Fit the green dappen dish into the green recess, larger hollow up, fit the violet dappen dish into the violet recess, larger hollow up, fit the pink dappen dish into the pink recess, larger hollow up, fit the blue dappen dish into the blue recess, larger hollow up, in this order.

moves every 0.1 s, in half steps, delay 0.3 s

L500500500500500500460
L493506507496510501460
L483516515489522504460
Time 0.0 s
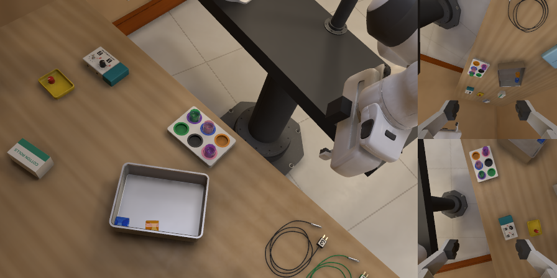C560 R486653432521592467414501449080e556584535 L577650342466593516470505405080e661583432

L476524520486530507500
L475526521486534507476
L475524521484534507500
L475524521484532507500
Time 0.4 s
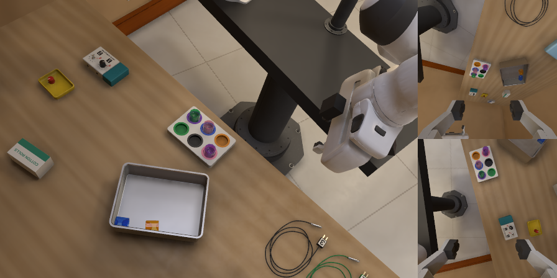C560 R486653432521592467414501449080e556584535 L574653344466593514456498410042e661583432

L477524522484532507500
L475524521484534507500
L475524521486534507500
L475524521487532505500
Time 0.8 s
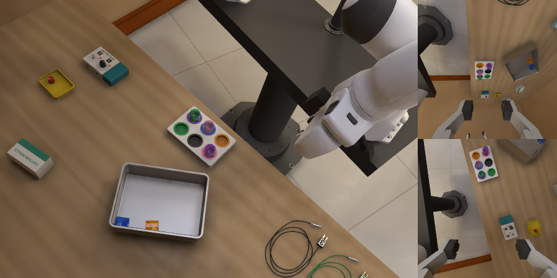C560 R486653432521592467414501449080e556584535 L568659349465593513435485425039e662583431

L475526521485532505500
L475524523484532507500
L475524521486532507500
L475524521486532507500
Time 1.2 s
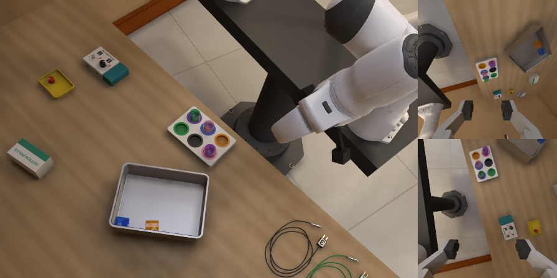C560 R486653432521592467414501449080e556584535 L563664354463592511419475447039e662582429

L475524521484532507500
L475522521484534507500
L475524521484534507500
L476526520486532507500
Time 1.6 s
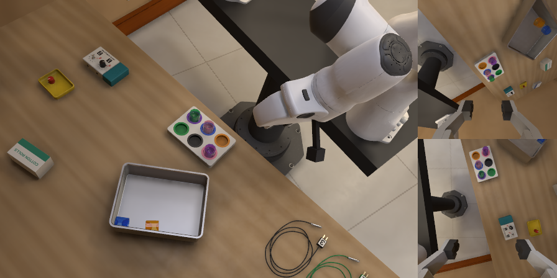C560 R486653432521592467414501449080e556584535 L557669358461592510410465472039e661582426

L475524521486532507500
L475524521485532505500
L477524522485532505500
L475524521484532507500
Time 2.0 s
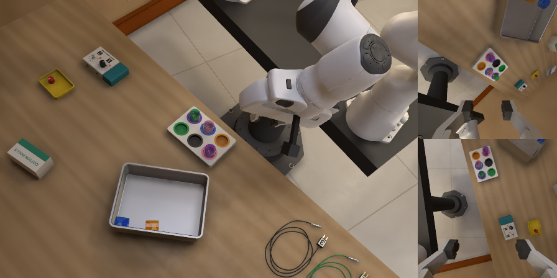C560 R486653432521592467414501449080e556584535 L552674363459591511409459500039e658581422

L475524521482532507500
L475524523483532505500
L477524522483530505500
L476524520483530505500
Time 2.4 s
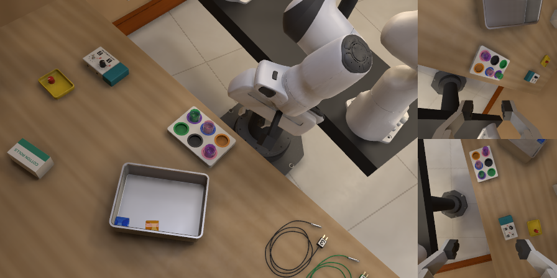C560 R486653432521592467414501449080e556584535 L546680368458590510414457528039e655581418

L476524520483530505500
L475524521483530505500
L477524522483530505500
L475522521483532505500
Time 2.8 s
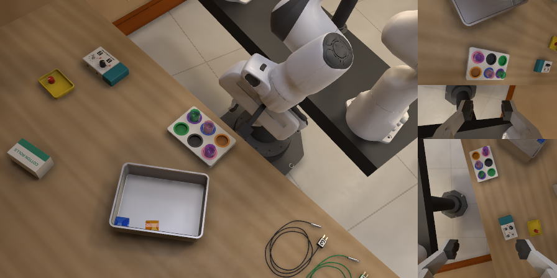C560 R486653432521592467414501449080e556584535 L541685372457590508426460554039e650582414

L476524520483532505500
L475524521483530505500
L475524521483530505500
L476522520482530507500
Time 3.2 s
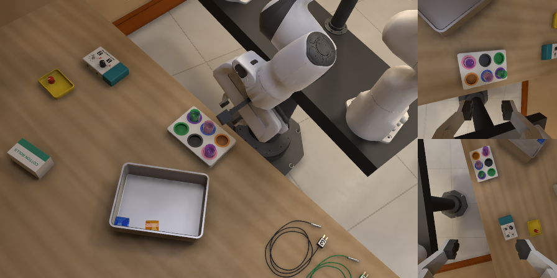C560 R486653432521592467414501449080e556584535 L535690377456589507443466575039e644583411

L477524522482530507500
L475524523483530505500
L475524521483532505500
L476524520483532505500
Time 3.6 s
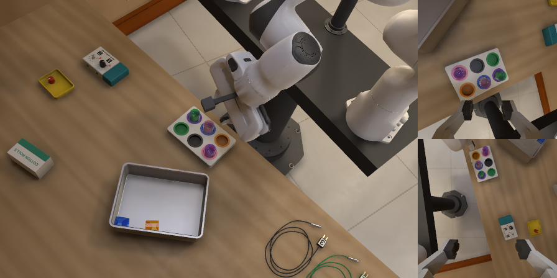C560 R486653432521592467414501449080e556584535 L530695382454588505464476590039e638584407

L475522521483530505500
L475524521483530505500
L478524520483530505500
L476524520483530505500
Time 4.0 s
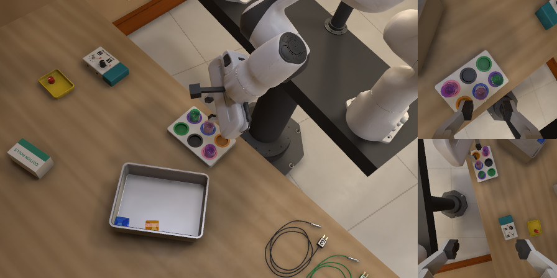C560 R486653432521592467414501449080e556584535 L525700386452588505488488599039e631587404

L480516516489522506500
L492506509495510503500
hold
L500500502
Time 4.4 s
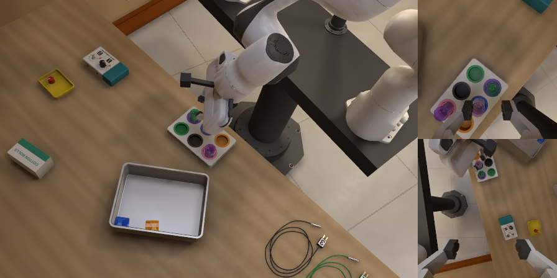C560 R486653432521592467414501449080e556584535 L520705390451587505509500600039e625591400

hold
hold
hold
L492534509500488500500
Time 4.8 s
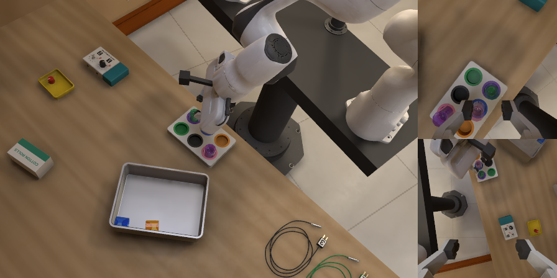C560 R486653432521592467414501449080e556584535 L520705390450587505510500599039e625591400

L485566515500480500500
L489566514500484500500
R500500500 L497540504
L500526500
L500522500
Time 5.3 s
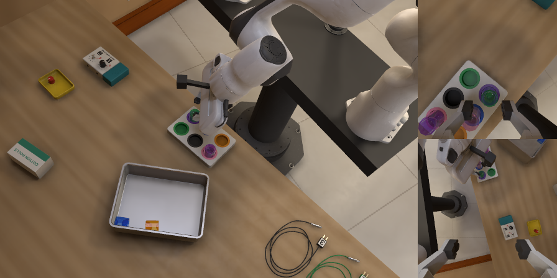C560 R486653432521592467414501449080e556584535 L518714392451587501501500600039e616596400

L500510500
hold
hold
L500500500500500500481
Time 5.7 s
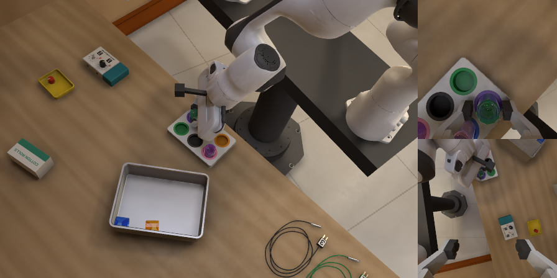C560 R486653432521592467414501449080e556584535 L518720393450587500500500600039e613599398

hold
hold
hold
hold
hold
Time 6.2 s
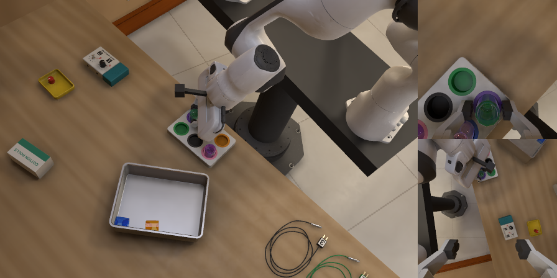C560 R486653432521592467414501449080e556584535 L518720393450587500500500600029e613599397

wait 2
L500490500
L498480498
L490476488500504500500
L480480478500508500500
L473484470500510500500
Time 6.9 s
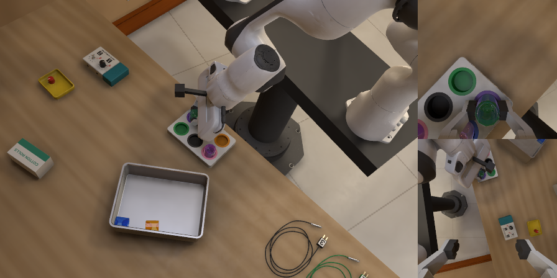C560 R486653432521592467414501449080e556584535 L517718393450586500500500600029e614598398

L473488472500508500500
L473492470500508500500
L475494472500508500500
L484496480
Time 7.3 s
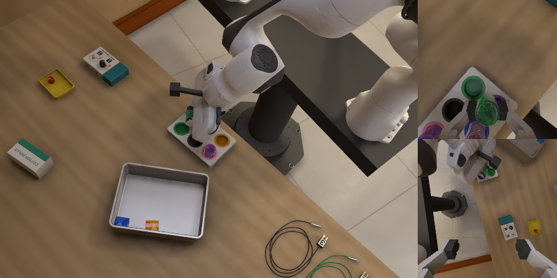C560 R486653432521592467414501449080e556584535 L513714388450587502506500600029e615597396

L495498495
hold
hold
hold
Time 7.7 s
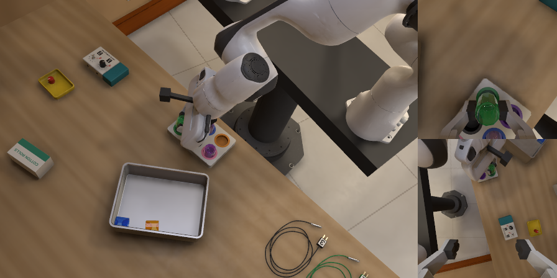C560 R486653432521592467414501449080e556584535 L509713383451587505510500599029e614599394

L500504500500502490500
L502508502500502482500
L500510502498500479500
L504514501496500479500
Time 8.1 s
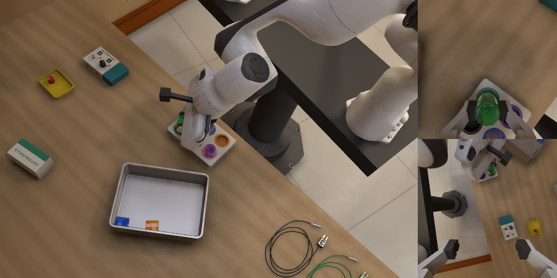C560 R486653432521592467414501449080e556584535 L509713383451587505510500600029e614598395

R500500500 L502510498497500485500
hold
hold
hold
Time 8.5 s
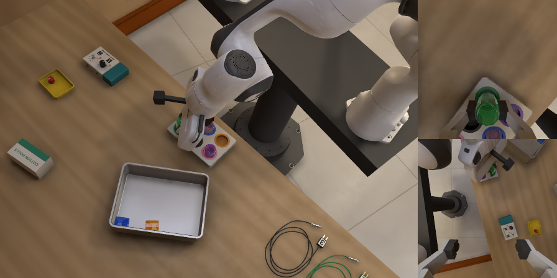C560 R486653432521592467414501449080e556584535 L509716383465594504511500599029e612599402

hold
L500504500
L500510500
L500512500
L500510500
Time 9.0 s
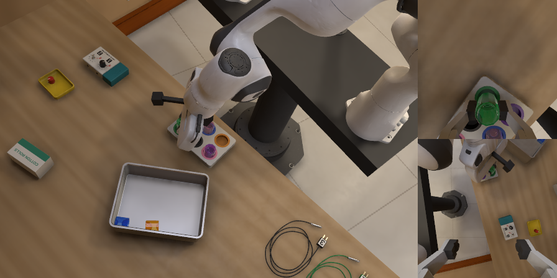C560 R486653432521592467414501449080e556584535 L509716383466594504511500599029e612599402

L500510500
L500512500
hold
hold
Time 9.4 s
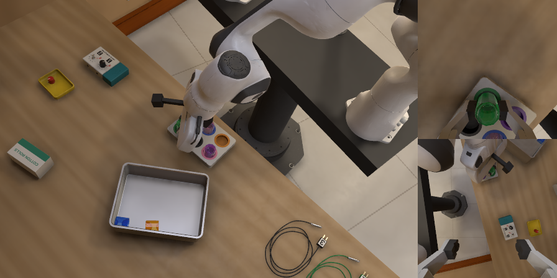C560 R486653432521592467414501449080e556584535 L509718383466594504511500599029e610600401

hold
L500502500500500500510
L500502500500500500507
hold
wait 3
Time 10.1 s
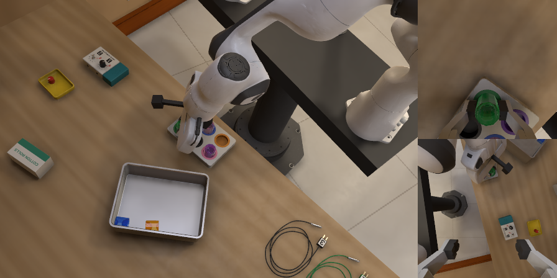C560 R486653432521592467414501449080e556584535 L509720383466594504511500599029e610600401

hold
hold
L505466495500500502503
L513438488499500504500
L528438471500500508500
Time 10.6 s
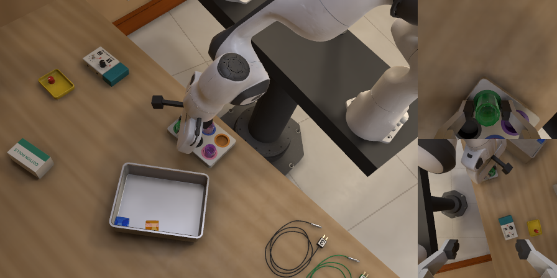C560 R486653432521592467414501449080e556584535 L509720383466594504511500599036e610600401

L545468458502500511500
L554490448503500513500
L553504452503500515500
L553512452502500513500
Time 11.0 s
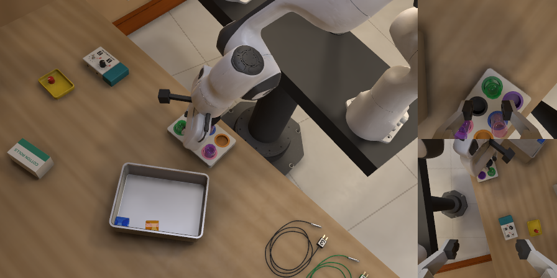C560 R486653432521592467414501449080e556584535 L515709378461592504511501599039e619594400

L550514453502500511500
L530508471502500509500e515502468
Le504502491
hold
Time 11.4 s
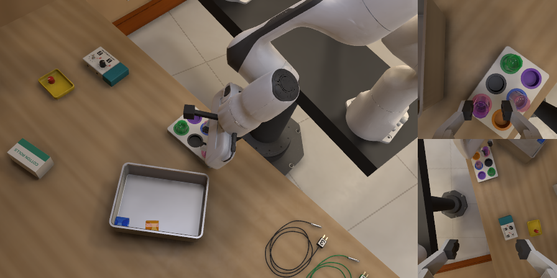C560 R486653432521592467414501449080e556584535 L527710367451587505511501599039e626593390

R500500500
hold
L500500502
hold
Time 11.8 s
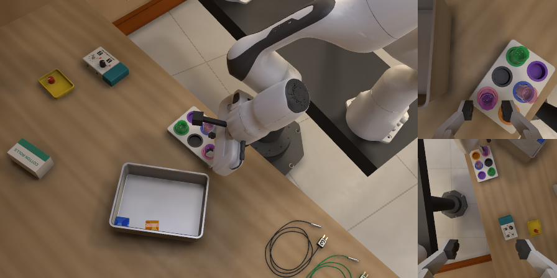C560 R486653432521592467414501449080e556584535 L528711366450586506511500599039e627593389

hold
L500526500500498500500
L500548502500496500500
L500546500
L500524500
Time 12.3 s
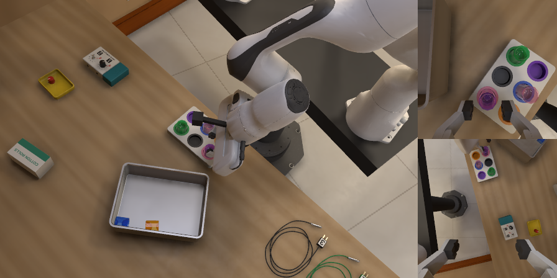C560 R486653433521592467414501449080e556584535 L528711366450586505511500599039e626594387

L500510502
hold
hold
L500500500500500500481
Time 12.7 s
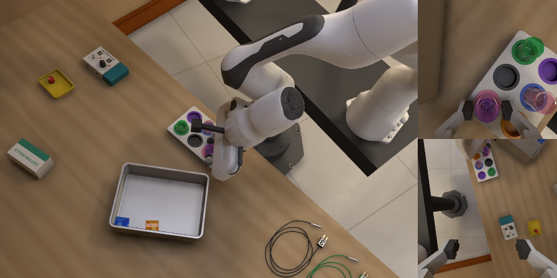C560 R486653433521592467414501449080e556584535 L528719366450586505509500600039e623598380

L500500500
hold
hold
hold
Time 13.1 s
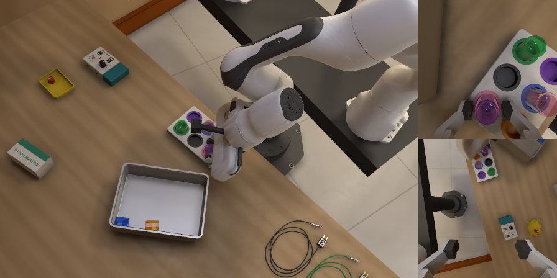C560 R486653432521592467414501449080e556584535 L528719366450586505509500600039e623599380

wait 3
L500490500
L497476504
L492454521
L485440544
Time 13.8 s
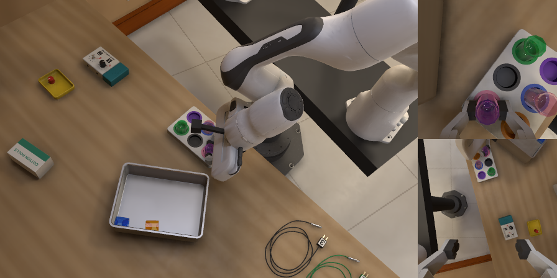C560 R486653432521592467414501449080e556584535 L528719366450586505509500600028e623598381

L476456569498502498500
L468486585
L465506593500502500500
L468508589500502502500
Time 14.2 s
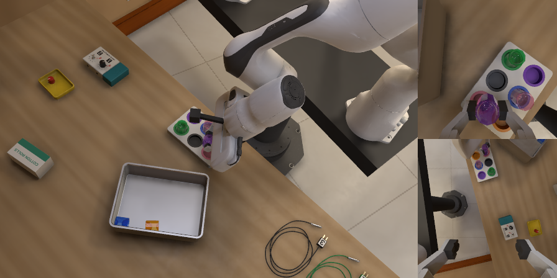C560 R486653433521592467414501449080e556584535 L525709373450586505509500600028e625592394

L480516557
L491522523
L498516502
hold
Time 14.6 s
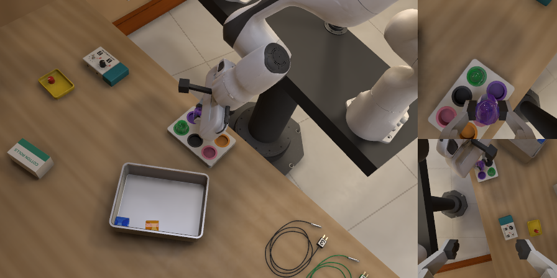C560 R486653432521592467414501449080e556584535 L518710392450587505511500599028e620594400

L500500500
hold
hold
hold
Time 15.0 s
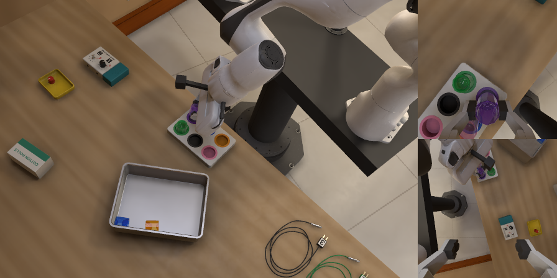C560 R486653433521592467414501449080e556584535 L518713393450586505511500599028e618595399

L500510500500500490500
L500518500498500481500
L500514500495500483500
L502512498
L502512498
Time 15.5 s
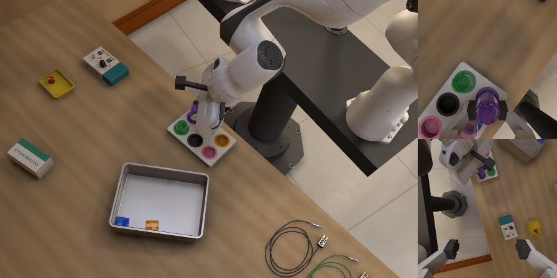C560 R486653432521592467414501449080e556584535 L518715393455589506511499599028e616595404

L500512500
L500510500
L500510500
L500510498
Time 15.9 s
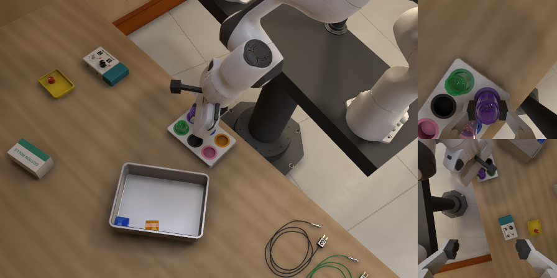C560 R486653432521592467414501449080e556584535 L518717393460592504511500599028e615595407

hold
hold
L500502502500500500510
L500502502500500500508
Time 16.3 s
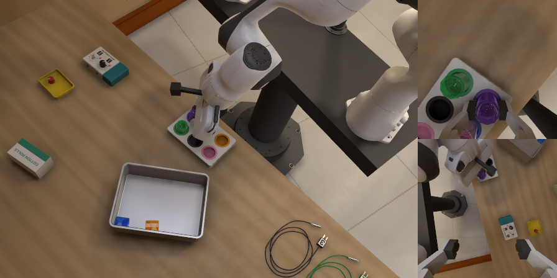C560 R486653432521592467414501449080e556584535 L518719393460591504511500599028e614597406

hold
hold
hold
hold
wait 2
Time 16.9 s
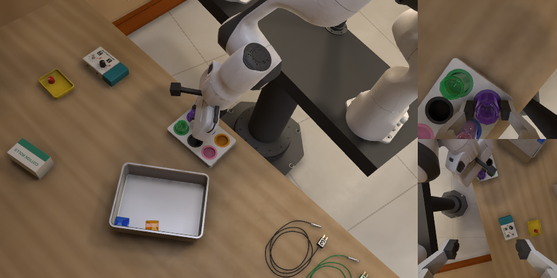C560 R486653432521592467414501449080e556584535 L518720393460591504511500599036e613597406

L505468497500500500503
L510440492502500502500
L520442480500500508500
L533472468502500511500
L536496462502500511500
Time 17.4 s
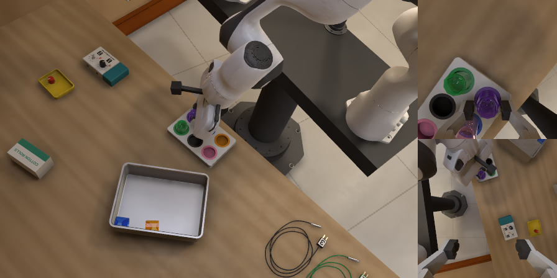C560 R486653433521592467414501449080e556584535 L519713392459591504511500599036e618593407

L533508466502500511500
L520512480501500506500e502504470
L508508491e498502491
hold
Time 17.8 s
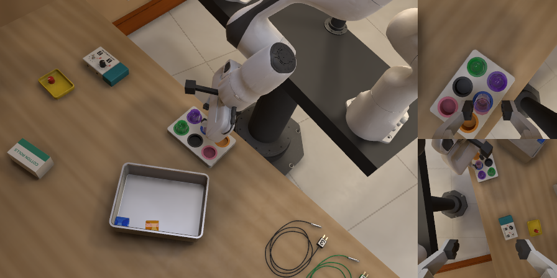C560 R486653433521592467414501449080e556584535 L526710386451587505511500599039e624591400

hold
L502502498
hold
hold
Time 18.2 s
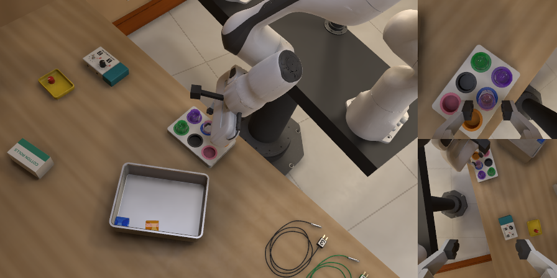C560 R486653432521592467414501449080e556584535 L527711384450587505511500599039e624591399

hold
L500524500
L500548500
L500548500
L500526500
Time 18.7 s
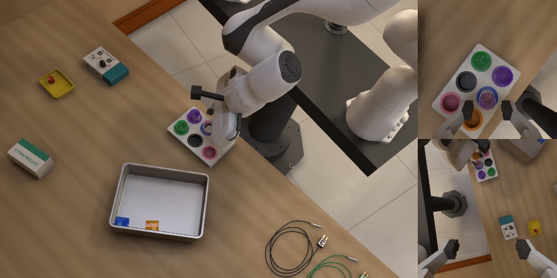C560 R486653433521592467414501449080e556584535 L527712385450587505511501599039e623592397

L500510502502502500500
hold
hold
L500500500500500500481
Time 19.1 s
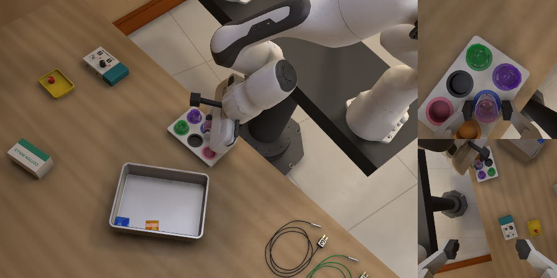C560 R486653432521592467414501449080e556584535 L527719385450587506512500599039e619599385

hold
hold
hold
hold
hold
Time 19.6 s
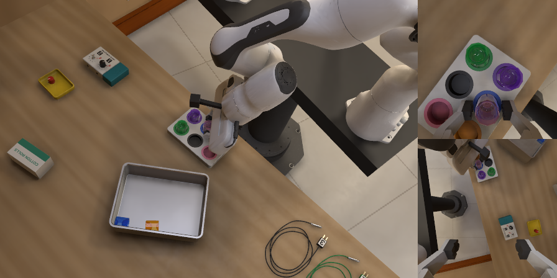C560 R486653432521592467414501449080e556584535 L527719384450587506512500599034e619599385

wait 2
L502494500e501490525
L501480496e507474555
L500472480e516470554
L504476458e518478532
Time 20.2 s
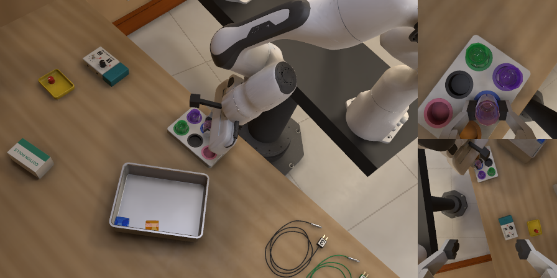C560 R486653432521592467414501449080e556584535 L527719384451587506512500599028e619598387

L503484444e515488507
L501488445
L501490445
L501492445500498502500
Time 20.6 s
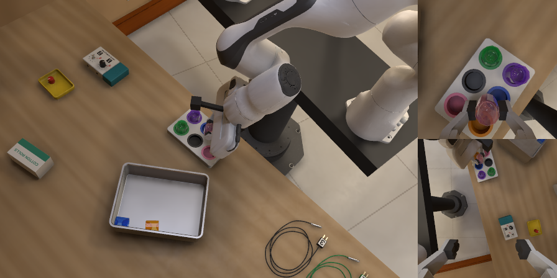C560 R486653432521592467414501449080e556584535 L527714376451587506512500599028e622593395

L501494465
L500498490
hold
hold
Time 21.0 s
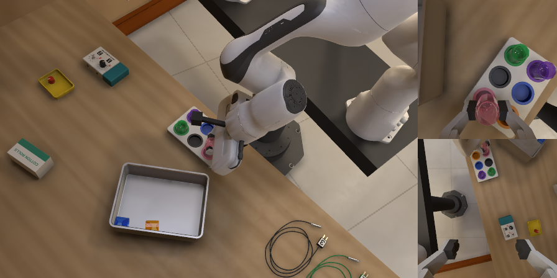C560 R486653432521592467414501449080e556584535 L528713366450586506511499599028e624593393

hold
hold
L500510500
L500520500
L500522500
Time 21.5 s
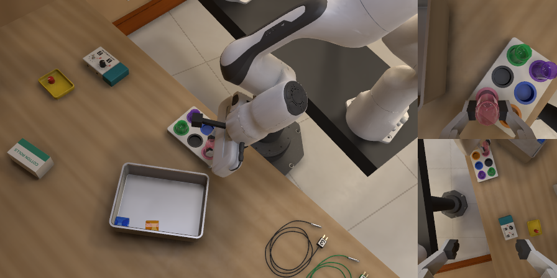C560 R486653432521592467414501449080e556584535 L528713366450586506511500599028e624593393

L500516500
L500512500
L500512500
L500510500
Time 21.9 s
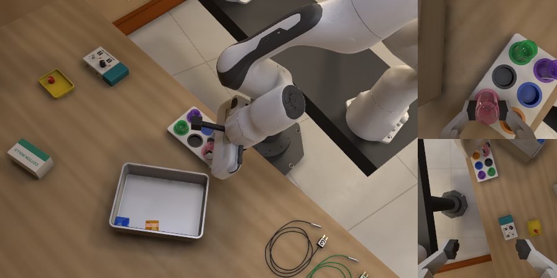C560 R486653432521592467414501449080e556584535 L528717366450586506511500599028e621595390

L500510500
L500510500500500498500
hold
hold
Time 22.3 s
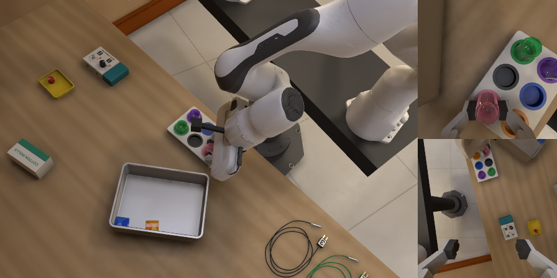C560 R486653433521592467414501449080e556584535 L528718366450586505511500599028e621596388

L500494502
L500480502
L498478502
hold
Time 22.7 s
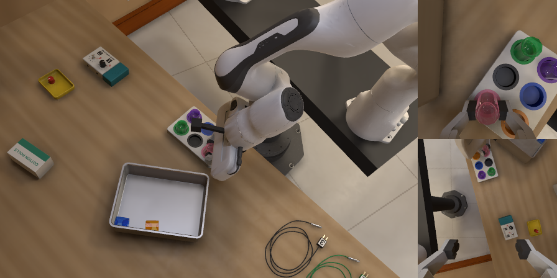C560 R486653432521592467414501449080e556584535 L528718366450587506511500599028e621596389

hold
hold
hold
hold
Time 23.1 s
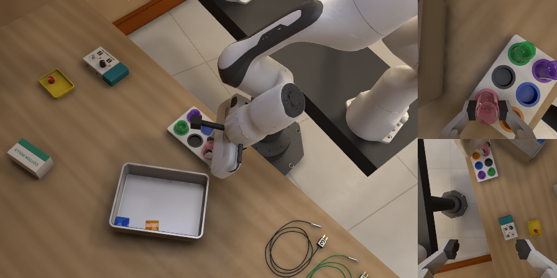C560 R486653432521592467414501449080e556584535 L528715366450587506511500599028e622594391

L500498498500494492500
L500496498500490482500
L502498502498488479500
L502502500496486479500
L502506500499486477500
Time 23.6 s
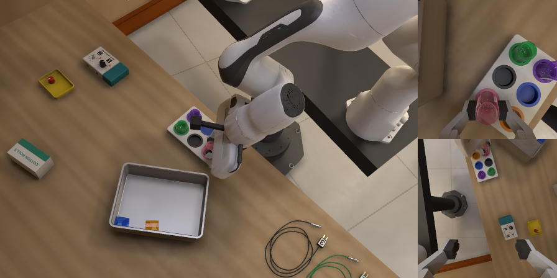C560 R486653432521592467414501449080e556584535 L528715366454589505508499600028e621593395

L502506500499488477500
L502504498498492487500
hold
L500500500500500500500
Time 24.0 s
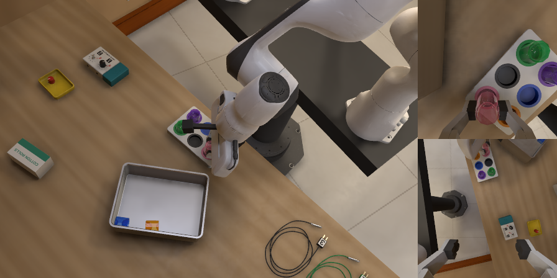C560 R486653432521592467414501449080e556584535 L528716366468595501499499600028e620593401

R500500500 L500500500
hold
hold
hold
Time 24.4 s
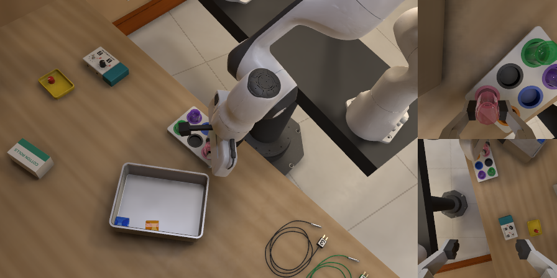C560 R486653433521592467414501449080e556584535 L528716366474596499495500600028e619593403

L500504500
L500508500
L500512500
L500510500
L500512500
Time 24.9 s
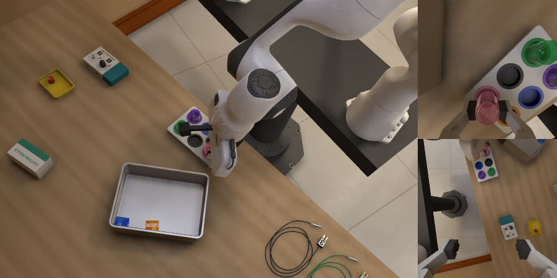C560 R486653432521592467414501449080e556584535 L528717366474596499496500600028e618594402

L500510500
L500506500
hold
hold
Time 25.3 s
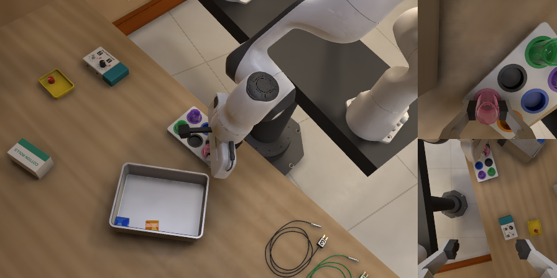C560 R486653432521592467414501449080e556584535 L528720366474596499496500600028e617595402

L500502500500500500510
L500502500500500500508
hold
hold
hold
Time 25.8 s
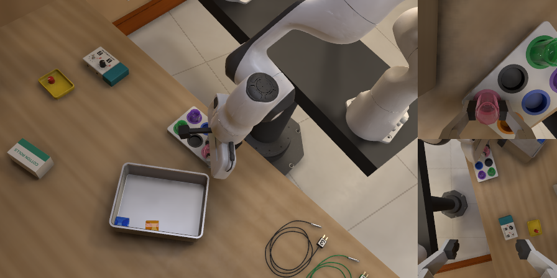C560 R486653432521592467414501449080e556584535 L528720366473596499495500600029e617595402

hold
L497466495500496500503
L490434490498492500500
L476430477498480502500
L464452464500470502500
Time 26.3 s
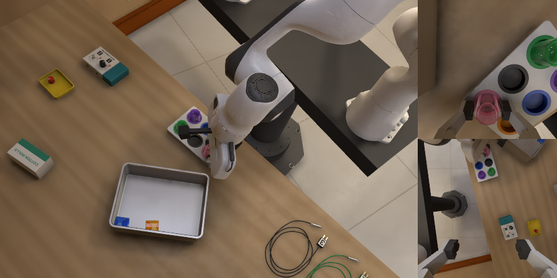C560 R486653432521592467414501449080e556584535 L528720366474597499495500600036e618594402

L458474457498464502500
L458488457498464502500
L457498459498466502500
L460496455497466504500
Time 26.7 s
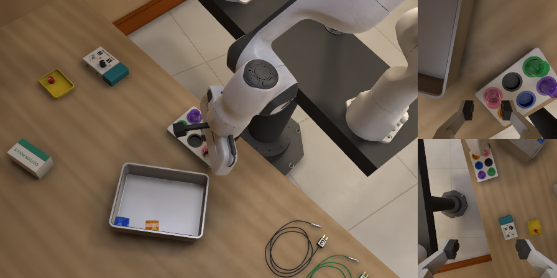C560 R486653432521592467414501449080e556584535 L522707360473596493477501597039e619593404

L459494459497464504500
L457496459497464504500
L457498459495466503500
L460496457495466503500
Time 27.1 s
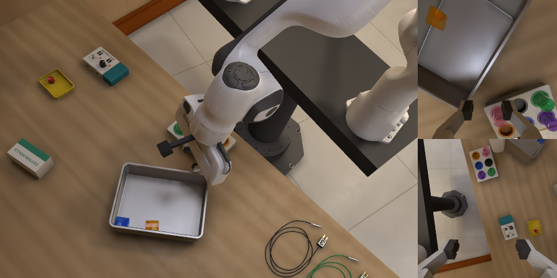C560 R486653432521592467414501449080e556584535 L513705350475596485452502588039e611598405

L459496459497466504500
L460496457497464504500
L457496459497464504500
L457496459495466503461
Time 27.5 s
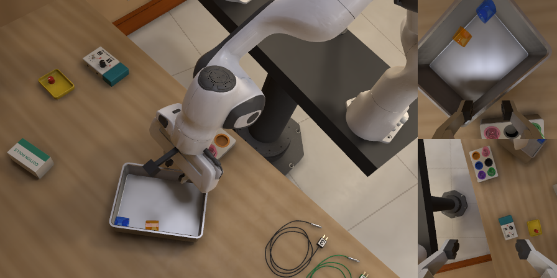C560 R486653432521592467414501449080e556584535 L504704341479595476430502571039e603606406

L460498457495466503500e461552502
L460498457497466504500e462556496
L459496459497466504500
L460496455497464504500
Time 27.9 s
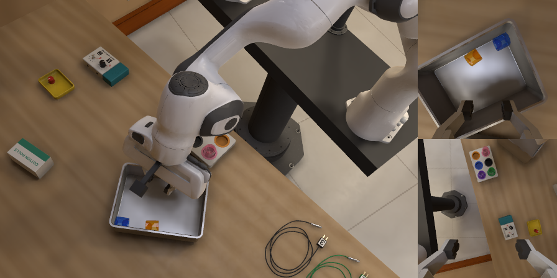C560 R486653432521592467414501449080e556584535 L495704331485594469413502549039e594616407

L460496457497466504500
L461496461497468504500
L477498475498480502500
hold
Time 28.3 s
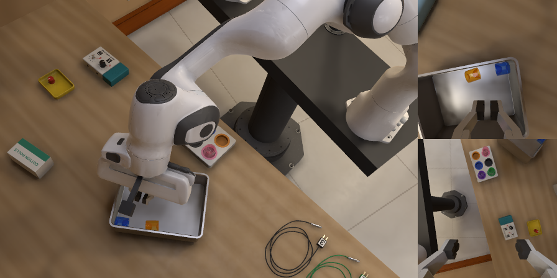C560 R486653433521592467414501449080e556584535 L486703322492593465403501523000e587630402

hold
hold
hold
hold
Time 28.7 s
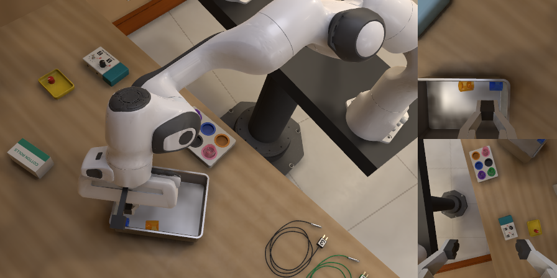C560 R486653432521592467414501449080e556584535 L482703318496593463401500511000e586636398

hold
L500524492
L499546484
L500556482
L494542491
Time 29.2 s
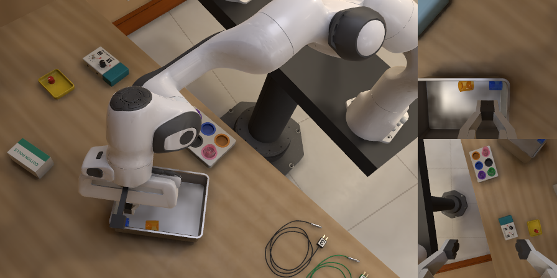C560 R486653432521592467414501449080e556584535 L482703318496593463401500512000e585637398

L491532496
L493528496
L498520498
L500512500
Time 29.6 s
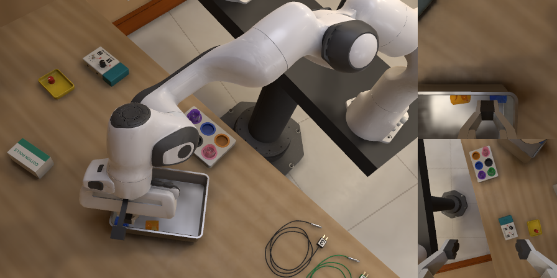C560 R486653433521592467414501449080e556584535 L481713315496593463401500511000e584644395

L500506500
hold
hold
L516504503
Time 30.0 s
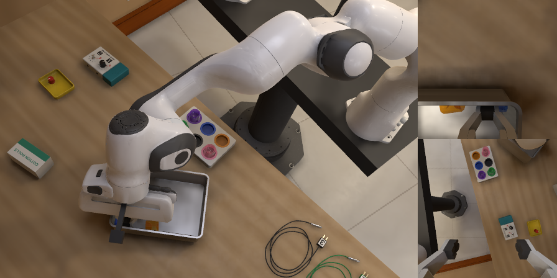C560 R486653432521592467414501449080e556584535 L481717315496593463401500512000e584646394

L529502508
L525500507
L507496504
L493496496
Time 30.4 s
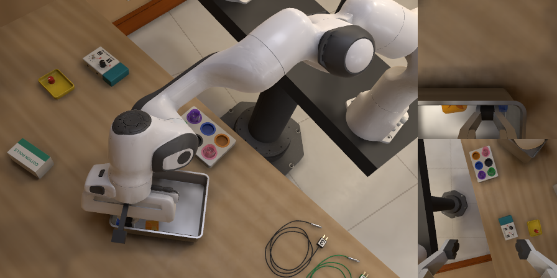C560 R486653433521592467414501449080e556584536 L484717315496593463401500512000e584642397

L483496494
L487504495
L496508497
L503506505502500500500
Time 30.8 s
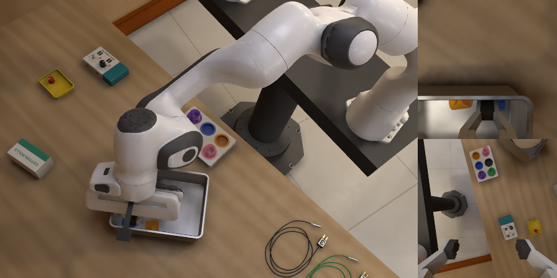C560 R486653432521592467414501449080e556584535 L483716315496593463401500512000e584643396

L509504508504500501500
L515504515506500499500
L523504519511500498500
L526504522513500498500
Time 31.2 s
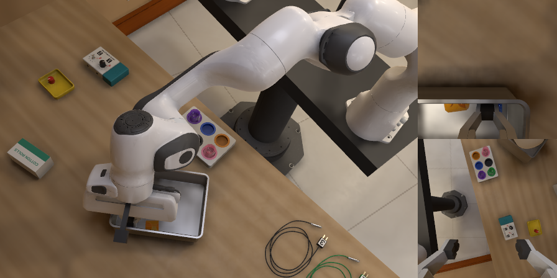C560 R486653432521592467414501449080e556584535 L483717316496593464401500511000e584642396

L527504520511500498500
L519504518509500498500
L512502511
L505494503
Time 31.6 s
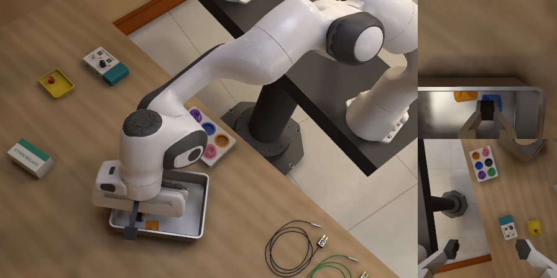C560 R486653432521592467414501449080e556584536 L488717320496596471401500512000e586635398

L502486502502500500540
L497486504502500500500
L497490505504500499500
L494496509
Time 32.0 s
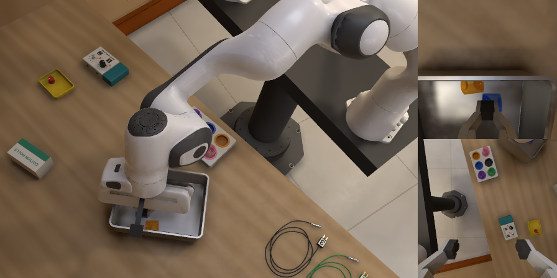C560 R486653432521592467414501449080e556584535 L490716322497596474401500512000e587633399

L496494507504500499500
L496496509506500499500
L496496507506500501500
hold
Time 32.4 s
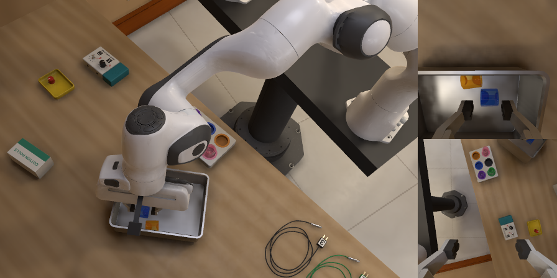C560 R486653432521592467414501449080e556584535 L489714323498597477401500512040e587633398

hold
hold
hold
hold
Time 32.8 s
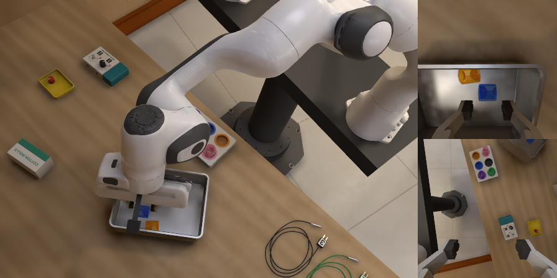C560 R486653432521592467414501449080e556584535 L489714324497598479401499512040e587632398

L500504500513498498500
L500510500521496496500
L501522496517496497500
L500530502
L498526502
L500518498
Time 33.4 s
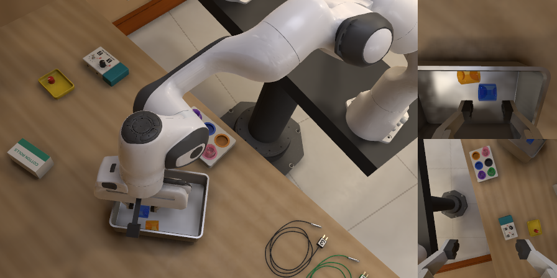C560 R486653432521592467414501449080e556584535 L489715324499599488400500510040e587636393

L500510498
L500504500
hold
L500500500500500500480
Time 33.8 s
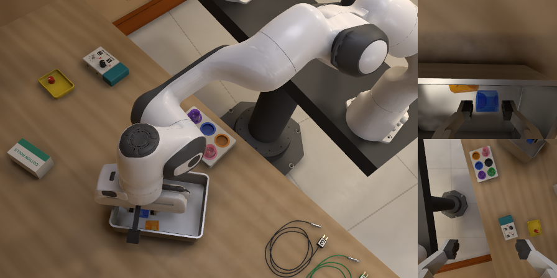C560 R486653432521592467414501449080e556584535 L489720324499599490400500509040e586638392

L500500500
hold
hold
hold
hold
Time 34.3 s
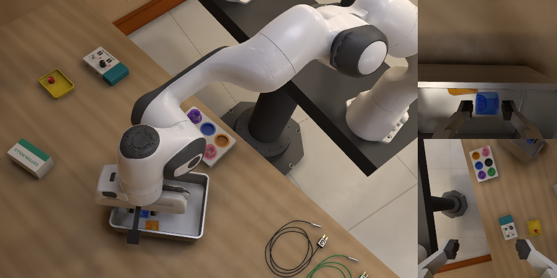C560 R486653432521592467414501449080e556584535 L489721324499599490400500509030e586638392

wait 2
L500484500
L500468500
L500450500
L500446500
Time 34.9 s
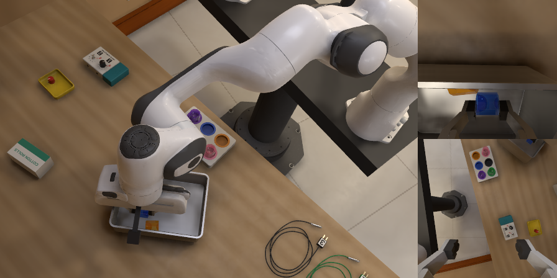C560 R486653432521592467414501449080e556584535 L489720324499599490400500509030e587637392

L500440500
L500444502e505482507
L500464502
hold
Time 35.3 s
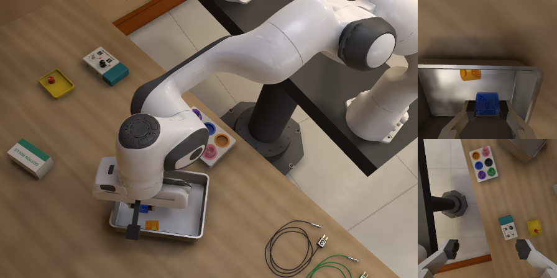C560 R486653432521592467414501449080e556584536 L489708324499599490400500509030e588632393

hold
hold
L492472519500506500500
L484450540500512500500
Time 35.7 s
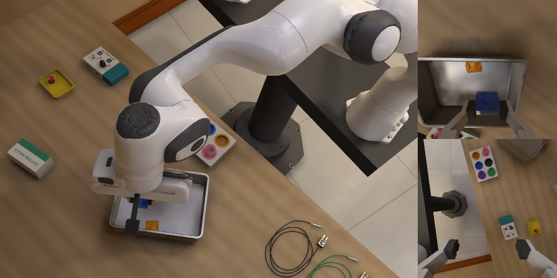C560 R486653432521592467414501449080e556584536 L489704324499599490400500509030e589631394

L472464570500518500500
L468506589500522500500
L464532599498524498500
L461528600500524500500
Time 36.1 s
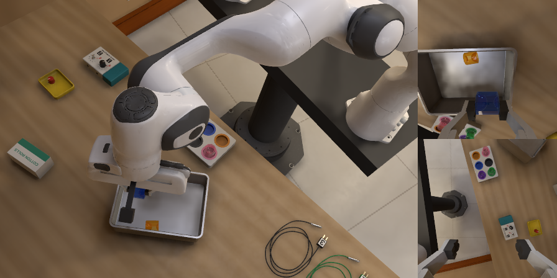C560 R486653433521592467414501449080e556584536 L486697330498599490401499516030e589628395

L461530600500524500500
L464532597500524500500
L464532599500526500500
L464530599500526502500
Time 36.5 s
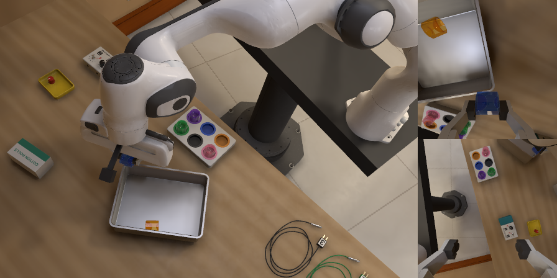C560 R486653432521592467414501449080e556584536 L477703354497599490406500535030e588628405

L462530598502524502500
L462532596502524500500
L470550580500520500500
L477562563500516500500
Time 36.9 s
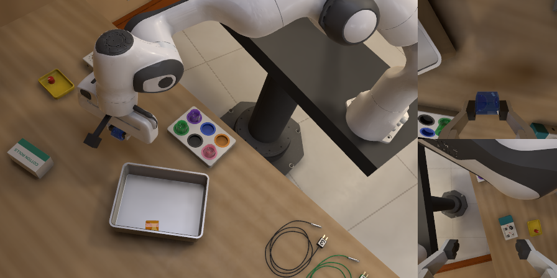C560 R486653433521592467414501449080e556584535 L469710376494599491415500553030e585633411

L487548534
L494524509
L498506498502500502500
hold
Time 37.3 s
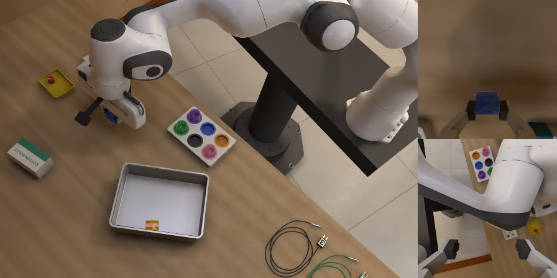C560 R486653432521592467414501449080e556584535 L464721389494599491422501562030e582643414

hold
hold
hold
L502502500500500500512
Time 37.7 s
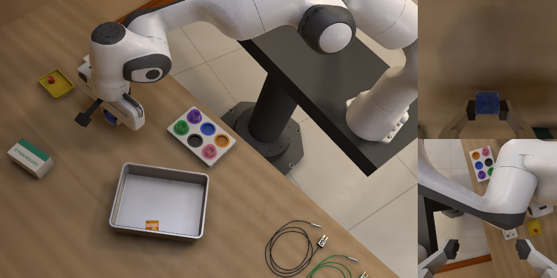C560 R486653433521592467414501449080e556584536 L464722389493599492422500563030e582643414

hold
L500502500
hold
hold
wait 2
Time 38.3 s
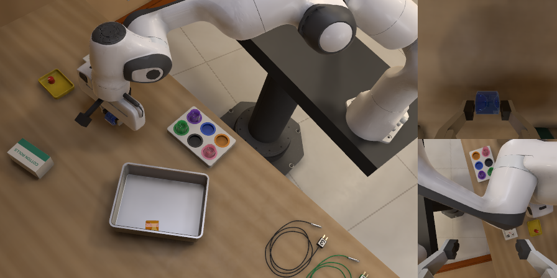C560 R486653432521592467414501449080e556584536 L464722389493599492422500563042e582643414

hold
hold
hold
L500474500506492501500
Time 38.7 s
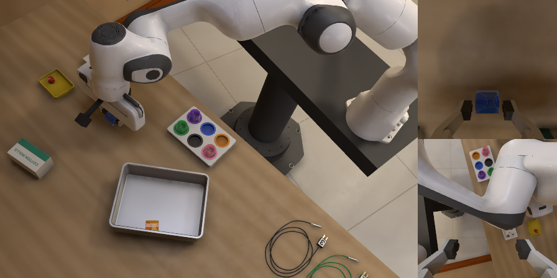C560 R486653432521592467414501449080e556584536 L464722389493599492422500563042e582643414

L502452500512484500500e506480499
L500458498516478501500
L502490502520472502500
L502504498522470500500
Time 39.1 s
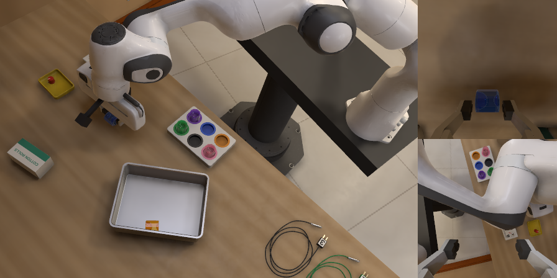C560 R486653432521592467414501449080e556584536 L464718389493600495419497559042e583640414

L502498500524470503500
L500498502524470503500
L502500500522470502500
L500500500522470502500
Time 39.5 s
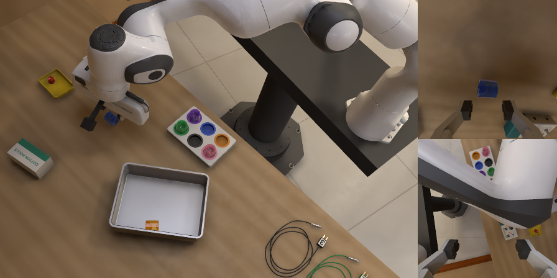C560 R486653432521592467414501449080e556584536 L464715389492599508409489540042e583639411

L500498502522470502500
L500498498522470502500
L502500500524472503500
L500498500524472503500
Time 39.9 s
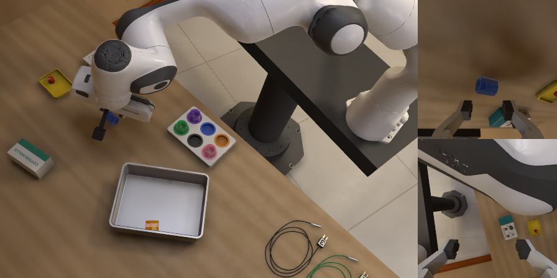C560 R486653433521592467414501449080e556584536 L464715390486596522403482515042e584636408

L500500500522470502500
L500498500522470502500
L502498500522470502500
L500500498522470502500
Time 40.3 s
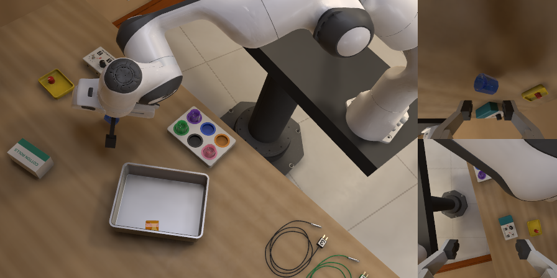C560 R486653432521592467414501449080e556584536 L464715390478591534403480489042e585633406

L500498500522472502500
L500498498522472502500
L500498498522470502500
L500498502522470502500
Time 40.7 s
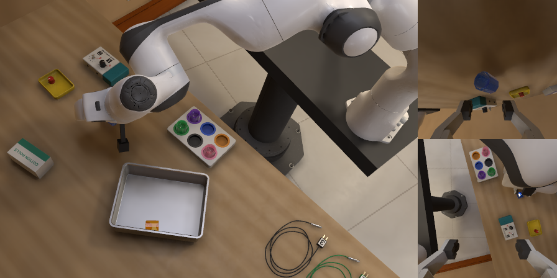C560 R486653433521592467414501449080e556584536 L464714390467584543409482464042e587630404

L500500500522470502500
L500498498522470502500
L500498498522472502500
L500508500520474502500
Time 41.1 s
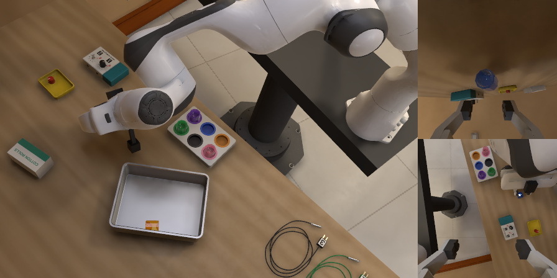C560 R486653432521592467414501449080e556584536 L464714390455576547420489441042e589627402

L500512498518478502500
L500510500510488502500
hold
L500500502500500500500
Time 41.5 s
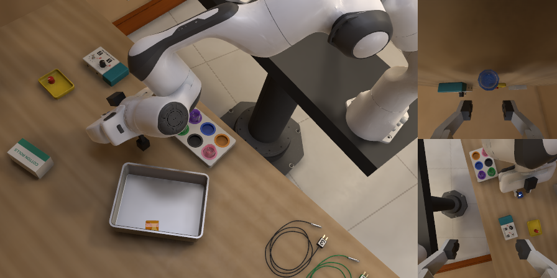C560 R486653432521592467414501449080e556584536 L464715390443567548434498425042e589626401

hold
hold
L498508500
L494516499
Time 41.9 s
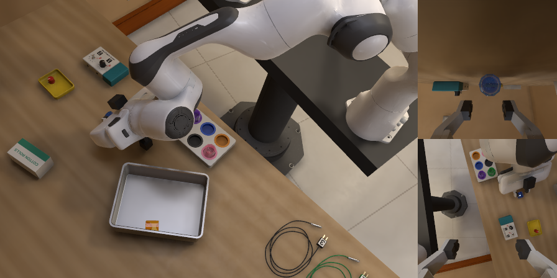C560 R486653432521592467414501449080e556584536 L464716389441566547437500422042e589626400

L496526497500498500500
L498528498
L500526500
L500520500
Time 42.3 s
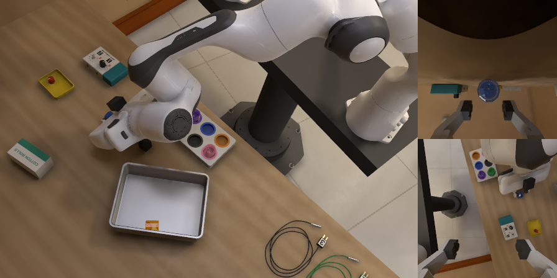C560 R486653432521592467414501449080e556584536 L464719389441566547438500422042e588628400

L500510500
hold
hold
L500500500500500500478
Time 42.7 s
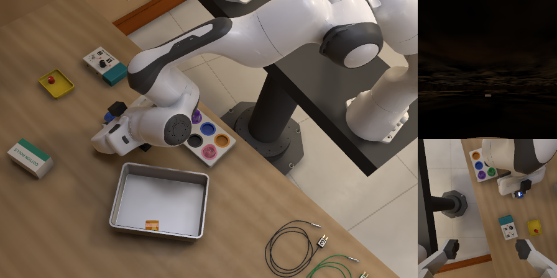C560 R486653432521592467414501449080e556584536 L464723389441566547438500422042e587631399

hold
hold
hold
hold
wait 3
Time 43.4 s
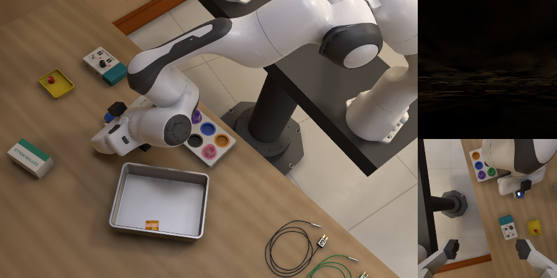C560 R486653432521592467414501449080e556584536 L463723389441566547438500422030e587631399

L500490500
L500480500
L500464500
L500458500
L500470500e506484511
hold
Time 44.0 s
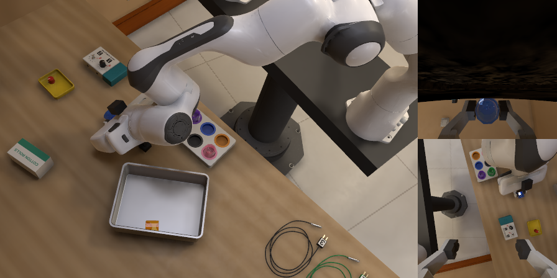C560 R486653432521592467414501449080e556584536 L463719389441565547438500421030e588629400

hold
L500500498500500500500
L502494498
L515478499491504494500
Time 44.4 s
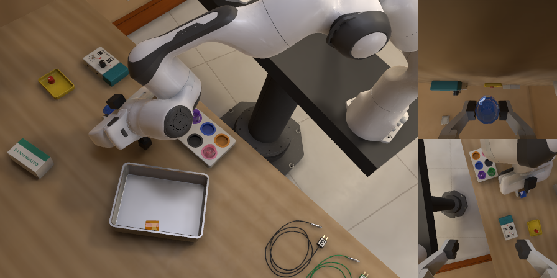C560 R486653432521592467414501449080e556584536 L464715389441566547438500422030e589627401

L529462498482506488500
L541466498475508483500
L549488498471510480500
L552500496469512479500
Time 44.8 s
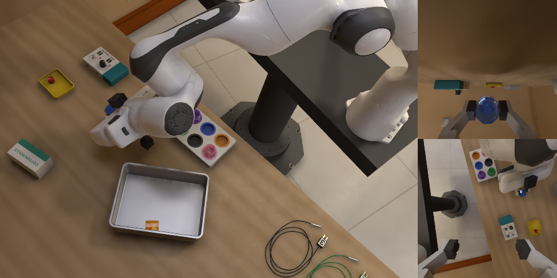C560 R486653432521592467414501449080e556584536 L467711388444571544436497423030e591622403

L552498496468512479500
L552498496468512477500
L552498496470512478500
L552498496470510478500
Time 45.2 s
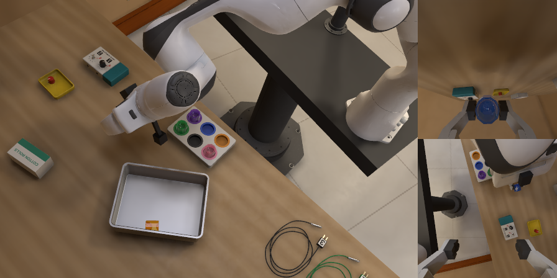C560 R486653432521592467414501449080e556584536 L478709388459586530429491430030e596613410

L552500496468510477500
L552498496468512479500
L554498497468512479500
L554496497468510477500
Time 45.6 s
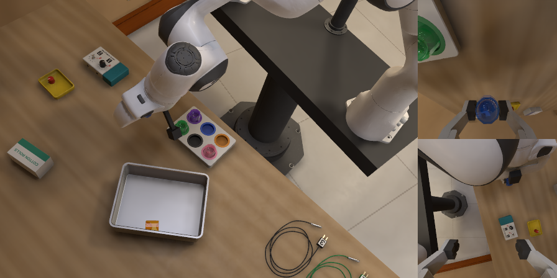C560 R486653433521592467414501449080e556584536 L489709387475596512422488438030e600608417

L552498496468510477500
L552498494470512478500
L552498494470512478500
L552496496468510479500
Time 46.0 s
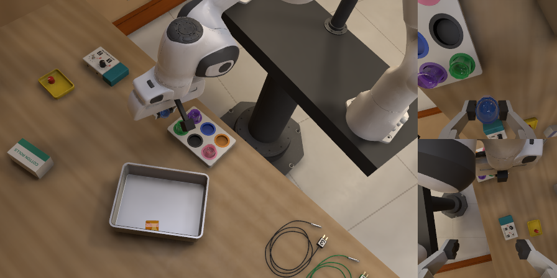C560 R486653432521592467414501449080e556584536 L500708386490599491416487448030e605604424

L552496496468510479500
L552496496468512477500e517498544
L552496494468512477500e517506555
L552496496468510479500e517514567
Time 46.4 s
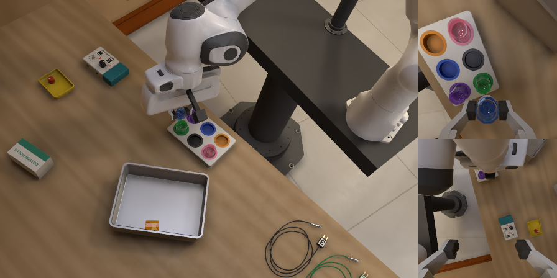C560 R486653433521592467414501449080e556584536 L512707385503595469410489458030e609602431

L552496496468510479500e517522577
L549498498469510479500e517528579
L543498499471510480500e516532571
L525504497482506488500e506528550
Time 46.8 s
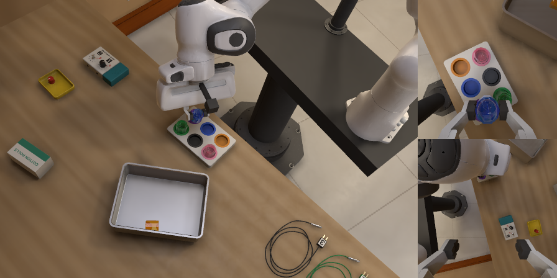C560 R486653432521592467414501449080e556584536 L523706383513585448405495468030e613604444

L509510498e498522528
L502508498
hold
hold
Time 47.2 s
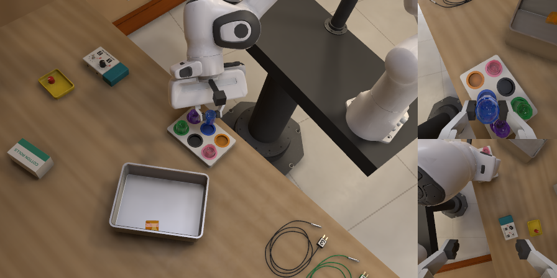C560 R486653432521592467414501449080e556584536 L529707383518576437404500472030e615609455

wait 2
L500530500e488528520
L500554500e478546528
L500548500498500498500e480536518
L500524500e489514504
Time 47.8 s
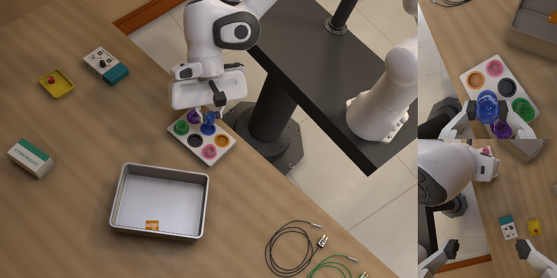C560 R486653433521592467414501449080e556584536 L529708383517576438404499472030e614612457

L500514502e496504499
L500512500
L500510498
L500510500
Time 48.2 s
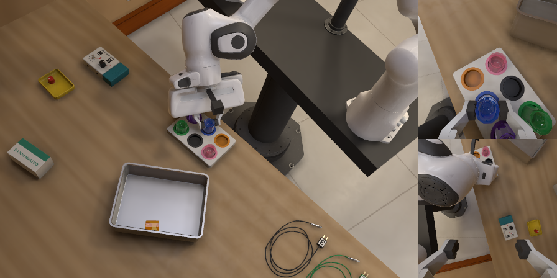C560 R486653432521592467414501449080e556584536 L529717383518576437404500472030e611617459

hold
hold
hold
L500500500500500500510
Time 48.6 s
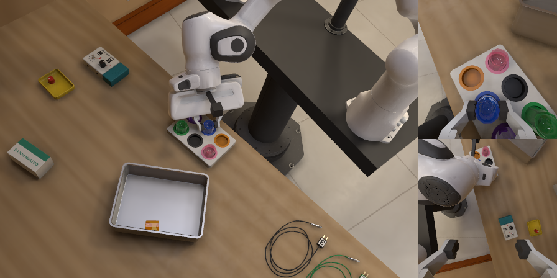C560 R486653432521592467414501449080e556584536 L529719383519575437404501472030e610618459

L500500500500500500506
hold
hold
hold
hold
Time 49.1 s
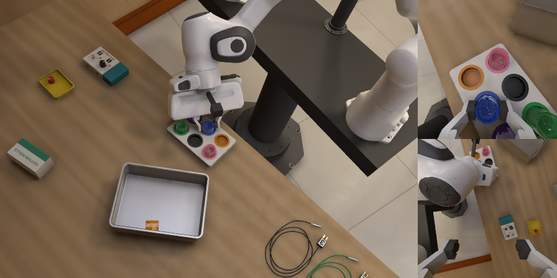C560 R486653432521592467414501449080e556584536 L529719383518576437404500472036e610618459

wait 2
L500478500
L500458500502500500524
L504454503511500504500
L507462504523500507500
L510468502531500508500
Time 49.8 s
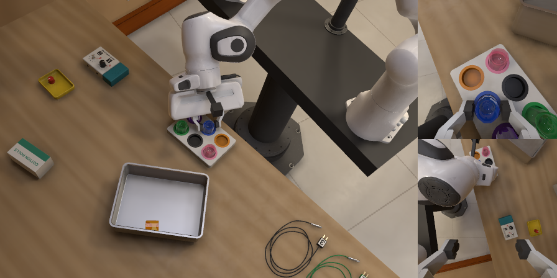C560 R486653432521592467414501449080e556584536 L529716383518576437404500473036e612615458

L509474504533498509500
L509478504535498509500
L509478506534500511500
L509476504534500511500
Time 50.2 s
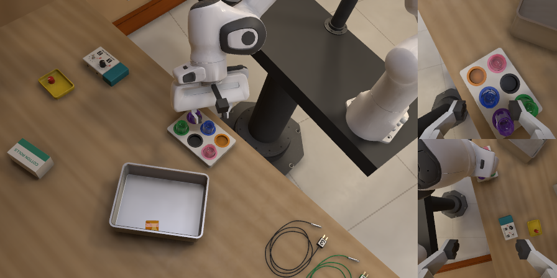C560 R486653433521592467414501449080e556584536 L530708384514587452404500473060e618602448

L509476506535500509500
L507476504535498509500
L509476506535498509500
L509474506535500509500
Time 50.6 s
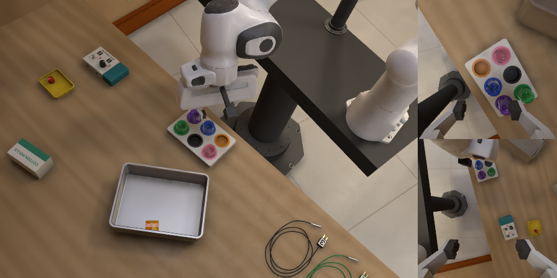C560 R486653433521592467414501449080e556584536 L532703385506597476404499473060e625592433

L509476504535500509500
L509476506535500509500
L509476506535500509500
L509474506535500509500
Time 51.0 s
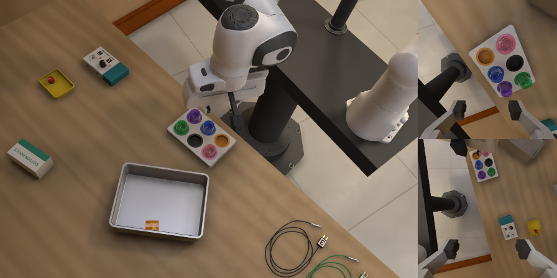C560 R486653432521592467414501449080e556584536 L534698386499600502404500473060e632587420

L509476504531500508500
L505484503519498506500
L502496502508498502500
L500500502
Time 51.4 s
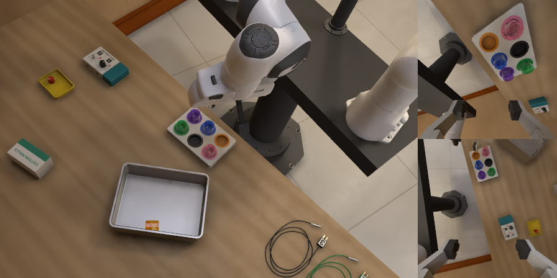C560 R486653432521592467414501449080e556584536 L536692388492596527404500473060e637584412

hold
L500500498
hold
hold
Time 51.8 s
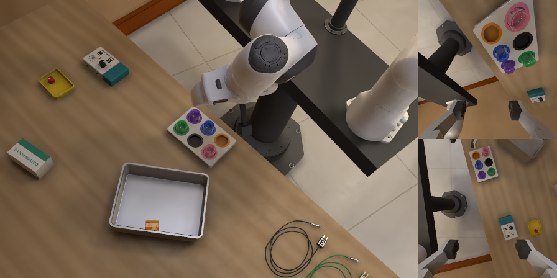C560 R486653432521592467414501449080e556584536 L536691388490594533404500472060e638584411

hold
hold
hold
hold
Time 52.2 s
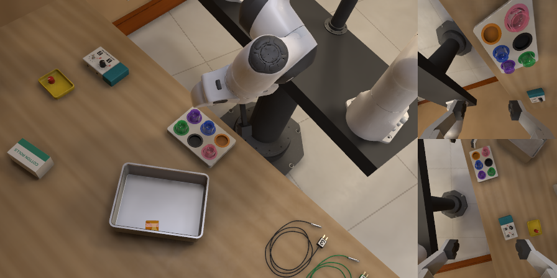C560 R486653432521592467414501449080e556584536 L536691388490594533404500472060e637584411

hold
hold
hold
hold
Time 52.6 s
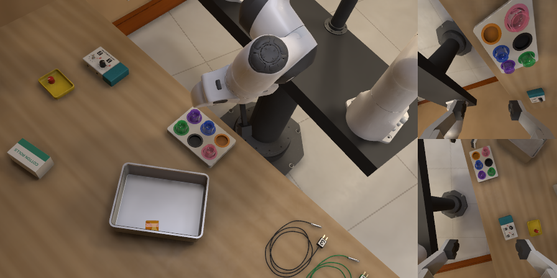C560 R486653432521592467414501449080e556584536 L536691388490594533404500472060e637584411

hold
hold
hold
hold
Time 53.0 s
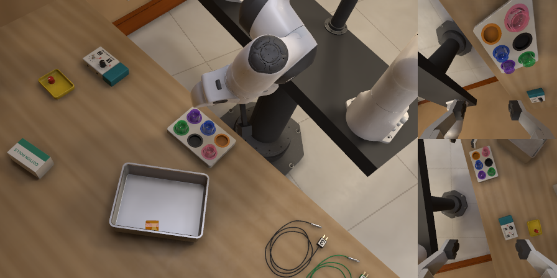C560 R486653432521592467414501449080e556584536 L536691388490594533404500472060e637584411

done
